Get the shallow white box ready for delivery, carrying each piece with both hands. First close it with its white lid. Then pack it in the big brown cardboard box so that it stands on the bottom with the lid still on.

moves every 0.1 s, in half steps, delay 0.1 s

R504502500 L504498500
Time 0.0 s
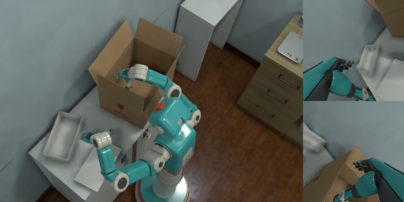C562 R491835454500600500421500561064t510492581i514569582m503570583r492570580l481569568e545836443 L458855390500600500579500439064t510508581i514431582m503430583r492430580l481431568e488858346

R506496499e496498500 L504494500
R506484499e496488500 L504482500e490494510
R507468501e494476497 L504468500e483484516
R506456499e485470481 L504454500e484472517
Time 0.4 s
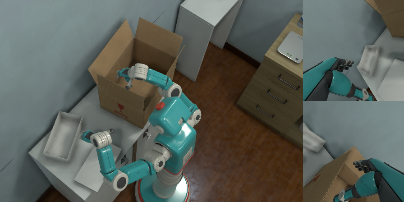C562 R492831453500600500421500561064t510492581i514569582m503570583r492570580l481569568e544833443 L458852390500600500579500439064t510508581i514431582m503430583r492430580l481431568e486856348

R506446499501500502500e480468467 L504444500e488462520
R506444499e487464475 L504442500e489458522
R504450500e495460491 L503446501e491460516
R504452500e500458500 L503452501e493462513
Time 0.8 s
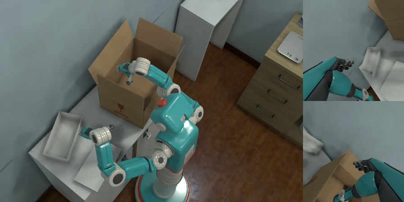C562 R492820453499600501421498561064t510492581i514569582m503570583r492570580l481569568e542824438 L458840389500600500579500439064t510508581i514431582m503430583r492430580l481431568e484848351

R508450498e502456499 L504454503e494462510
R510448497499500498500e504454498 L503454501e496460509
R509448495500500500500e504456498 L503456501e498460505
R507458496e502456504 L503466501e501464497
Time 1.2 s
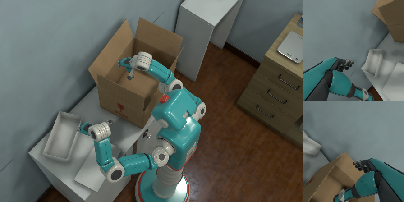C562 R493809452498600501421497561064t510492581i514569582m503570583r492570580l481569568e544814437 L458830390500600500579500439064t510508581i514431582m503430583r492430580l481431568e484839353

R506476499e502470508 L504480503e500476496
hold
hold
hold
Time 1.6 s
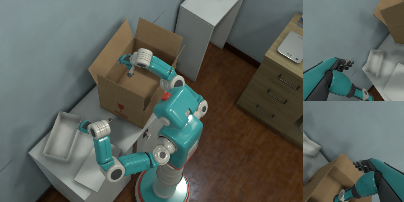C562 R493806452498600501421498561064t510492581i514569582m503570583r492570580l481569568e544810438 L458828390500600500579500439064t510508581i514431582m503430583r492430580l481431568e484836352

hold
R508500498
R508496498e498496501 L504492500
R509486500e497488499 L504482500e499486503
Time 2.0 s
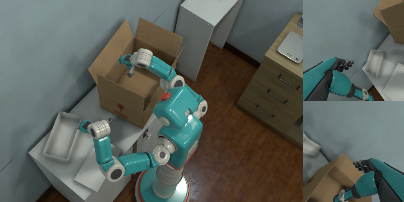C562 R493806452498600501421498561064t510492581i514569582m503570583r492570580l481569568e544810438 L458828390500600500579500439064t510508581i514431582m503430583r492430580l481431568e484835352

R507474501e496478497 L504472500e499474503
R506466499e498466501 L504462500e501464502
R508456498e499460498 L504452500e502456504
R511446499501500502500e500456491 L504444500e501450506
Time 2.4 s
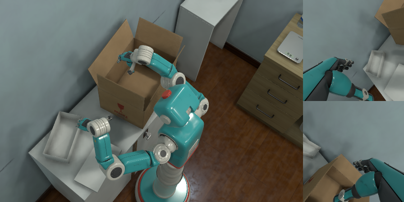C562 R494798452498600501421498561064t510492581i514569582m503570583r492570580l481569568e545802438 L458820390500600500579500439064t510508581i514431582m503430583r492430580l481431568e484828352

R512438496e502454490 L504442500e500448509
R509444495503500501500e502454495 L504448500e501452506
R507446496e503456496 L504452500e500454504
R508448498e502456499 L503454501e501456502
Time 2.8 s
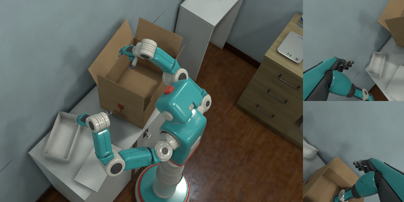C562 R495786451496600503421495561064t510492581i514569582m503570583r492570580l481569568e546792436 L458809389500600500579500439064t510508581i514431582m503430583r492430580l481431568e484817353

R508450498499502498500e502456499 L504454503e501456502
R508448498e502456499 L505452502e500454504
R508448498500500500500e502456499 L504452500e500454504
R508448498e502456499 L504454500e501456502
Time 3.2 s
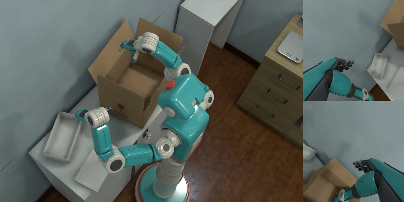C562 R496775450495600503421494561064t510492581i514569582m503570583r492570580l481569568e546781435 L458799390500600500579500439064t510508581i514431582m503430583r492430580l481431568e485807353

R507448496e502456499 L504454500e501456502
R507450496e501456497 L504452500e500454504
R508448498e501456497 L504450503e500454504
R506448499500500500500e502456499 L504452503e500454504
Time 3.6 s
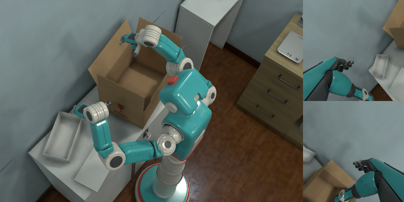C562 R497765450494600503421493561064t510492581i514569582m503570583r492570580l481569568e547771435 L458789390500600500579500439064t510508581i514431582m503430583r492430580l481431568e485797353

R506450499e502456499 L504454500e501456502
R506454499e500456500 L504456500e500458500
R508460498e502456508 L504464500e500462496
R506472499e505464518 L504474500e500472496
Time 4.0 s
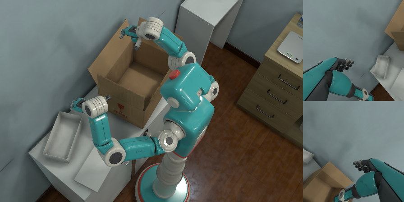C562 R497755449494600503421493561064t510492581i514569582m503570583r492570580l481569568e548761435 L458780390500600500579500439064t510508581i514431582m503430583r492430580l481431568e485788353

R507486501e502482512 L505484502e500484500
Re499496503
hold
L504498500
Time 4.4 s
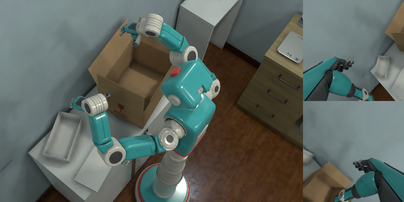C562 R497753449495600503421494561064t510492581i514569582m503570583r492570580l481569568e549758437 L458778390500600500579500439064t510508581i514431582m503430583r492430580l481431568e485786352

hold
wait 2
R504504498498500501500
R495506496496502505500
R486510491490502507500
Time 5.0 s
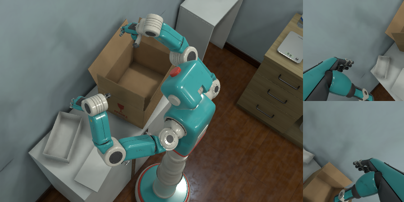C562 R496753449493600502421494561064t510492581i514569582m503570583r492570580l481569568e548759436 L458778390500600500579500439064t510508581i514431582m503430583r492430580l481431568e485786352

R480516488482502509500e491508514
R474520482477504512500
R469524476471504513500
R463528470463506515500
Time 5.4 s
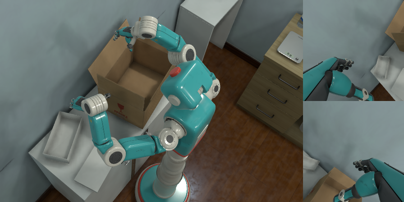C562 R489757445485598486423497564064t510492581i514569582m503570583r492570580l481569568e547760440 L458778390500600500579500439064t510508581i514431582m503430583r492430580l481431568e485786352

R460532463456508515500
R458532456448508512500
R459532449438510511500
R463534443429514507500
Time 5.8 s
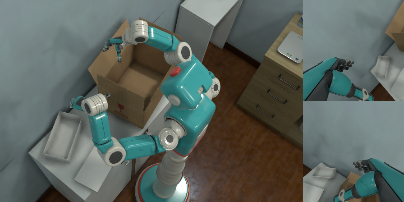C562 R478763434475584452427516566064t510492581i514569582m503570583r492570580l481569568e543764444 L458778390500600500579500439064t510508581i514431582m503430583r492430580l481431568e485786352

R468532440420518502500e485526526
R473528437411520495500
R479524436403522484500
R487520437395524474500
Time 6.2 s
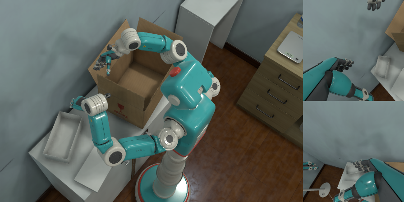C562 R471768420467541415437558552064t510492581i514569582m503570583r492570580l481569568e540770450 L458778390500600500579500439064t510508581i514431582m503430583r492430580l481431568e485786352

R491518441392526463500
R493514449388528451500
R496512459385528442500
R499516469383526431500
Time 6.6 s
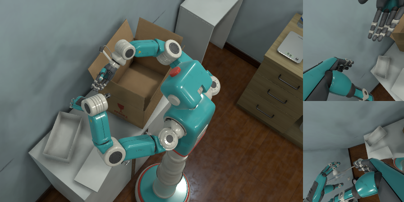C562 R467770409452480415470595495064t510492581i514569582m503570583r492570580l481569568e537780455 L458778390500600500579500439064t510508581i514431582m503430583r492430580l481431568e485786352

R499520478380524421500
R499524485380522412500
R499532494382520407500
R501540497382516402500
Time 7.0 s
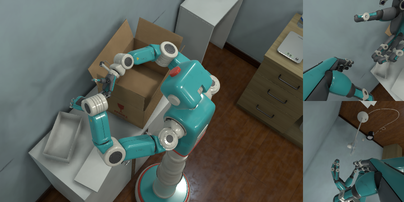C562 R465775406419462455516559421064t510492581i514569582m503570583r492570580l481569568e536790461 L458778390500600500579500439064t510508581i514431582m503430583r492430580l481431568e485786352

R503546501380512399500
R506552503380508399500
R508558507380506399500
R511562508379506402500e504564507
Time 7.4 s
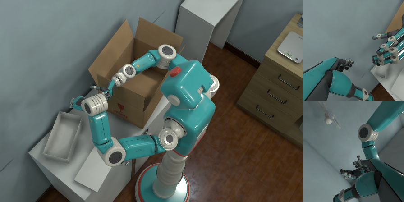C562 R465787408402505479517460410064t510492581i514569582m503570583r492570580l481569568e536802464 L458778390500600500579500439064t510508581i514431582m503430583r492430580l481431568e485786352

R514564506380506403500e507558505
R519564506380506408500e512556505
R522566507383508413500e513554502
R523568508386512418500e514550501
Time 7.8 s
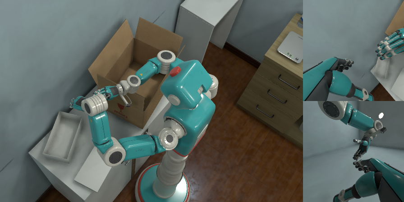C562 R468803408419543460465410475064t510492581i514569582m503570583r492570580l481569568e539814465 L458778390500600500579500439064t510508581i514431582m503430583r492430580l481431568e485786352

R525568509391516424500e516548500
R528566510399518430500e514542497
R531564511406520435500e517538498
R534562509413524440500e517536498
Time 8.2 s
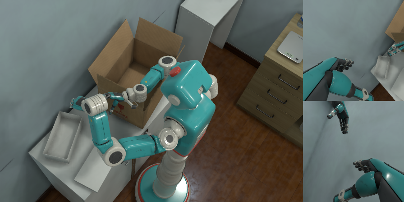C562 R473817410435541436425448541064t510492581i514569582m503570583r492570580l481569568e542823465 L458778390500600500579500439064t510508581i514431582m503430583r492430580l481431568e485786352

R536560508421526445500e516532496
R536556508431526451500e516528496
R535550506439526458500e513524495
R532544505448526462500e512522496
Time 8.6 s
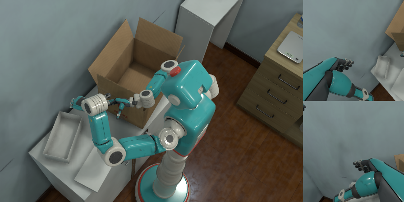C562 R480829411435528429428506569064t510492581i514569582m503570583r492570580l481569568e546830465 L458778390500600500579500439064t510508581i514431582m503430583r492430580l481431568e485786352

R531538506455524467500e512518496
R530532505463522472500e510516497
R527526504473518478500e508512498
R522520504480514484500e506508499
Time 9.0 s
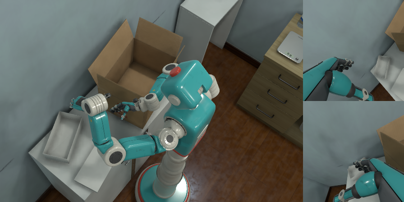C562 R486836412429523433444540573064t510492581i514569582m503570583r492570580l481569568e548834464 L458778390500600500579500439064t510508581i514431582m503430583r492430580l481431568e485786352

R515512503487508489500
R510506502492504493500
hold
hold
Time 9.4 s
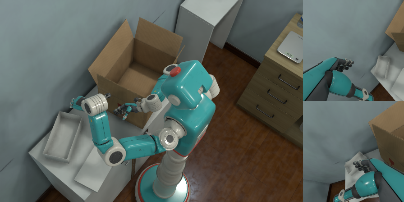C562 R487838412428523434450548572064t510492581i514569582m503570583r492570580l481569568e549835464 L458778390500600500579500439064t510508581i514431582m503430583r492430580l481431568e485786352

hold
hold
R504498500
R507496501
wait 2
R504500500
Re504512491
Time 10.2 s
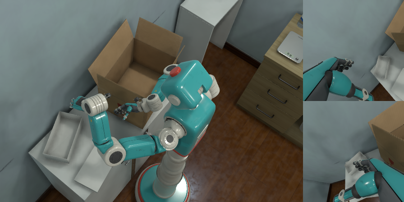C562 R488838412428523434450548572064t510492581i514569582m503570583r492570580l481569568e550835464 L458778390500600500579500439064t510508581i514431582m503430583r492430580l481431568e485786352

Re514532479
Re520546466
Re523548458
Re525544453
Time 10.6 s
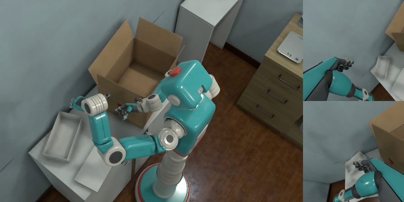C562 R488838412428523434450548572064t510492581i514569582m503570583r492570580l481569568e554843458 L458778390500600500579500439064t510508581i514431582m503430583r492430580l481431568e485786352

Re523540449
Re520534448
hold
hold
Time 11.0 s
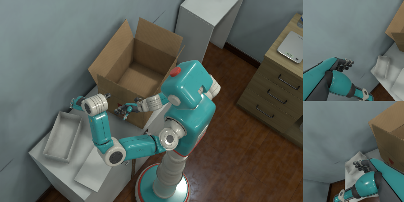C562 R488838412428523434450548572064t510492581i514569582m503570583r492570580l481569568e558850449 L458778390500600500579500439064t510508581i514431582m503430583r492430580l481431568e485786352

R503498501
hold
hold
R504500500 L504500500
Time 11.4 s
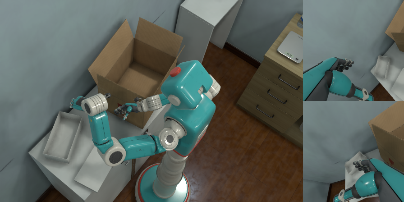C562 R488838412428523434450548572064t510492581i514569582m503570583r492570580l481569568e558850449 L458778390500600500579500439064t510508581i514431582m503430583r492430580l481431568e485786353

R504506500e500510496 L504506500e499508503
R504518500e498520496 L504518500e499520503
R503528501e497530499 L504528500e499530503
R503538501e498538501 L504538500e498538501
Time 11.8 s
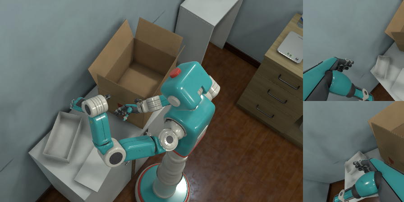C562 R488842412428523434450548572064t510492581i514569582m503570583r492570580l481569568e558854448 L458782390500600500579500439064t510508581i514431582m503430583r492430580l481431568e485790352

R503548501e500544500 L504548503e499546498
R504552500e503546501 L504552503e498550496
R504546500e500544500 L504546500e497546499
R504544500e499542498 L506544499e498546501
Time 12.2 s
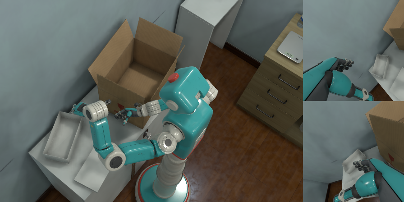C562 R488853412428523434450548572064t510492581i514569582m503570583r492570580l481569568e559864448 L458792390500600500579500439064t510508581i514431582m503430583r492430580l481431568e485800351

R503540501e496542500 L504540500e498542501
R503540501e496542500 L504540500e499540503
R503540501e496542500 L504540500e497542504
R504542500e497542499 L504542500e498544501
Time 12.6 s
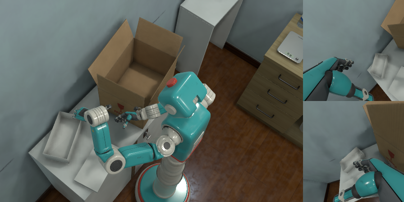C562 R488862412428523434450548572064t510492581i514569582m503570583r492570580l481569568e559873448 L458802390500600500579500439064t510508581i514431582m503430583r492430580l481431568e484809351

R504540500e496542500 L503540501e499542503
R504540500e496542500 L504540500e497542504
R503540501e496542500 L505542502e496542502
R503542501e496542500 L505542502e498542501
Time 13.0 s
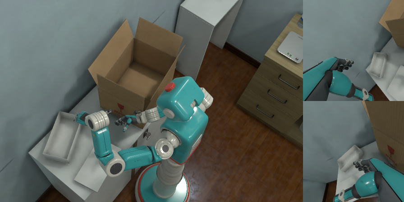C562 R488871412428523434450548572064t510492581i514569582m503570583r492570580l481569568e559883448 L458811390500600500579500439064t510508581i514431582m503430583r492430580l481431568e484818351

R503540501e496542500 L504540500e499540503
R504540500e496542500 L504540500e498542501
R504540500e496542500 L504540500e498542501
R504542500e496542500 L504540500e496542502
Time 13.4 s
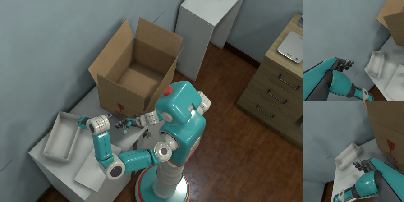C562 R488880412428523434450548572064t510492581i514569582m503570583r492570580l481569568e558892448 L458820390500600500579500439064t510508581i514431582m503430583r492430580l481431568e484827351

R503540501e496542500 L503540501e496542502
R503538501e494542501 L504538500e497540504
R503532501e488540499 L504530500e497536506
R504522500e488532499 L504520500e498526508
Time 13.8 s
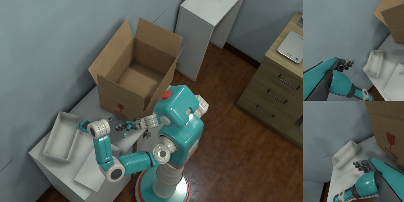C562 R488888413428523434450548572064t510492581i514569582m503570583r492570580l481569568e557901448 L458828390500600500579500439064t510508581i514431582m503430583r492430580l481431568e484836352

L505510502
hold
hold
hold
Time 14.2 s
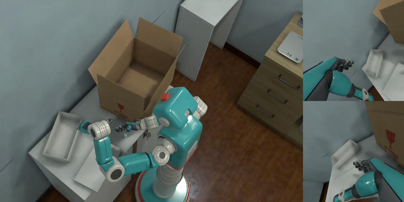C562 R488889412428523434450548572064t510492581i514569582m503570583r492570580l481569568e557903448 L458829390500600500579500439064t510508581i514431582m503430583r492430580l481431568e484837352

hold
L496518509501498502500t500492501i500507501m500508500r500508500l500506503
L490540519503494505500t500488501i500512501m500512500r500512500l500509504e500520484
R502500499 L482562530502490508500t500488500i500512500m500512500r500512500l500509504e502528478
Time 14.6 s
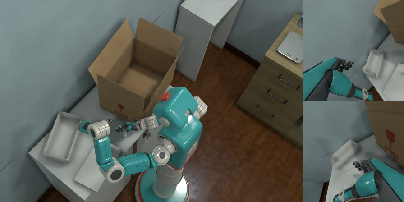C562 R488889413428523434450548572064t510492581i514569582m503570583r492570580l481569568e557903448 L456833392499600501580502440055t510501582i514437583m503437583r492436580l481436570e484839350

L475580538503486510500t500495500i500502500m500499500r500504500l500504502
L474588544505486509500t501481498i500509500m500504500r500503500l500503501
L474590544505486509500t500499500i500501500m500502500
L474590544506486511500l500501500
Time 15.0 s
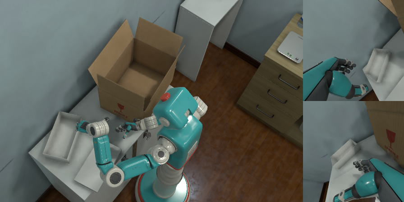C562 R488889412428523434450548572064t510492581i514569582m503570583r492570580l481569568e557903448 L450851400492600503586508449033t510487582i514446583m503442583r492443580l481442572e483846348

L474590544506486511500
L473588542505486509500
L473590542503486510500
L474590541503486510500
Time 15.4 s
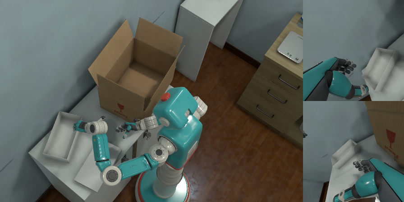C562 R488889412428523434450548572064t510492581i514569582m503570583r492570580l481569568e557903448 L443871410485599505590516459041t510494582i514444583m503443583r492443580l481442572e481853351

L476590540505488509500
L475592538505488509500
L477592537505488509500
L477592537503488510500
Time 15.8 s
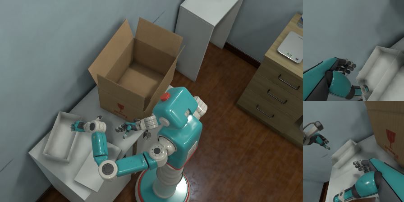C562 R488889412428523434450548572064t510492581i514569582m503570583r492570580l481569568e557903448 L437891418478597506592523468041t510494582i514444583m503443583r492443580l481442572e479861358

L478592535503488510500
L479586532505488509500
L482578530504490507500
L486564525501492506500e505530552
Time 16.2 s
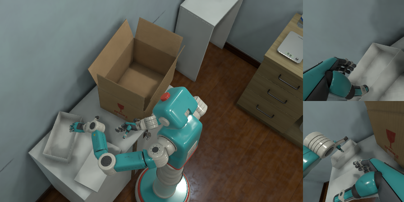C562 R488889412428523434450548572064t510492581i514569582m503570583r492570580l481569568e557903448 L432910425472596507593529476041t510494582i514444583m503443583r492443580l481442572e479870369

L490550519503492505500
L494526510
L501508502
hold
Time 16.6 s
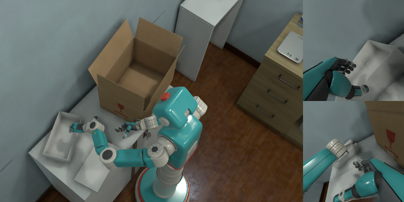C562 R488889412428523434450548572064t510492581i514569582m503570583r492570580l481569568e556903448 L430917428470595507593531480041t510494582i514444583m503443583r492443580l481442572e480874374

hold
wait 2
L504496500
L507494501
hold
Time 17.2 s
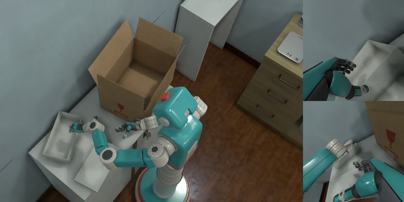C562 R488889412428523434450548572064t510492581i514569582m503570583r492570580l481569568e556903448 L430916428470595507593531479041t510494582i514444583m503443583r492443580l481442572e479873374

hold
hold
L502522499t500495500i500504500m500505500r500505500l501506500
L500546500
L500548500i500504500m500505500r500505500
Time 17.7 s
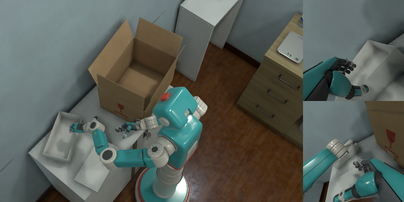C562 R488889412428523434450548572064t510492581i514569582m503570583r492570580l481569568e556903448 L430920428470595507593531480037t510492582i514445583m503445583r492445580l482445572e480876376

L500538500t500496500i500505500m500505500r500505500l500505500
L502520499t500496500i500505500m500505500r500505500l500505500
L504506498t500496500i500506500m500505500r500505500l500505500
Lt500496500i500506500m500505500r500505500l500505500
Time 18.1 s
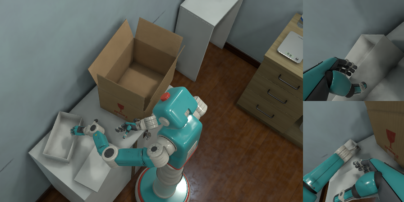C562 R488889412428523434450548572064t510492581i514569582m503570583r492570580l481569568e556903448 L430927428470595507593531479026t510487582i514451583m503452583r492452580l482451572e482878378

Lt500495500i500506500m500505500r500505500l500505500
Lt500495500i500506500m500506500r500505500l500505500
Lt500495500i500506500m500506500r500505500l500505500
L506498499498502501500t500495500i500506500m500506500r500505500l500505500
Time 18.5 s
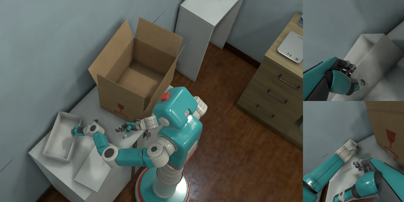C562 R488889412428523434450548572064t510492581i514569582m503570583r492570580l481569568e556903448 L429927428470595507593531479015t510482582i514458583m503458583r492457580l482457572e482878378

L511498499498504501500t500495500i500506500m500506500r500505500l500505500
L516498496500508500500t500495500i500507500m500506500r500505500l500505500
L524498494500512500500t500495500i500506499m500506500r500505500l500502500
L534498491500518500500t500494500r500505500l500499500
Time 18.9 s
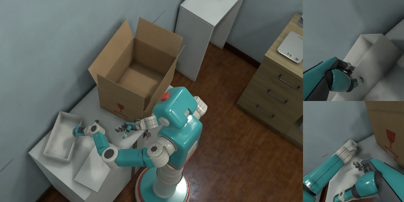C562 R488889412428523434450548572064t510492581i514569582m503570583r492570580l481569568e556903448 L431927427470595508592531475002t510477582i514465584m503465583r492463581l482463572e481878375

L542498489500522500500t500496499m500501499r500507500l500501500
L545498487500526500500t501490496i499504498m500501498r500506500l500501500
L546498489500526500500t501485493i499507497m500503497l500501500
L546500489500526500500t502483492i499508497r501504498l500501500e501490468
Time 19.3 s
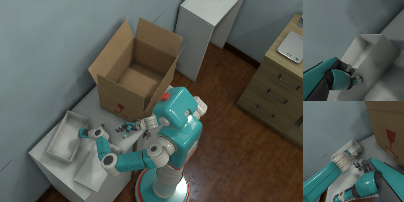C562 R488889412428523434450548572064t510492581i514569582m503570583r492570580l481569568e556903448 L440927425472595513586531460000t510477583i514467583m503467582r491469582l482463572e482877365

L543498488500524500500i500506497r501504498e502488470
L541498487500524500500t502485494e503490471
L541500487500526500500l501501500
L542498489500526500500t501485494m500502500
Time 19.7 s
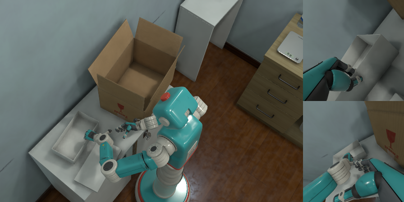C562 R488889412428523434450548572064t510492581i514569582m503570583r492570580l481569568e557903448 L448927423475595517578531445000t510476582i514468583m502468581r491470581l481464572e482875358

L539498488501526502500
L539498488501526502500
L537500489500524500500
L534500491500522500500
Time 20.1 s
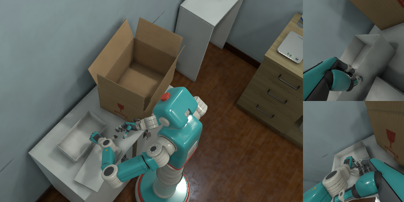C562 R488889412428523434450548572064t510492581i514569582m503570583r492570580l481569568e557903448 L456927420478595522566531431000t510476582i514468582m502469582r491470581l482465572e484874353

L530498493500520500500
L524498494500516500500
L518498495500512500500t501484493m501501499l500501500
L507498501
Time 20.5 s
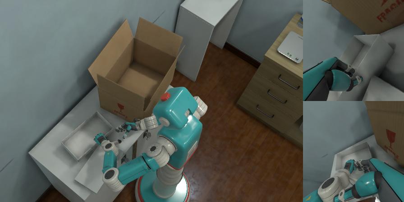C562 R488889412428523434450548572064t510492581i514569582m503570583r492570580l481569568e557903448 L462927419481595525556531423000t511476582i514468583m502469582r491471581l482465572e485873350

L501498506
hold
hold
Lt500485494r501503499l501501500
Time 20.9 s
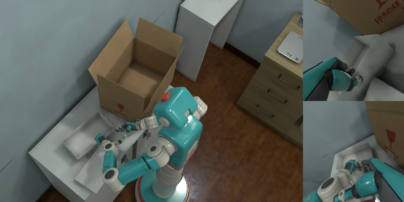C562 R488889412428523434450548572064t510492581i514569582m503570583r492570580l481569568e557903448 L462927419482595525555531422000t511476582i515468583m503468582r491471581l481466572e484873350

hold
hold
L503498501500504500500
L503498501497508499500
L504498503496514497500
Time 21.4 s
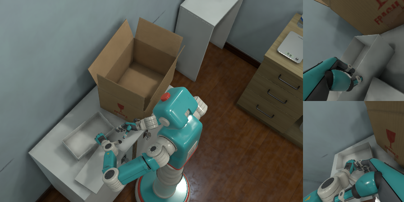C562 R488889412428523434450548572064t510492581i514569582m503570583r492570580l481569568e557903448 L462927419483595525553530421000t511476582i515468583m503468582r491471581l482467572e484872351

L503500505495518496500
L503500505494520497500
L506500506493520495500
L506500506493518495500
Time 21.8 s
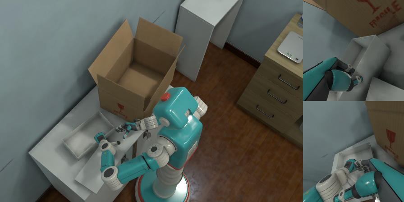C562 R488889412428523434450548572064t510492581i514569582m503570583r492570580l481569568e557903448 L462927420489597523543525414000t511476582i515467583m503469582r492472580l482467572e482869353

L505500504495516496500
L505500504496514497500
L504500503497510499500
hold
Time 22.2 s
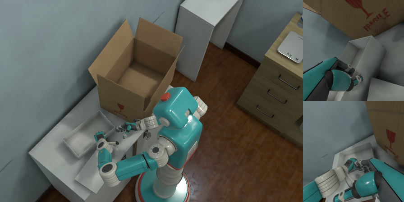C562 R488889412428523434450548572064t510492581i514569582m503570583r492570580l481569568e557903448 L462927421494598520534521408000t511476582i515467583m503469581r492473580l482467572e480866355

L503500501500502500500
hold
hold
hold
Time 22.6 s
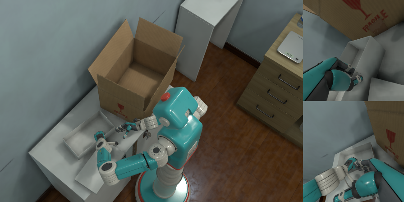C562 R488889412428523434450548572064t510492581i514569582m503570583r492570580l481569568e557903448 L462927421494598520533521408000t512476582i515467583m503469581r492474580l482467572e480865356

hold
Le504512495
Le509522491
L504500500e509522491
Le510522493
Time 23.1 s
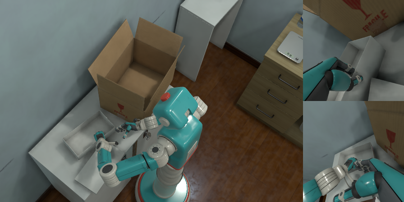C562 R488889412428523434450548572064t510492581i514569582m503570583r492570580l481569568e557903448 L462927421495598520533521408000t512476582i515467583m503469581r492474580l482467572e482869354

Le511526492
Le512528493
Lt498485494l500501500e515530494
Le516532496
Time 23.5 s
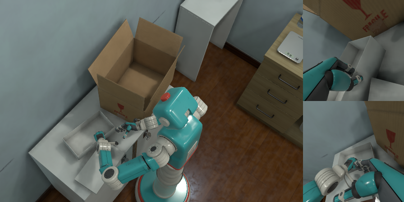C562 R488889412428523434450548572064t510492581i514569582m503570583r492570580l481569568e557903448 L462927421495598520533521408000t512476582i515466583m503469581r492474580l482467572e484874352

Le518534495
Le521538498
L505498502e523540501
Le527542504
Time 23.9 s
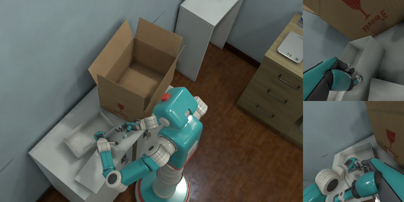C562 R488889412428523434450548572064t510492581i514569582m503570583r492570580l481569568e557903448 L462927421495598520533521408000t512476582i515466583m503469581r492474580l482468572e489882350

Le529546507
Le523534508
L503500501
hold
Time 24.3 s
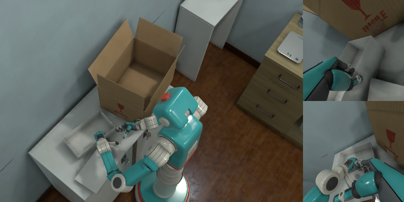C562 R488889412428523434450548572064t510492581i514569582m503570583r492570580l481569568e557903448 L462927421495598520533521408000t512475582i515466583m503469581r492474580l482468572e494888351

hold
Lt498490496i499505498
Lt499498500i500501500
Lt500502500i500498500m500498500r500498500l500498500
Lt500503500i500496501m500496500r499496500l500496500
Lt500506499i500492500m500491500r499492500l500493500
Lt499520499i500478499m500480501r498474502l501480500
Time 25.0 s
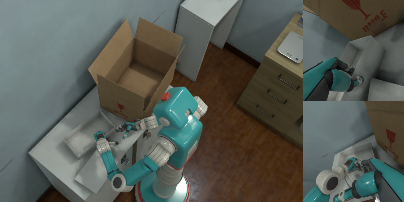C562 R488889412428523434450548572064t510492581i514569582m503570583r492570580l481569568e557903448 L462927421494598520533521408005t512479582i514463584m503465581r492470580l482464572e494888351

Lt499529499i499470498m500470502r499467501l499473498
Li499472498m500473502r499469501l500476497
Lt499515499m500480500r502483500l500484496
Lr502489499l501491496
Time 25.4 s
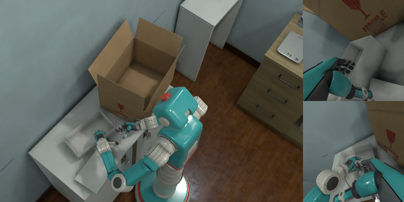C562 R488889412428523434450548572064t510492581i514569582m503570583r492570580l481569568e557903448 L462927421494598520533521408064t511507582i514432582m503435584r490436582l481436570e494888351

hold
hold
L502496499
L504494498l499498499
L504484498
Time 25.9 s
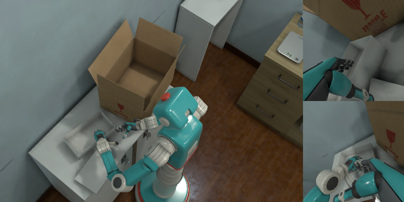C562 R488889412428523434450548572064t510492581i514569582m503570583r492570580l481569568e557903448 L462927421494598520533521408064t510508581i514430582m503430583r492430581l482433569e494888351

L503466496
L498450488502496499500
L490438469508486494500
L484440454517472489500
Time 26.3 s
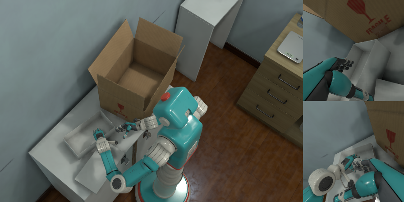C562 R488889412428523434450548572064t510492581i514569582m503570583r492570580l481569568e557903448 L461919419495598521535522409064t510508581i514430582m503430583r492430581l481432568e492883346

L481460444523460483500
L479480436527450479500
L478490434531446477500
L478492434532448478500e536490462
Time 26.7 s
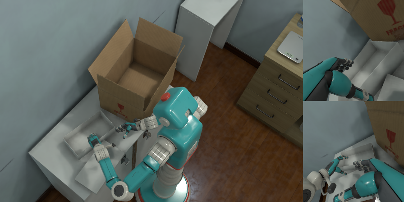C562 R488889412428523434450548572064t510492581i514569582m503570583r492570580l481569568e557903448 L457912407499593537565529429064t510508581i514430582m503430583r492430581l481432568e497875335

L479494436532448478500
R504504500 L481496435531446477500
R505516497500502500500 L482498433529446478500
R508532494 L485504433529446478500
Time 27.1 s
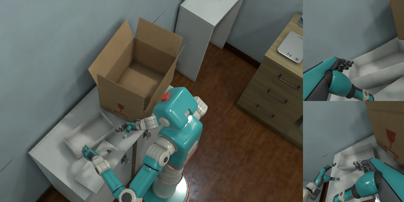C562 R488890412428523435450548572064t510492581i514569582m503570583r492570580l481569568e558904448 L451910394495582557590528467064t510508581i514430582m503430583r492430581l481432568e508879330

R511550492498502501500 L488512436531446477500
R512562489498504501500 L490522439531448477500
R513568486498504501500e534512491 L494530442530448479500
R513568486498504501500 L497536443529446478500
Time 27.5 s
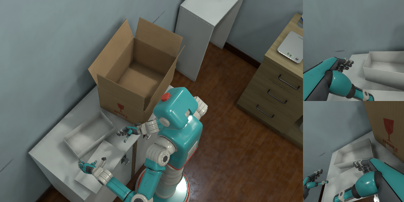C562 R490901410426522436452549573064t510492581i514569582m503570583r492570580l481569568e565907446 L448914381483570570599514509064t510508581i514430582m503430583r492430581l481432568e520889332

R512568489 L497538443529446478500
R512566489497502499500 L498538446530450479500
R512560489497504499500 L500536453526454481500
R510552490 L499530460521462484500
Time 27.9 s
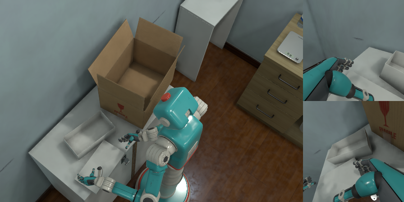C562 R492916407425521437453550573064t510492581i514569582m503570583r492570580l481569568e572908442 L446922369466558574588493547064t510508581i514430582m503430583r492430581l481432568e527898340

R510542493e508504489 L499522469516470487500
R506530494e503502494 L501516477513478491500
R505514497e500500496
R504504500500502500500e499500498 L503500496502496499500
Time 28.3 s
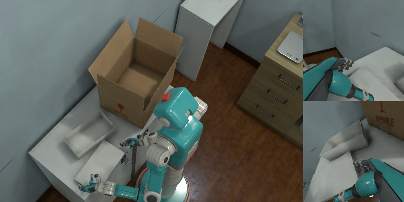C562 R493924406424521438454550573064t510492581i514569582m503570583r492570580l481569568e574909440 L446926363456553573576479562064t510508581i514430582m503430583r492430581l481432568e529901343

hold
hold
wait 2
R500498500
hold
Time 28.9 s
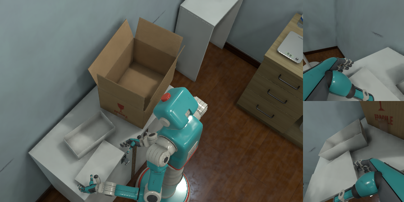C562 R493924406424521439454550573064t510492581i514569582m503570583r492570580l481569568e573909440 L446926362455553572575479562064t510508581i514430582m503430583r492430581l481432568e529901343

hold
hold
R502510499 L504512503
R503522496 L506524506
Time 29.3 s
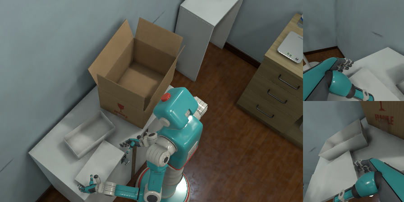C562 R493925406424521439454550573064t510492581i514569582m503570583r492570580l481569568e573909440 L446927363455553572575479562064t510508581i514430582m503430583r492430581l481432568e529901344

R503528496 L506530508
R502528495 L506530508
R498518492 L507518510
R496506488 L511506512
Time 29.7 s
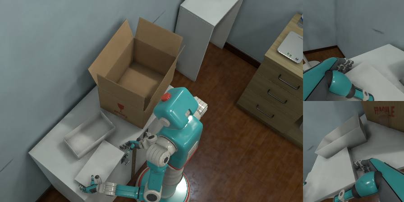C562 R492930404424521439454550573064t510492581i514569582m503570583r492570580l482569568e573909437 L447933364455553572575479562064t510508581i514430582m503430583r492430581l481432568e529902346

R496500488 L511498512
R496498488 L508496511
R500488491l498500500 L508486507
R503472494 L510474502
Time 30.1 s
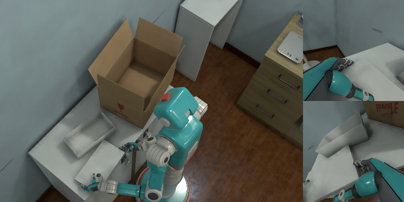C562 R491930402424521439455550574064t510492581i514570582m502574581r492571580l482569568e572909435 L448932366456553572575479562064t510508581i514430582m503429583r492430581l481431567e531903347

R504446495496496502500m500495501e493498517 L509448500500500500500m499501500
R505424497495494503500m500494502e488496525 L506426499
R504416498495492503500m500493502r500498501e485496522 L505416502m500502500
R503416501m501492502e479496516 L503416505500500500500
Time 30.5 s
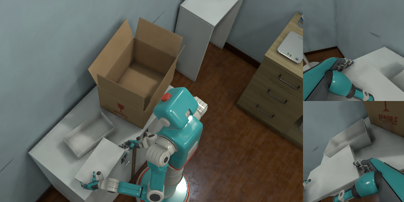C562 R492916402425519437453551572064t510492581i514570582m502575581r492572580l481569568e571909439 L449919366456553572576479562064t510508581i514430582m502429582r492429581l481431567e532902345

R497426511498500501500m501491502r500497501 L493430522502504499500m500503500
R488442525500506500500m501490502 L482446542501508497500
R479464536501514497500m501490502 L471470561501510497500
R474482544502520495500m501489502 L466488573500510496500
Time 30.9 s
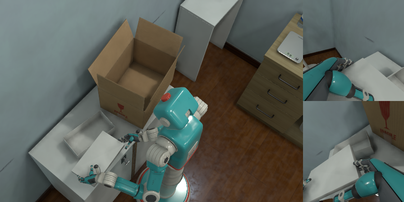C562 R490905408422521441457552574064t510492581i514570582m502573582r492570580l481569568e566908440 L445908373460554574579478558064t510508581i514430582m502429582r492429580l481430567e523901345

R473492546503522494500e471492502 L465498578500512496500m501504501l500502501e437500527
R473494546505522493500m501488502 L465500578500514496500r499501500
R470492546503522494500r501498500 L465500578501512497500
R470492546503522494500m501487502 L463498579501512497500m500504501
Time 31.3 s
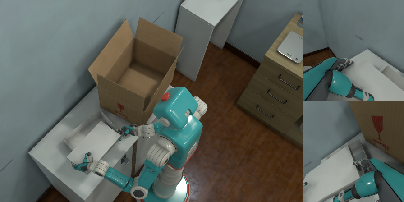C562 R484904419415528456474551582064t510492581i514570582m503573582r492570580l481569568e561907440 L437908389469555577583476550064t510508581i514430582m503429582r491429580l482432568e511901351

R470494546503522494500 L463498579500512496500r500501500
R472494545503522494500m500486502e463484511 L466500577500512496500m500505501
R473494539503518494500e460480524 L472500570501512497500
R477494533503516496500m500486502e464478526 L475498559501510497500
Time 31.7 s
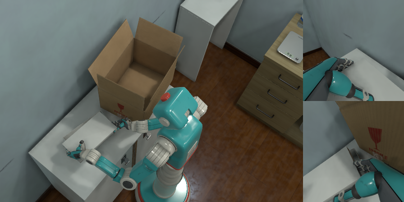C562 R478904429411535471491549587064t510492581i514569582m503572582r492570580l481569568e554904442 L429909404478556580587474542064t510508581i514430582m503429583r491430580l482432568e500898361

R482494526502512499500r500499501e472480520 L480498547501506497500
R487496518502508499500m501486502e480484513 L488498536499504498500
R493498508500504500500e486490508 L496498522
Rm501486502r499500500e492496502
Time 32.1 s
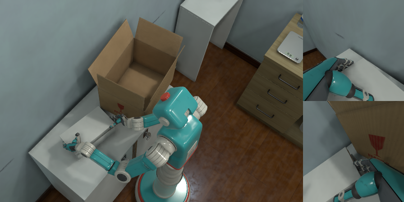C562 R475903434410537479499548588064t510492581i514569582m503571583r492570581l481569568e551901445 L425909411482557580588473539064t510508581i514430582m503430583r491430580l482432568e495896367

L506500503502500499500
Ll499500500
hold
R499498498m500485501 L505500504
R496506502 L502508508m500505501
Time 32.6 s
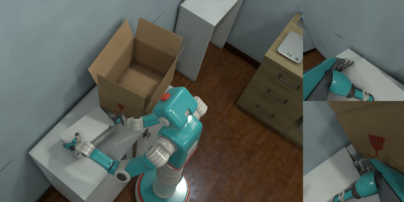C562 R475903434409537479499548588064t510492581i514569582m503571583r491570580l481569568e551901445 L425909411483557580588473538064t510508581i514430582m503430583r491430580l482431567e495896367

R495516503 L501516511500498500500
R493522504m501486501r501500500 L501518511
R493522504499498503500 L500518509501498502500
R496520502 L502520508
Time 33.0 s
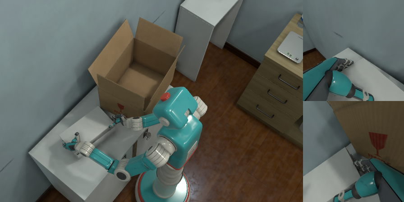C562 R474907435409537479499548588064t510492581i514569582m502570583r492570580l481569568e551902445 L424912413482557580588474538064t510508581i514430582m503429583r491430580l481431567e495896369

R501518497 L507518505m500506500l499502501
R509510495 L514512501l499502501
R515502494 L521504500
R518498495 L523500501
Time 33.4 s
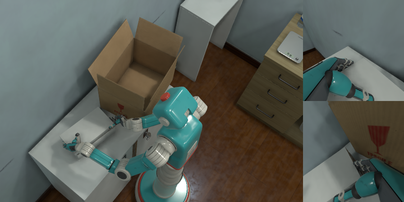C562 R475910435409537479499548588064t510492581i514570582m503570583r492570580l481569568e554903445 L425915413482557580589474539064t510508581i514430582m503430582r491430580l481432568e497897369

R518498495 L524498503
R513508495499498507500 L520502503502500504500
R509518495501498511500 L514506501504500507500l500500499
R505524497502498512500 L512510501503498510500
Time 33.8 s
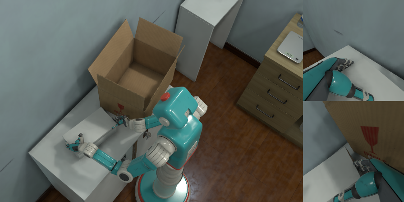C562 R478912435408535480498547588064t510492581i514570582m503570583r492570580l481569568e557904445 L428916413481556581589476538064t510508581i514430582m503430582r491430580l481432568e500899367

R503524496502496512500 L510510502503498510500m500505501
R500522496e505500504 L506512503l499499499
R498518496 L504514503
R496514497 L504516503
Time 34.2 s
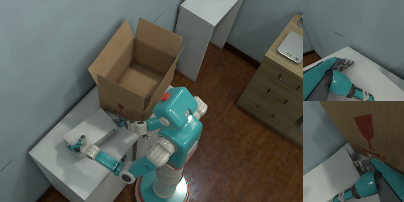C562 R479917435407530480495545589064t510492581i514570582m503570583r492570580l481569568e560905446 L428918413478553582590480538064t510508581i514430582m503430583r491430580l482432568e501900367

R498510496499498503500 L505514504l499499499
R500506496
Ll499499499
hold
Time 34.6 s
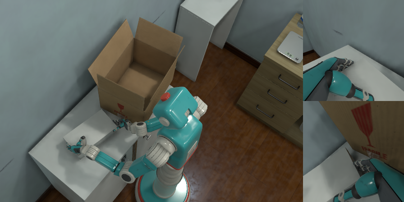C562 R479919435407530480495545589064t510492581i514570582m503569583r492570580l481569568e560905445 L428920413478554581590480538064t510508581i514430582m503430583r491430580l481431567e501900367

Rm501487501 Ll499499499
R500496496 L507500501
R507496492499496503500 L515500494503496501500
R516496487499494503500m500488502 L526498486503494501500
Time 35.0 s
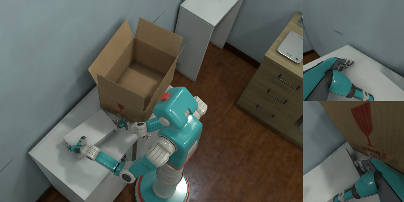C562 R479919435407530479495545589064t510492581i514570582m503569583r492570580l481569568e561905445 L429921412477553582590480538064t510508581i514430582m503430583r491430580l481430567e502901367

R529496482498492501500 L542498477500492500500
R538496477496490502500 L554498469499490498500
R541498476496488500500e529504512 L558500464500490500500
R541498476495488498500 L558500464502490499500
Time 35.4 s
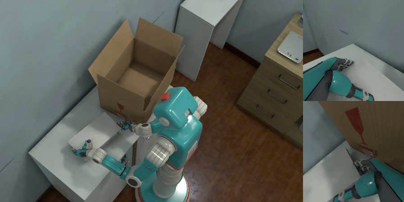C562 R487919431408530474490546588064t510492581i514570582m503571583r492570580l481569568e567907446 L438920405472553580588481544064t510508581i514430582m503430583r491430580l481430567e512905361

R540496476492488493500 L556500465502490499500r501500500
R540494476488488491500m500486501e530506493 L556500465502490499500
R540494476487488489500e534508484 L558500464500490500500
R538494477486488487500e532506483 L558500464500490500500m501506501
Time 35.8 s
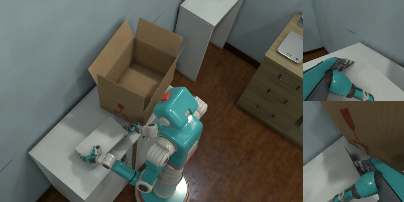C562 R495918426413535466488553584064t510492581i514570582m503570583r492570580l481569568e574908445 L449920397467553578585480549064t510508581i514430582m502430583r492430580l481430567e524906356

R536494478486488487500e523504492 L557500467502488499500
R534494479487488489500 L554500469502490499500r499500500e557494483
R529494482488490491500 L547500473500492500500l499501500e546488475
R525496482491492491500 L540498476500492500500l499501500e536486474
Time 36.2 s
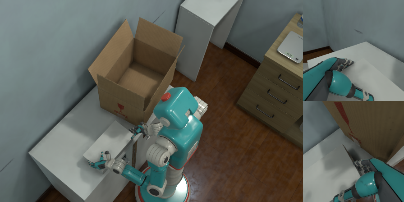C562 R503917423419539457488560579064t510492581i514570582m503569583r492570580l481569568e578908444 L459920390462553576581480555064t510508581i514430582m503430583r492429580l481430567e536905351

R519496485492494493500m500488501 L533498482502494499500e528488480
R515496490493494495500 L525500487502496499500e520490487
R512498498 L509500488e508492489
R509500509498498496500 L498500488500498496500m500506501e491494487
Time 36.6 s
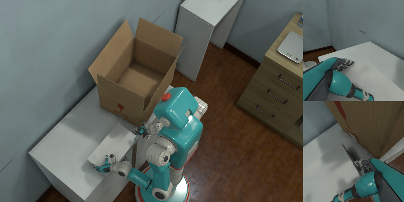C562 R506917421422541453488564576064t510492581i514570582m502566583r492570580l481569568e580908445 L463920386460553575580480557064t510508581i514430582m503431583r491429580l481431567e540902347

R500502516498502488500m501492500 L494498485492502477500
R490504519497506474500m500498500 L494496485484506457500m499503500l500499499
R483508514498508467500m500507499 L493500488481508447500m499497499
R479512511499508464500m500510499e440496494 L496504493481508444500m500495499
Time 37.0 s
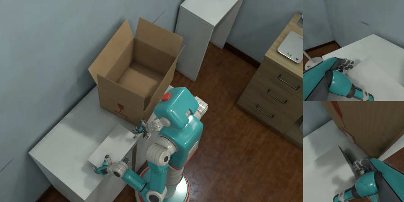C562 R504919425428553455502566575063t510492581i514570582m503560584r492570580l481569568e574908445 L462921383479568570575465557064t510508581i514430582m503435583r491430580l481433568e528900341

R478516510499510464500m500510499e438492495 L500508496481508444500
R477518508498510467500e441490491 L504510498480508445500
R478518505499508469500 L504510498480508450500m500499500e425474504
R480516506498508471500 L504510498483508455500e434474508
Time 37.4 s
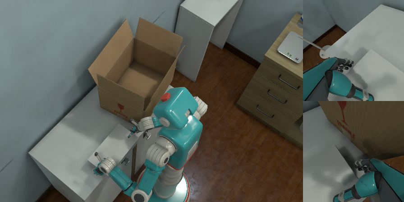C562 R499923426441569459523563574064t510492581i514570582m503570583r492570580l481569568e561906443 L462924383512579560560446559064t510508581i514430582m503431583r491430580l482433568e512895341

R485512506498506476500 L504508498486506462500
R490510503499504480500e467486497 L504506498488504470500
R495504503e479490502 L502502499493502483500
R501500502501502497500e490496503 L503500501l500499499
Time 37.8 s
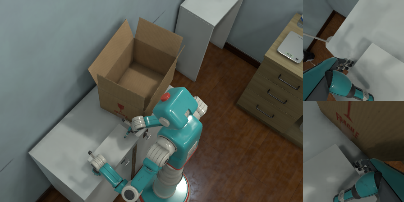C562 R496926427450577460534560572064t510492581i514570582m503570583r492570580l481569568e555904442 L463925382532579552549439562064t510508581i514430582m503430583r491430580l482433568e504892344

hold
L504498500500500500500
hold
R502500499 L503500501
R498500492 L506502508500502500500
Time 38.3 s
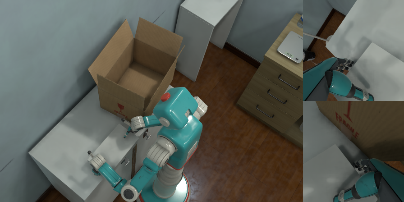C562 R496926427450577461535560572064t510492581i514570582m503570583r492570580l481569568e555904442 L463925382532579552549439562064t510508581i514430582m503430583r491430580l482434569e504892344

R497502486500502500500e487494498 L510504515
R494500485e484492500 L511504517500502500500
R493498488e485492501 L512498514
R498488492e486492503 L508488507
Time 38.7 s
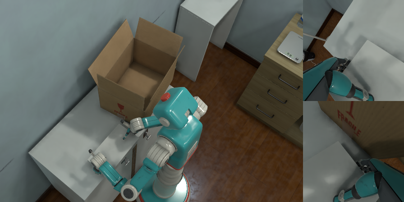C562 R495926424449577461536560572064t510492581i514570582m503570582r492570580l481569568e553903442 L464926385533579552549439562064t510508581i514430582m503430583r491430580l482434569e504893345

R503480496498500501500e489492508 L506480503e490488494
R517480493494504506500i500497501m500497501e501498511 L510480502500506500500i500503501l499498499e491484487
R530482488490508507500i500496502r499499500e517508507 L516484500500510500500m500503500r501501501l499498499e495484487
R532486487490508507500m500496501e521510500 L518488499500510500500i500504502m500504501r501502501l499498499
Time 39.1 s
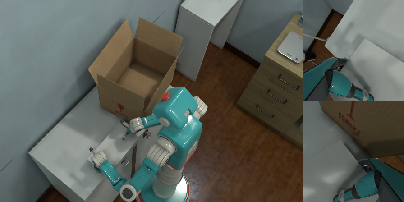C562 R496923423447575461536562570064t510492581i514572581m503572582r492571580l481569568e554903444 L465923385535579551551439561064t510508581i514428581m503428582r491429580l482432568e503891343

R526490489492506506500i500495502 L515490499503508501500
R516494491m500495501r500498500 L509494500503506501500i500505502m500505501
Ri500495502m500495501 Li500506502
Ri500495502m500495501r500499500 Li500506502m500506501r500503500
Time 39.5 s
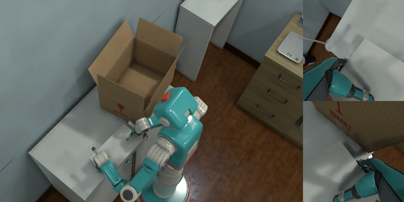C562 R501921421443572460537566566064t510492581i514571581m503572582r491570580l481569568e556904443 L467922385537579549554439558064t510508581i514428581m503428582r492429580l481431567e503890342

Ri500494502m500495501 L505500502i500506502
Rm500494501r500500501 Li500506502m500506501
Li500506502
Ri500493502 Li500507502m500506501
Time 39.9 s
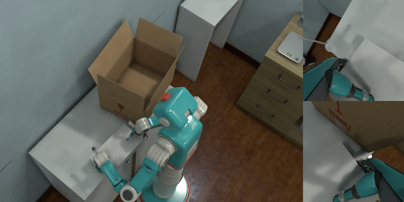C562 R501921421444572460537566566064t510492581i514571581m503571582r491571580l481569568e556904443 L467922385537579549554439558064t510508581i514429581m503429582r492430580l481431567e503890341

Rm500494501
R501496497m500493501 L504496503m500506501
R501488497i500493502e497488499 L504488503m500506501r500501501e498492505
R501476497e500476500 L505476502i500507502e500482504
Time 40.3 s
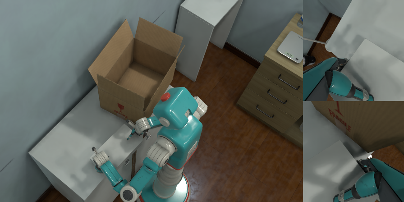C562 R501921421444572460537566566064t510492581i514570582m503571582r491571581l481569568e556904443 L467921385537579549554439558064t510508581i514430582m503429582r492430580l481431567e503889342

R502466499e500464500 L506466503m500507501e501472506
R502458499i500493502m500493501e499458498 L506460503e499466507
R501450497e496454497 L505450502i500508502e498460505
R501446497e494454497 L505446502i500509502e498458505
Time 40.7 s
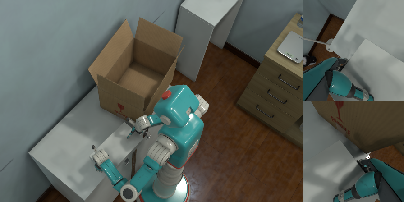C562 R501913422444572460537566566064t510492581i514570582m503571582r491570581l481569568e556895443 L467913385537579549554439558064t510508581i514430582m503430583r492430581l481431567e504882342

R499450498499500503500i500492502e496454497 L506450503e498460505
R499454498e497456499 L506454503i500509502e498462505
R501458497m500492501e499458498 L504458503i500510502e498462505
R501458497e498458496 L504458503i500511502e499462507
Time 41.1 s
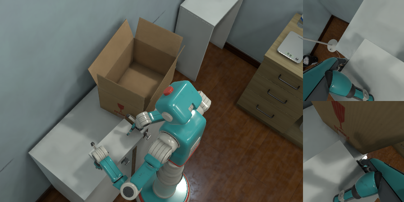C562 R501902422443572460537566566064t510492581i514570582m503571582r491571581l481569568e556886443 L467903384536579549554439558064t510508581i514431582m503430583r492430581l481431567e503873343

R501458497e499456498 L506460503m499506501e501462506
R501458497i500492502e499456498 L506458503r500499500e501462506
R501460497e499456498 L506460503e500462504
R501458497e499456498 L506458503e500462504
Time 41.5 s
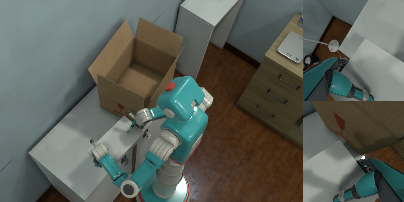C562 R501894422443572460537566566064t510492581i514570582m502570582r491570581l481569568e556877443 L467894384536579549554439558064t510508581i514432582m502431583r492430581l481431567e504865343

R501456497i500491502e496456497 L506456503e498460505
R501458497i500490502e498456496 L506458503e498462505
R501458497i500489503e499456498 L506460503m500505501e501462506
R501458497m501492502e499456498 L506460503e501462506
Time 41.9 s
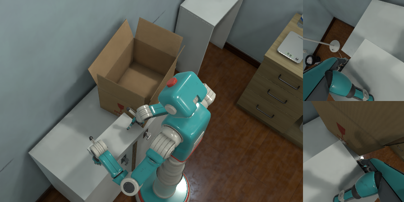C562 R501885422443572460537566566064t510492581i514569582m502570582r491570581l481569568e557867443 L467885384536579549554439558064t510508581i514432582m502430583r492430581l481431567e504856344

R501456497e496456497 L506456503e498460505
R501460497i500489502e498458496 L506458503e498462505
R501460497e499458498 L506460503m500506501e501464506
R501458497e497456499 L506458503e499464507
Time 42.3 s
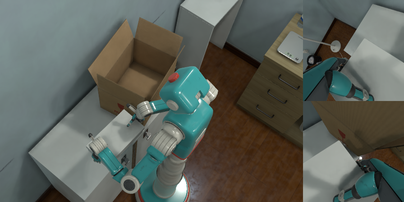C562 R501876422443572460537566566064t510492581i514568582m503569583r491570581l481569568e557858443 L467876384536579549554439558064t510508581i514431582m502430583r492430581l481431567e504848344

R500458496e496456497 L506458503e499464507
R500462496i499490502m500493500e498458496 L506464503e502464508
R501470497m499493500e504458498 L506470503m501506501e504466507
R501480497e502470499 L506480503e502476508
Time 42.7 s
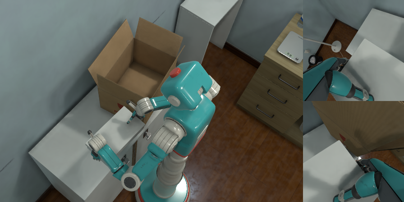C562 R501868422443572460537566566064t510492581i514568582m503569583r491570581l481569568e557850443 L467868384536579549554439558064t510508581i514431582m502430583r492429581l481431567e505840345

Le500492509
Rm500494501 Lm500506501
Li499510502
Rm500495501
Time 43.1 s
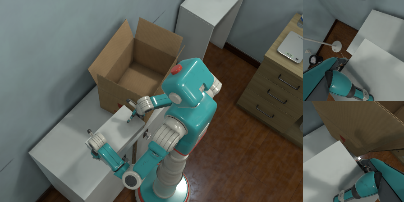C562 R501866422443572460537565566064t510492581i513568582m502569583r491570581l481569568e558848443 L467867384536579549554439558064t510508581i514431582m503430583r492429581l481431567e506839345

Rm501495501
R501494497 L506494503
R500478500495496503500i500490502 L509478504502498499500e489492497
R500456504492492506500 L510458506502496499500e481480490
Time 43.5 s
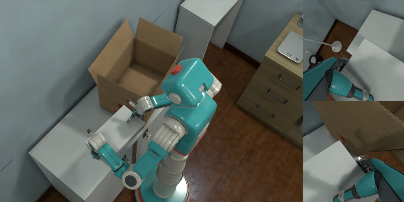C562 R501866422443572460537566566064t510492581i513568582m503569583r491570581l481569568e557848443 L467866384536579549554439558064t510508581i514431582m503430583r492429581l481431567e505838345

R498430510489490508500e477480526 L513432507502494499500e471462484
R497408515485488510500i500490502e464456560 L514410509502492499500e462446480
R498396517484484513500e459438576 L516400509502490499500m499507500e456434481
R499394519484484513500e463434570 L517398511502490499500m499507501e457428484
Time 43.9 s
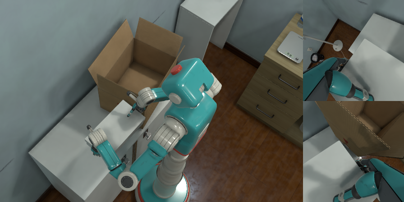C562 R500850425443565450528573563064t510492581i514569582m503570583r491570581l481569568e551840454 L468851385534579551551439561064t510508581i514431582m503429583r492429581l481431567e498828341

R502396524484484513500e472434558 L519398515502490499500e458424493
R505402531485484510500e486432558 L524404523502490499500i500511503m500507501e461424503
R517430552492490506500e514436568 L534432550502492499500e460442526
R527462576501494502500e545442576 L542462578502494499500r500501500e456468553
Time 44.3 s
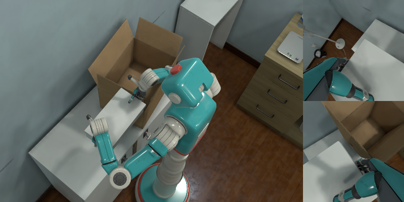C562 R501829431445557439517579558064t510492581i514569582m503570583r491570581l481569568e549826468 L471831389530579553547439565064t510508581i513430582m502429582r492429580l481431567e490813341

R535484590505496497500e567446573 L547482595m500508501e456486574
R537494594507498496500e577448563 L549492603502498499500e460494587
R539498593507500496500i500490502m500494500e581450550 L549498603m501508501e467496595
R538498591507500496500e574462533 L548498602502498499500e473490598
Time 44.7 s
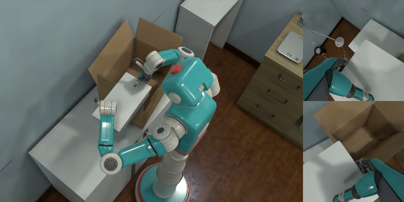C562 R508827451447561441518576563064t510492581i514569582m503570583r491570581l481569568e565815481 L480828408528580554545440566064t510508581i513430582m502429582r492429580l481431567e482811358

R538500591507500496500 L547498600i501511502e482478598
R538500591510500497500 L547498600e490470596
R537500589509500495500 L548500602504498498500m500508501e499464596
R535500590509500495500m499495501 L548500602e510466599
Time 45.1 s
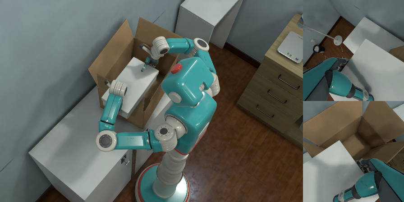C562 R516827471449567446522570567064t510492581i514569582m503569582r491570581l481569568e579811484 L488828429528580554544440567064t510508581i514431582m503430582r492430580l481431567e480805377

R536502592509500495500 L547498600503498501500e525500607
R535502590509500495500m500494502 L547498600e540518608
R537500589509500495500 L549500599504498498500e545496596
R536502588509498495500m500494502 L548502597e548468585
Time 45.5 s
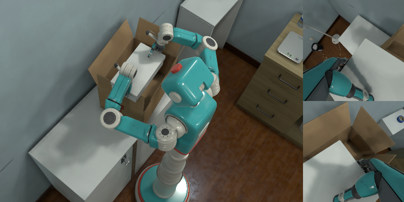C562 R523828492452573451525565572064t510492581i514570582m502571582r491571581l481569568e585807485 L497828450527580554543440567064t510508581i515431582m503430582r492430580l481431567e486804398

R533514582509498495500 L543510593502498499500i499511502e557468581
R528528573509500495500 L540526583e563478575
R516558543507500496500 L528556553504498498500m499508502e543496547
R506586511506498499500m500493501 L513584520e519522519
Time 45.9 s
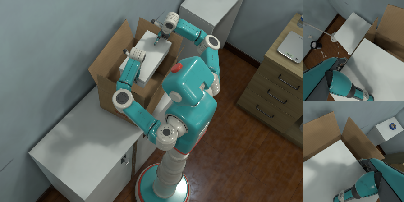C562 R530832511455578456528559576064t510492581i514570582m502571583r491571581l481569568e586808485 L505833468526580554542440568064t510508581i514431582m503430582r492430580l481431567e496799411

R498598492r500499500 L504596498504498500500i500511503e508552502
R495598487502498499500m500492501 L505596493m500509501
R497588486502498499500 L505586493502498499500
R499574485502498499500 L506570494
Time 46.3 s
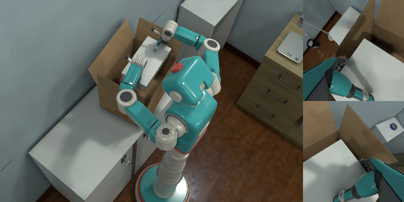C562 R530852511456580458528556578064t510492581i514570582m502571583r491570580l481569568e587815483 L506852469525580555541440568064t510508581i514431582m502430583r492430580l481431567e497810411

R501544468 L511544478
R503518446 L517518455504502498500e489564463
R505504434 L513502441e493582449
R505500429 L508500439504498498500m501508501e503576451
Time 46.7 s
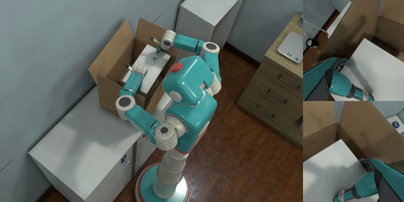C562 R531860505457580459528555578064t510492581i514570582m502571583r491571580l481569568e591816482 L507860463526580555541440568064t510508581i514431582m502430583r492430580l481431567e495822403

R506500431m501492501 L509500441e507560458
R507502433 L511500444e510552459
R504502436 L510500447e509542461
R506500440m500491501 L509502450m500508500e509534461
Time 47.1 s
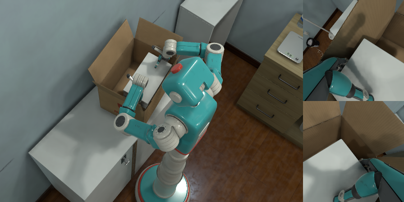C562 R532860493457580459528555579064t510492581i514570582m503571583r491570580l481569568e595815481 L508860450525579555541439568064t510508581i514431582m503430583r492430580l481431567e496833393

R505500445 L510502456502500499500e508526468
R504500452m499491501 L510500463e507520476
R501500463 L508500473m499507501e505514484
R500500475 L505500484e504508491
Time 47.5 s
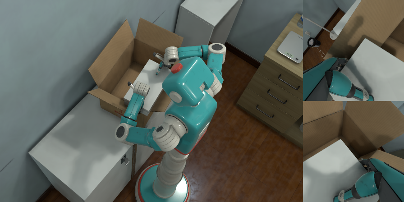C562 R534861484457580459528555579064t510492581i514570582m503570583r491570580l481569568e597815481 L510861441525579555541440568064t510508581i514431582m503431582r492430580l481431567e497837387

R496500497 L502500508e500496509
R493500524m500492500 L498498535
R488500554 L494498565
R486500576500500500500 L492498586
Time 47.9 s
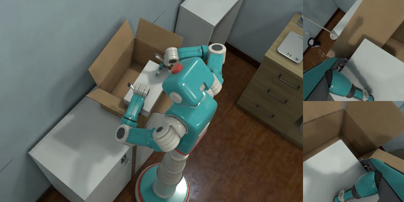C562 R533861488457580459528555578064t510492581i514569582m503570582r491570580l481569568e595816481 L509861445525580555541440569064t510508581i514431582m502430583r492430580l481431567e498835392

R486498585m500492501 L492496595
R485498583 L493498592e522448579
R487512561501498502500 L496512573e518450563
R490530537 L496528548e519466544
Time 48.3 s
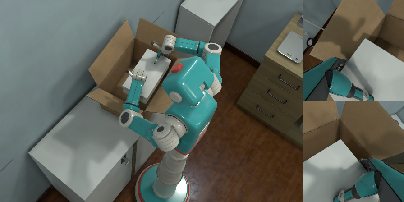C562 R531861507457581459529555578064t510492581i514569582m503570582r491570580l481569568e588817482 L507861464525580555541440569064t510508581i514431582m502430583r492430580l481431567e502827407

R495538512 L501536522e519484526
R496536497500500500500m500492502 L503536505e512492514
R497524490 L504522500
hold
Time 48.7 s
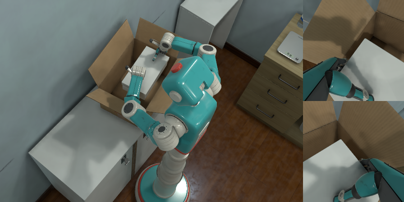C562 R530868511457581460529554579064t510492581i514569582m503570583r491570580l481569568e585820481 L506869468525580555541440569064t510508581i514431582m502430583r492430580l481431567e504825409

L504500500m501507501
hold
hold
Lm500507501e498484508
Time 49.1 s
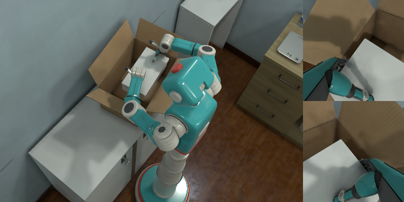C562 R530869511457581460529554579064t510492581i514569582m503570583r491570580l481569568e585820481 L506869468525580555541440569064t510508581i514431582m503430583r492430580l481431567e504825409

Li499511502e491470512
Le489462513
Le493464513
Le497462515
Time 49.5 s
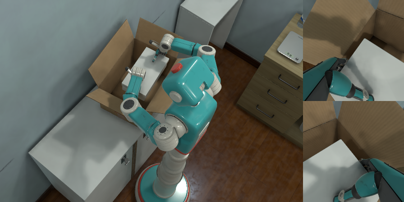C562 R530869511457581460529554579064t510492581i514569582m503570583r491570580l481569568e585820481 L506869468525580555541440569064t510508581i514431582m503430583r492430580l481431567e501818410

Le501460520
Le505462518
Rm500492501 Le509466518
hold
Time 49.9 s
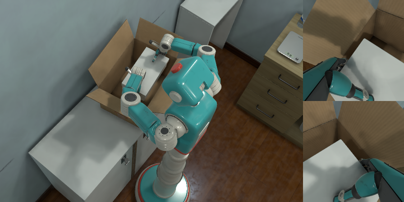C562 R530869511457581460529554579064t510492581i514569582m503570583r491570580l481569568e585820481 L506869468525580555541440569064t510508581i513431582m503430583r492430580l481431567e500810413

Lm500507501
Li500511502
Rm500491500
hold
hold
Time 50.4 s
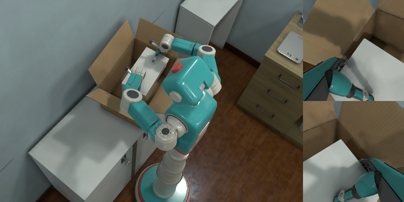C562 R530869511457581460529554579064t510492581i514569582m503570582r491570580l481569568e585820481 L506869468525580555541440569064t510508581i514431582m503430583r492430580l481431567e500809413

Rm500492501e491492505
Re491480509
Re490474510
Re490472510
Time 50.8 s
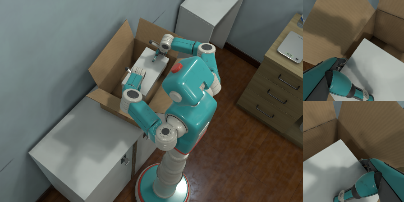C562 R530869511457581460529554579064t510492581i514569582m503570582r491570580l481569568e585816483 L506869468525580555541440569064t510508581i514431582m503430583r492430580l481431567e500809413

Re487474509 Le508498507
Re486476508
Re483476507
Re480476506 Li501511502
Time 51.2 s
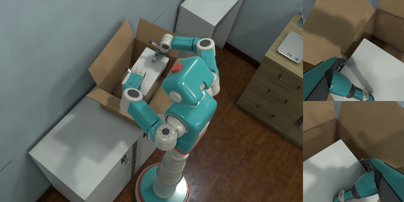C562 R530869511457581460529554579064t510492581i514569582m503570582r491570580l481569568e584811484 L506869468525580555541440569064t510508581i514431582m503430583r492430580l481431567e500808414

R497500490e478476505
Re480476504
Rm500492502e481478503
Re479478502
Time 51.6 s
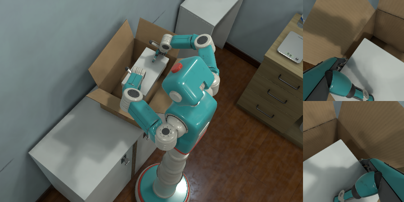C562 R530869511457581460529554579064t510492581i514569582m503570582r491570580l481569568e581805485 L506869468525580555541440569064t510508581i515431582m503430583r492430580l481431567e500808414

Re473472501
Re473478501 Li499510502
hold
R499498489
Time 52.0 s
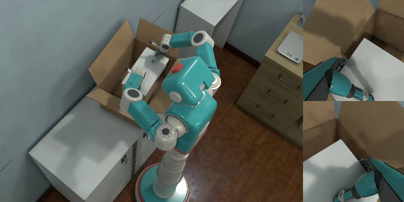C562 R530869511457581460529554579064t510492581i514569582m503570583r491570580l481569568e578801486 L506869468525580555541440569064t510508581i514431582m503430583r492430580l481431567e500808414

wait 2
R499500489m500492500 L504500500
R499510489e502528499 L504510500e504534498
R497526490e511556499 L506526499e502562495
R499542489e511574499 L505542497i500511503e503578494
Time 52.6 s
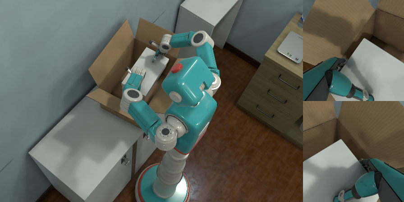C562 R530871511457581460529554579064t510492581i514569582m503570582r491570580l481569568e579806486 L506871468525580555541440569064t510508581i514431582m503430583r492430580l481431567e500814413

R499552489e505578497 L504550500e509582495
R499554489e503576496 L504552500e512580498
R499546489e501568497 L504546500e511570499
R497542490e501562497 L504542500e509564500
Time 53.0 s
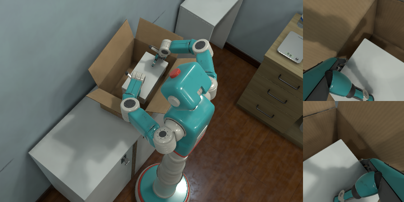C562 R530882511457581460529554579064t510492581i514569582m503570582r491570580l481569568e582821485 L506882468525580555541440569064t510508581i514431582m503430583r492430580l481431567e501831411

R497540490m501492501e499562498 L506540499e509564500
R499542489e501564497 L506542499e512566501
R499542489i499489503e500566496 L504542500e514566501
R497540490m500492502e500564496 L504538500e514564501
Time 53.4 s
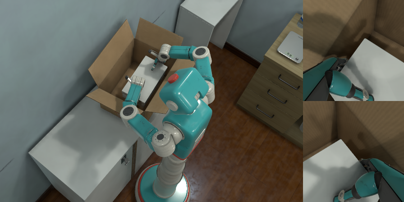C562 R530892511457581460529554579064t510492581i514569582m503570582r491570580l481569568e583833485 L506891468525580555541440569064t510508581i514431582m503430583r492430580l481431567e502844410

R497530490e501560497 L506528499e512562501
Re501546497 L506514499e514548501
Ri500489502m500492501 Lm499507501e515524503
Li499511502
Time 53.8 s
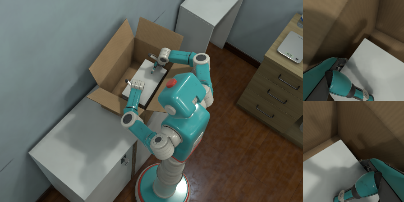C562 R530897511457581460529554579064t510492581i513570582m503570583r491570580l481569568e585842484 L506897468525580555541440569064t510508581i514431582m503430583r492430580l481431567e503855409

hold
R497502490 Lm500507501
hold
hold
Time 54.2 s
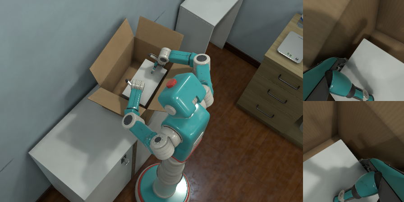C562 R530897511457581460529554579064t510492581i514569582m503570583r491570580l481569568e585842484 L506897468525580555541440569064t510508581i513431582m502430583r492430580l481431567e504855409

hold
Li501511502m501507501
Rm500492500 Le493478508
Le483464511
Le484460513
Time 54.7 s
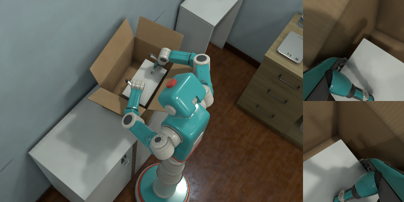C562 R530897511457581460529554579064t510492581i514569582m503570583r491570580l481569568e585842484 L506897468525580555541440569064t510508581i514431582m503430583r492430580l481431567e501851410

Le489460513
Rm500493501 Le494460514
Le499462514
Le502462517
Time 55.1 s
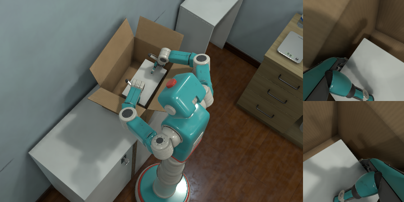C562 R530897511457581460529554579064t510492581i514569582m503570582r491570580l481569568e585842484 L506897468525580555541440569064t510508581i514431582m503430583r492430580l481431567e499843412

hold
hold
hold
Li499511502
Re490494503 L504498500
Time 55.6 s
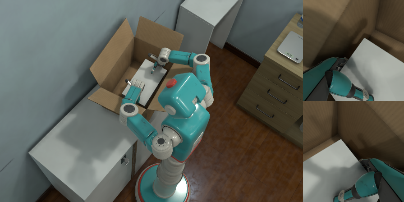C562 R530897511457581460529554579064t510492581i514569582m503570582r491570580l481569568e585842484 L506897468525580555541440569064t510508581i514431582m503430583r492430580l481431567e498840413

Re487486505
Re485480506
Re483476507 Lm500508501
Re483476507
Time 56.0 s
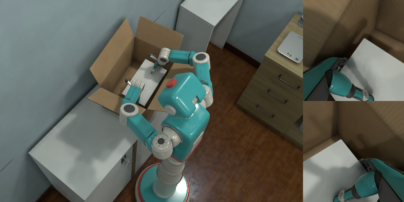C562 R530897511457581460529554579064t510492581i514569582m503570582r491570580l481569568e584837485 L506897468525580555541440569064t510508581i514431582m503430583r492430580l481431567e498840413

Re482478505
Ri501489502e480478504
Re477474503
Re479478502
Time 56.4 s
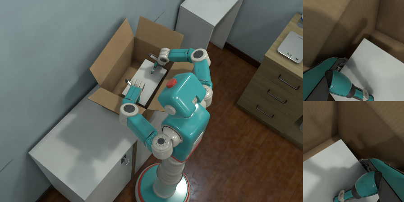C562 R530897511457581460529554579064t510492581i514569582m503570582r491570580l481569568e581832486 L506897468525580555541440569064t510508581i514431582m503430583r492430580l481431567e499839413

Ri500489503e476476502
hold
Rm500493502
Lm500507501
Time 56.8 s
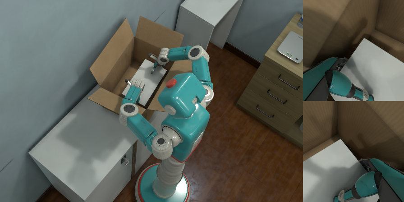C562 R530897511457581460529554579064t510492581i514569582m503570582r491570580l481569568e579829486 L506897468525580555541440569064t510508581i514431582m503430583r492430580l481431567e498840413

hold
Ri499489502m500492501
hold
R499506489 L508506498502504499500
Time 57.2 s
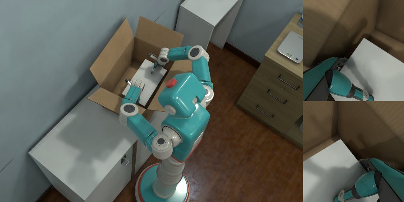C562 R530897511457581460529554579064t510492581i514569582m503570583r491570580l481569568e579829486 L506897468525580555541440569064t510508581i514431582m503430583r492430580l481431567e498840413

R503516489 L512516498502508499500
R508526489498498501500 L517526498502510499500
R509532488m500492500 L520532499502512499500
R508530489e496528497 L520530499500512500500m500506501e524534503
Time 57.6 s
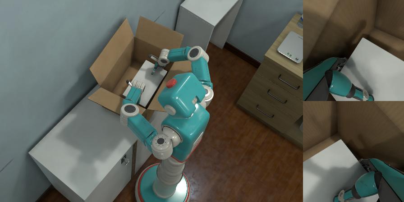C562 R531901511457581460529554579064t510492581i514569582m503570583r491570580l481569568e578831486 L508901468528580553545440567064t510508581i513431582m502431583r492430580l481431567e500843413

R505524488e498526496 L517524498500510500500i501511503
R507514483e504518498 L513514491502508499500i501511503
R506506474m500493501 L512504484
R504500469498502501500 L504498482502504499500e492510489
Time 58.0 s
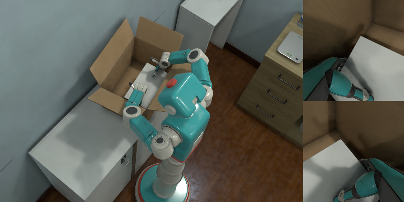C562 R533906510457581460529554579064t510492581i514569582m503569582r491570580l481569568e580834486 L510906467531581551549441564064t510508581i514430582m502430583r492430580l481431567e501846412

R498496467498506501500 L496496484502508499500e492514486
R496496463500508500500 L489496483502510499500e489512483
R494496460500510500500e506506499 L485496481504512498500e486510483
R493496458499512503500e510510497 L482496480504514498500e484506483
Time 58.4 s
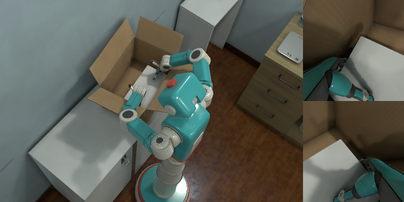C562 R533905505456581462533554578064t510492581i514569582m503570582r491570580l481569568e582834486 L508905463533581549552441562064t510508581i514430582m502430583r492430580l481431567e497849408

R494496455499512503500e506508499 L481496478502514499500
R493496454498512501500 L481496478502514499500
R492496456498512501500 L482494480502512499500
R493496461498510501500 L486494483504512498500m501505500
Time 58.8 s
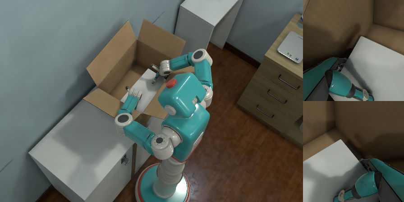C562 R532905498452581467540554574064t510492581i514569582m503570582r491570580l481569568e584834486 L503905459538581546558441556064t510508581i514430582m502431583r492430580l481431567e493848403

R493498465498508501500 L490496485504510498500
R494498472498506501500 L493498490502508499500
R495498478498504501500 L496498493502506499500
R496498484
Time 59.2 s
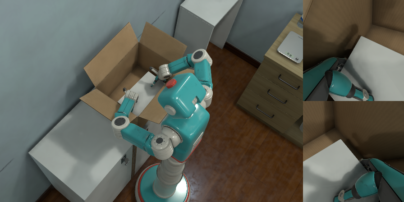C562 R532904493450581470545554571064t510492581i514569582m503570582r491570580l481569568e584835486 L500904456540581543561441553064t510508581i514430582m503430582r492430580l481431567e491848400

Ri500489502m500494501
L504498500
hold
Ri500489503 Lm500505501
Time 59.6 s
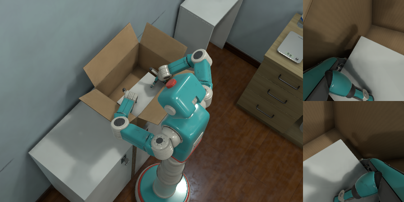C562 R531904492450581470545554571064t510492581i514569582m503570583r491570580l481569568e584835486 L500904455540581543562441552064t510508581i514430582m503430582r492430580l481431567e490848400

hold
hold
hold
Le503492510
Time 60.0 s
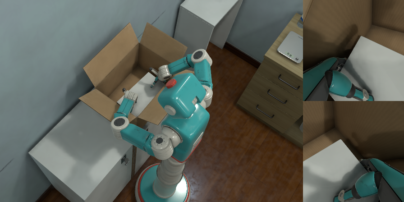C562 R531904492450581470545554571064t510492581i514570582m503570583r491570580l481569568e584835486 L500904455540581543562441552064t510508581i514430582m503430583r492430580l481431567e490848400

Le501478515
Le501468520
Le502464521
Le505466522
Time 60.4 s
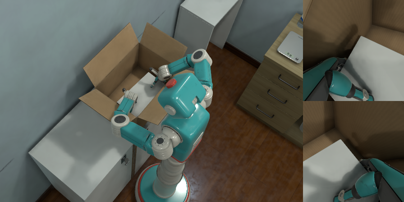C562 R531904492450581470545554571064t510492581i514570582m503570583r491570580l481569568e583834486 L500904455540581543562441552064t510508581i514430582m503430583r492430580l481431567e490841403

Le508470523
hold
hold
Rm501494502
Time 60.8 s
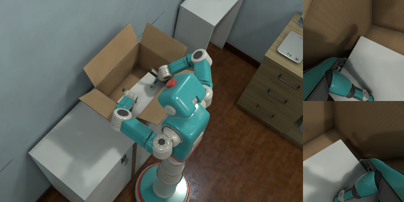C562 R532904492450581470545554571064t510492581i514570582m503570583r491570580l481569568e583834486 L500904455540581543562441552064t510508581i514430582m503430583r492430580l481431567e490837405

hold
hold
Rm500493501
hold
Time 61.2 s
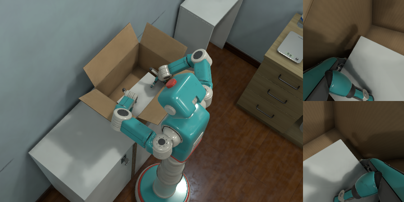C562 R531904492450581470545554571064t510492581i514570582m503570583r491570580l481569568e583834486 L499904455540581543562441552064t510508581i514430582m503430583r492430580l481431567e490837405

R494502497501496502500 L508502502503498496500
R490508507499492503500m500493500 L513506507503494496500
R485516519499484503500 L519516510504488498500m500505501
R479524529498478501500 L522524515505480497500e521540509
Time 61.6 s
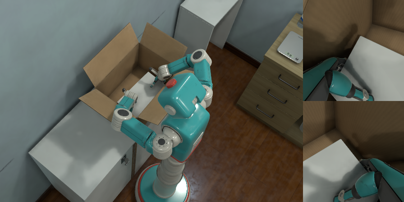C562 R531906495451581468542554573064t510492581i514569582m503570583r491570580l481569568e582835486 L500905456540580545559441554064t510508581i514430582m503430583r492430580l481431567e492839406

R479534532498476501500 L525534516505478497500e527550508
R480544527499478503500 L521544514504482495500e533552512
R484548517501482502500 L518548513504486498500e541552512
R488548511501486502500 L516548509504488498500m501505501e541550510
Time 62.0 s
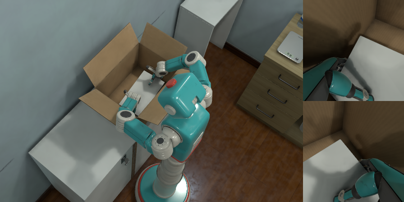C562 R527914502456581461531554578064t510492581i514569582m503570583r491570580l481569568e574841484 L503914459534579551550439561064t510508581i514430582m502430583r492430580l481431567e497849408

R490546503498492501500m499493501 L514544504504492498500e543544509
R495540496498496501500 L508538502e542538507
R497530490 L507530501e538530507
R499524489 L506524499e534522509
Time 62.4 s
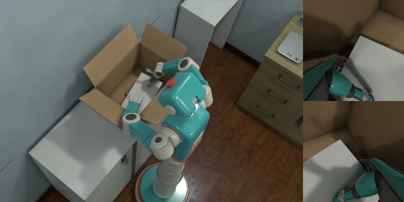C562 R526923505458581459527554579064t510492581i514569582m502570583r491570580l481569568e568849481 L505923461531579553547438563064t510508581i514430582m503430583r492430580l481431567e505857408

R500516491502498499500 L504514495500500500500e527514508
R503506496505498497500 L502506490495500503500m500505501e516508505
R505502504511500494500m500495501 L498502483490500503500e511506503
R509500513517500493500m500497500 L494502476485500506500e507504501
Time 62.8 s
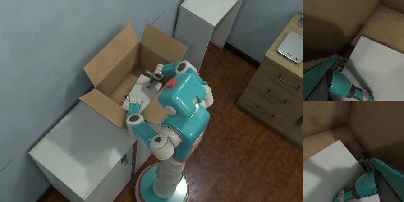C562 R527926506459583461528551581064t510490581i514565583m502566583r491570580l481569568e567851479 L504926459530581551548441565064t510508581i514435583m503434584r492430580l481431567e507858409

R508498511515500494500t500504501i499496500m500502499 L494502476488500507500m500497499e505504502
R506496503t499506502i500504499m500505499 L496500484493500504500i500495499m500496499
Rt499509503i500510498m500506500 L500498491t500497501i500491498m500496499
R503498496t499509503i500510498 Lt500496502i500490498
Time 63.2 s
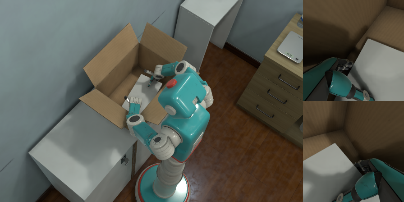C562 R528926508462587468529544585064t511487579i514561584m502567583r491570580l481569568e566850480 L503926457527585545550448569064t510511580i514439584m503432583r492430580l481431567e508859409

Rt498510503 Lt499495502
Rt498511503i500502499
R502486495t498512504 L502488495t499494502
R502464495t498513504 L502470495t499494502
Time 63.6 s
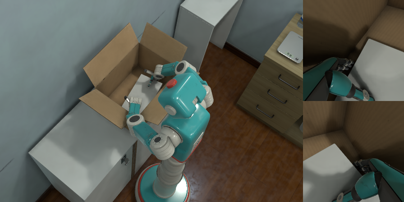C562 R528926508462587468529544585064t510488580i514569582m502570583r491570580l481569568e566849480 L503926457527585545550448569064t510510580i514430582m503431583r492430580l481431567e507859408

R503436494 L502444495e465492480
R503408494502498499500t501500500 L502420495t500501500e459486474
R497396490506494499500t501494498 L500404496503502501500
R486402487514486501500 L503400496507506501500
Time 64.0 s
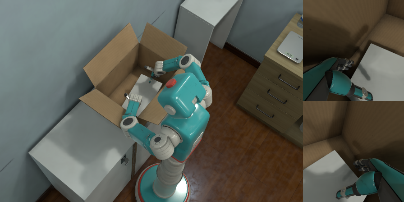C562 R528911508463587468529543586061t509498583i514569582m502570583r491570580l481569568e574836485 L503913456527585545550448569064t509506582i514430582m503431583r492430580l481431567e498855403

R476418485522478502500 L501402497509510500500
R473434483525474500500 L499404498513514500500t500501500
R471446484528472501500t500499500 L501404497516516500500
R470450482528470501500 L500404496517516502500
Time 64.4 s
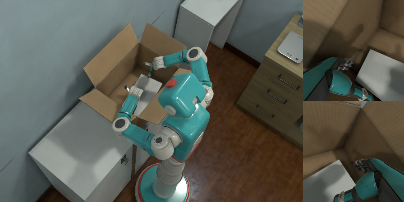C562 R523895506467592477514529595064t510493581i514569582m502570583r491570580l481569568e577830486 L503892457531582549555443560064t510507581i514430582m503431583r492430580l481431567e490848399

R470450482526472502500 L496406493517516502500e473456483
R471450484526472502500 L491406487519514501500
R470452487528472501500 L485410476522510502500
R468452488528472501500 L477416465525506500500
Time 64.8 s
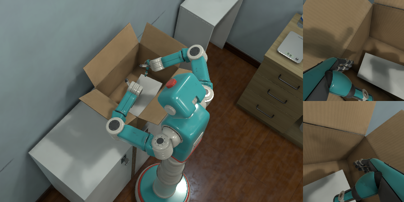C562 R516885504469595489493509599064t510492581i514569582m502570583r491570580l481569568e577826486 L501872455535575556562437546064t510508581i514430582m503431583r492430580l481431567e484839394

R465452489528472501500 L467420456527502499500
R464454492528472501500 L463426452525500500500
R463454495526472502500 L458438443523498501500
R462454498527472504500 L452454435522496502500
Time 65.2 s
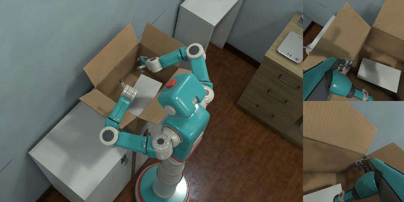C562 R508875503470595502472489595064t510492581i514569582m502570583r491570580l481569568e574823486 L494855447535564569563430533064t510508581i514430582m503431583r492430580l481431567e479835379

R462454500529472503500 L446470429517496502500
R460454501528472501500 L443484424512494501500
R458456502528472501500 L442492422509492500500
R459456504528472501500 L441496425510492502500
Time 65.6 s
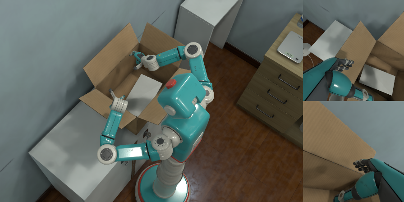C562 R500865504467593515454470583064t510492581i514569582m502570583r491570580l481569568e571820485 L482850432532556577562427527064t510508581i514430582m503431583r492430580l481431567e480834358

R457456505526472502500 L451516433508494502500
R453458509526472502500 L466548450
R441462516526472502500e454490486 L486560478
R425470529524476503500e430496476 L506552508500500500500e500512504
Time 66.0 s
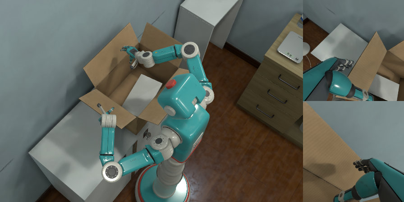C562 R489856506462589526438455565064t510492581i514569582m502570583r491570580l481569568e564818484 L472856420529552580562426526064t510508581i514430582m503431583r492430580l481431567e485834345

R421484535519482501500 L519538524
R432500534512488501500 L521524527
R451510531505494502500 L517512518
R468514524 L511504508
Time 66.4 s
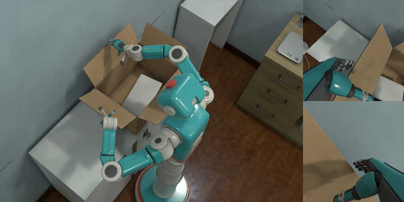C562 R473854513458586531431448551064t510492581i514569582m502570583r491570580l481569568e549821477 L475863424529552580562426526064t510508581i514430582m503431583r492430580l481431567e484837349

R483506514e454534466
hold
hold
R510500497 L504498500
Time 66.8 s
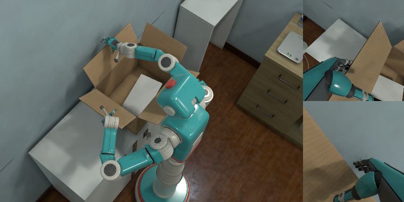C562 R468856517457585531431447550064t510492581i514569582m502570583r491570580l481569568e543825473 L475863425529552580562426526064t510508581i514430582m503431583r492430580l481431567e484837349

hold
hold
R509500495
hold
R511502494 L504498500
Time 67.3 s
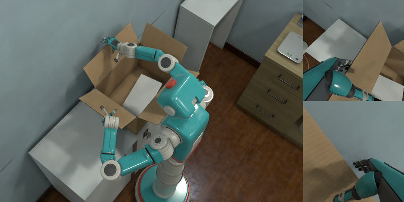C562 R468856517457585531432447550064t510492581i514569582m502570583r491570580l481569568e543825473 L476863425529552580562426526064t510508581i514430582m503431583r492430580l481431567e484837349

R514510492 L508492507
R518516491 L514484513
R518518491 L519472519
R516514491 L522464524
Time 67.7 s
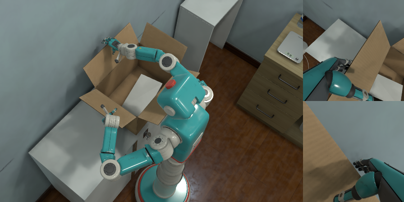C562 R469858516458585531432447550064t510492581i514569582m502570583r491570580l481569568e545826475 L477861426529552580562426526064t510508581i514430582m503431583r492430580l481431567e483837352

R511510492 L524460528i499500500
R510504493 L525460530
R511500492 L526462531
R514496492 L527466533
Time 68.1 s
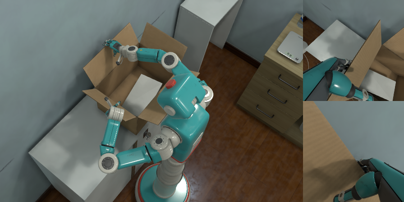C562 R470860515457585531432447550064t510492581i514569582m502570583r491570580l481569568e547827476 L481853433529552580562426526064t510508581i513430582m503431583r492430580l481431567e480835360

R514494492 L530472534
R513494491 L531476536i501500500
R515494490 L530482534
R515494490 L528486531
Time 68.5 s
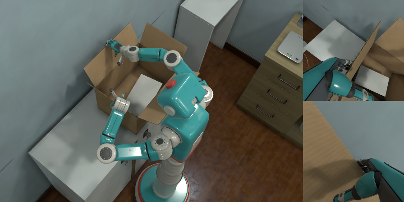C562 R472859514457585531432447550064t510492581i514570582m502570583r491570580l481569568e550826478 L487848440529552580562426526064t510508581i514430582m503431583r492430580l481431567e478834371

R513496491 L523490526
R510496493 L519492522
R508498494 L515494515
L511496508
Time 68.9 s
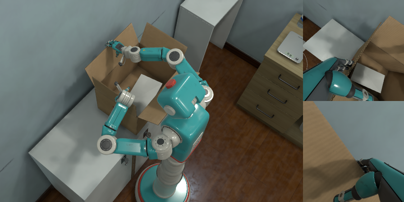C562 R474858513457585531432447550064t510492581i514570581m502570583r491570580l481569568e552825479 L491846446529552580562426526064t510508581i514431582m503430583r492430580l481431567e479833377

Ri500498501
Ri500497501
Ri500495501
Ri500494502
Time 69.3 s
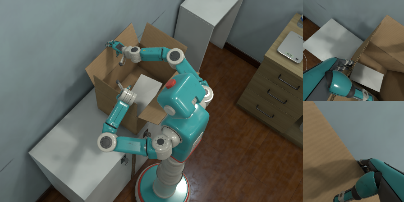C562 R474858513457585531432447551064t510492581i514569582m502570583r491570580l481569568e552825479 L492845447529552580562426526064t510508581i514431582m503430583r492430580l481431567e479833378

Ri500494501
Ri500494502
L501500497
Ri500494502
Ri500493502
Ri500492502
hold
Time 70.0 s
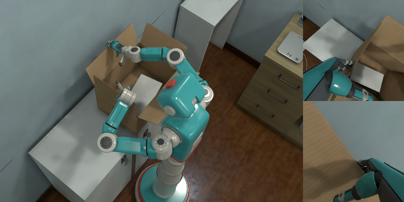C562 R474858513457585531432447550064t510492581i514568583m502570583r491570580l481569568e552825479 L492846446529552580562426526064t510508581i514431582m503430583r492430580l481431567e479833378

hold
R500480500 L492498486
R501460502496502500500i500493501e487472489 L483494473
R525452496486510503500i500499500e513458502 L475492454e498492449
R554454487477518503500i500507499 L471488441
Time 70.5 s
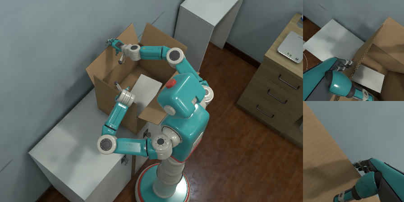C562 R473853514458586529433448553063t510492581i514560584m502570583r491570580l481569568e553819479 L489845443529552580562426526064t510508581i514431582m503430583r492430580l481431567e478833372

R570458483470522503500i500509498 L469486435
R574464485468522504500 L472488435
R572470491468522504500 L471490438
R568474495468522504500 L473490442
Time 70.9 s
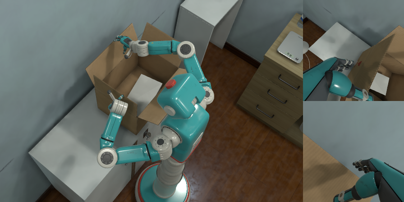C562 R487845511459589517444460573064t510492581i514569582m502570583r491570580l481569568e567813483 L482843430529552580562426526064t510508581i514431582m503430583r492430580l481431567e480831356

R568480500470522503500 L476490451
R568486504470522503500 L480492459
R567488507468522504500 L487494468
R567488507468522504500 L492494477
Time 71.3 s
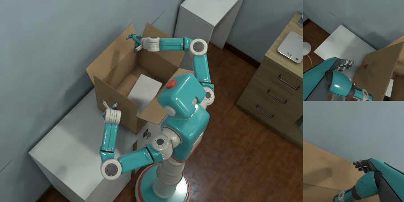C562 R501841511458591503458478588064t510492581i514569582m502570583r491570580l481569568e579812484 L477841420529552580562426526064t510508581i514431582m503430583r492430580l481431567e484829347

R569488506470522503500
R569488506470522503500e543498495
R566488505468522504500e542500493 L502500499
R566488505468524504500e540510494
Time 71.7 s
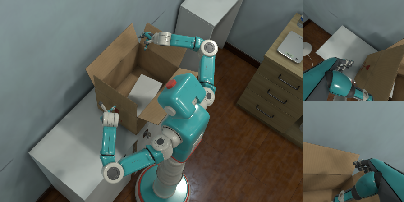C562 R516838512455589489473499596064t510492581i514569582m502570583r491570580l481569568e590813483 L476841418529552580562426526064t510508581i514431582m503430583r492430580l481431567e484829346

R569488506470524503500
R570490508470522503500
R569494511470522503500
R570498517468522504500
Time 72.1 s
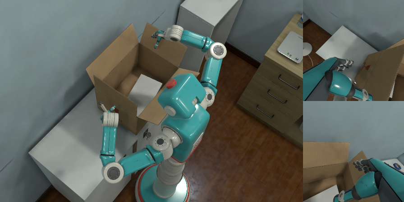C562 R530836514450583477490521597064t510492581i514569582m502570583r491570580l481569568e598817482 L476841418529552580562426526064t510508581i514431582m503430583r492430580l481431567e484829346

R573504522468522504500
R576512527470522503500
R577516534470522503500
R576520536470522503500
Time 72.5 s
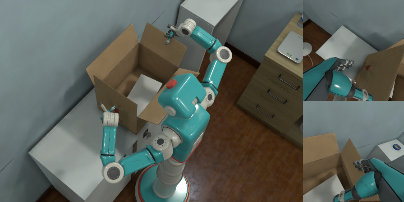C562 R545838519443575467505543590064t510492581i514569582m502570583r491570580l481569568e604821480 L476841418529552580562426526064t510508581i514431582m503430583r492430580l481431567e484829346

R575520534471522504500
R568522529472520503500
R546532514480514501500
R520544496488508499500
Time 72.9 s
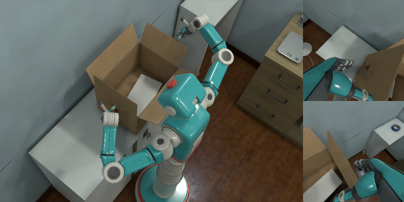C562 R560843526435565461516561577064t510492581i514569582m502570583r491570580l481569568e605823480 L476841418529552580562426526064t510508581i514431582m503430583r492430580l481431567e484829346

R501542486496504500500
R492532481
R490518481
R491504482
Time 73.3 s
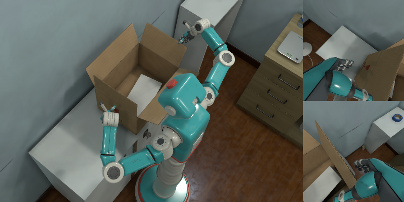C562 R560851524434564461517564575064t510492581i514569582m502570583r491570580l481569568e608826478 L476841418529552580562426526064t510508581i514431582m503430583r492430580l481431567e484829346

R491494482
R491490482
R492492486
R495494491
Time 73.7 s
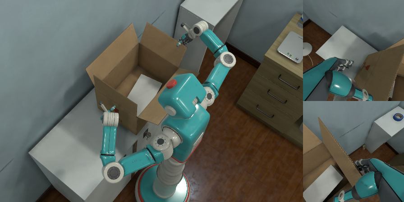C562 R558850521434564461517564575064t510492581i514570582m502570583r491570580l481569568e609826478 L476841418529552580562426526064t510508581i514431582m503430583r492430580l481431567e484829346

R498496492
R499496494500500500500
hold
hold
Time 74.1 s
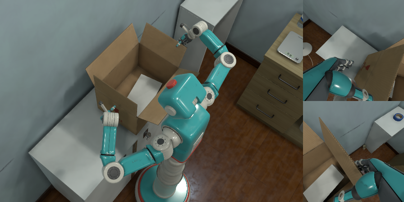C562 R557850520434564461518564575064t510492581i514570582m502570583r491570580l481569568e609826478 L476841418529552580562426526064t510508581i514431582m503430583r492430580l481431567e484829346

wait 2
R500498496
R501498493 L500500496
R501498493
hold
R500498496
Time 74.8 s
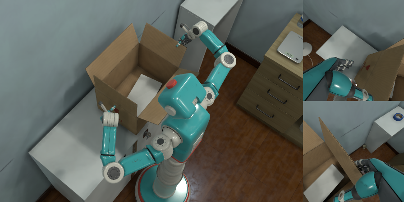C562 R557849520434564461518564575064t510492581i514570582m502570583r491570580l481569568e609827477 L476841418529552580562426526064t510508581i514431582m503430583r492430580l481431567e484829346

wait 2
R499498494
R500496491
R515498499
R538504507497500499500
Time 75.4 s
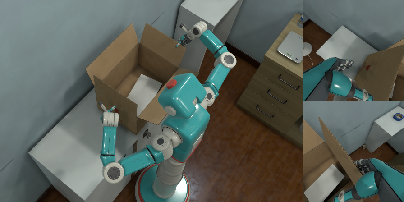C562 R557849519434564461518564575064t510492581i514570582m502570583r491570580l481569568e609827477 L476841418529552580562426526064t510508581i514431582m503430583r492430580l481431567e484829346

R562514494487498500500
R579524474475494500500
R583532456470492498500e523536479
R576536443469492496500e526540472
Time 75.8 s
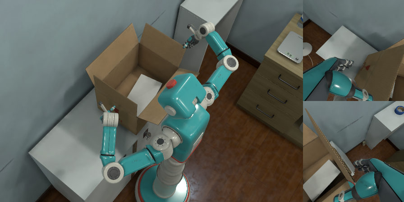C562 R571853517435559451516573567064t510492581i514570582m502570583r491570580l481569568e614832473 L476841418529552580562426526064t510508581i514431582m503430583r492430580l481431567e484829346

R562544430470492498500
R554548423471494497500
R550550421474494498500e539514450
R546548421477494499500e539498450
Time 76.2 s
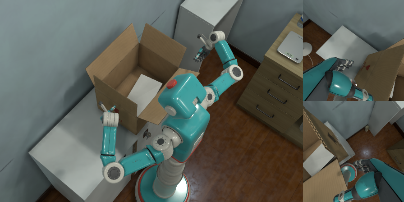C562 R584863502439547436514586550064t510492581i514570582m502570583r491570580l481569568e622839464 L476841418529552580562426526064t510508581i514431582m503430583r492430580l481431567e484829346

R521534421483496498500e534494450
R491518423490496498500e524506455
R471504434
R465496448
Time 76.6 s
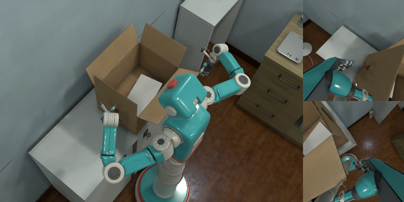C562 R586869486441540430514590541064t510492581i514570582m502570583r491570580l481569568e628840454 L476841418529552580562426526064t510508581i514431582m503430583r492430580l481431567e484829346

R471480475
R478464501
R482454512
R483452514
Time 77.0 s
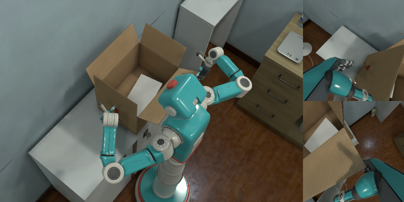C562 R580864482442541430514590541064t510492581i514570582m502570583r491570580l481569568e627838455 L476841418529552580562426526064t510508581i514431582m503430583r492430580l481431567e484829346

R480452513
R476454515
R471458518
R469462519
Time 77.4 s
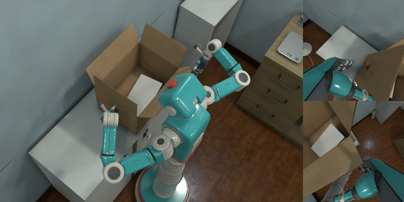C562 R575854486442541430514590541064t510492581i514570582m502570583r491570580l481569568e624834462 L476841418529552580562426526064t510508581i514431582m503430583r492430580l481431567e484829346

R469468519
R472474520
R475480518
R482484512
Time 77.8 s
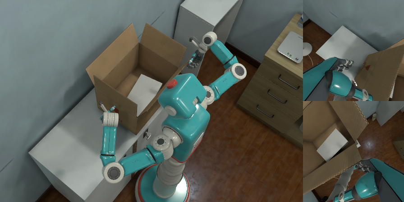C562 R569848491442540430514590541064t510492581i514570582m502570583r491570580l481569568e619831469 L476841418529552580562426526064t510508581i514431582m503430583r492430580l481431567e484829346

R486490508
R490492503
hold
hold
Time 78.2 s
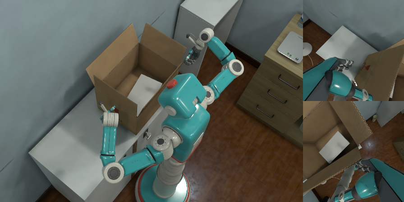C562 R566846493442540430514590541064t510492581i514570582m502570583r491570580l481569568e617830471 L476841418529552580562426526064t510508581i514431582m503430583r492430580l481431567e484829346

hold
R516500491
R529498487
R547492495
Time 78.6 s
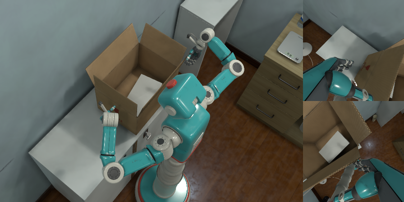C562 R569846492442540430514590541064t510492581i514570582m502570583r491570580l481569568e619831469 L476841418529552580562426526064t510508581i514431582m503430583r492430580l481431567e484829346

R558484510
R561480524e504482498 Le497500504
R556480531e498476505
R547482529e493478508 Le498500501
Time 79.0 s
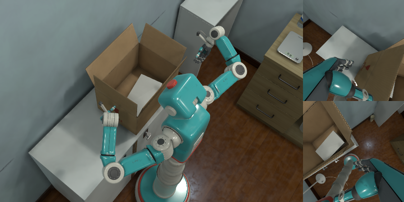C562 R581842496441540430514590541064t510492581i514570582m502570583r491570580l481569568e620828468 L476841418529552580562426526064t510508581i514431582m503430583r492430580l481431567e484829346

R539484522e490476507
R531488515e492476506
R522490511500500500500e492478506
Re496488505
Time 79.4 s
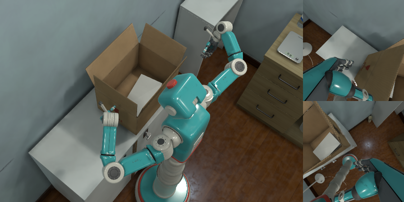C562 R588840501442540430513590540064t510492581i514570582m502570583r491570580l481569568e619824469 L476841418529552580562426526064t510508581i514431582m503430583r492430580l481431567e484829346

R504498498
hold
R501500497
hold
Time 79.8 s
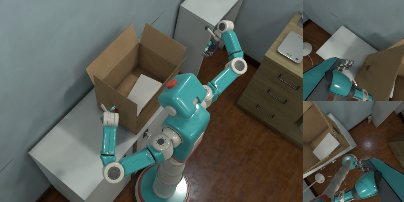C562 R588840501442540430513590540064t510492581i514570582m502570583r491570580l481569568e619823469 L476841418529552580562426526064t510508581i514431582m503430583r492430580l481431567e484829346

hold
hold
hold
hold
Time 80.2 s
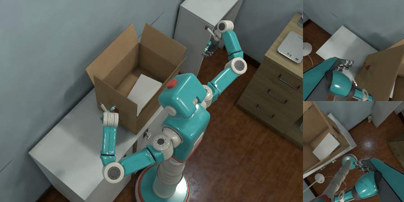C562 R588840501442540430514590540064t510492581i514570582m502570583r491570580l481569568e619823469 L476841418529552580562426526064t510508581i514431582m503430583r492430580l481431567e484829346

hold
hold
hold
hold
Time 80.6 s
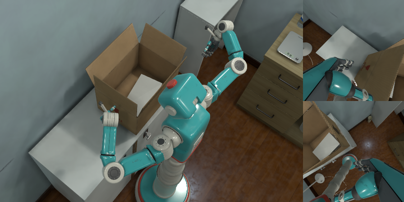C562 R588840501442540430514590540064t510492581i514570582m502570583r491570580l481569568e619823469 L476841418529552580562426526064t510508581i514431582m503430583r492430580l481431567e484829346

done
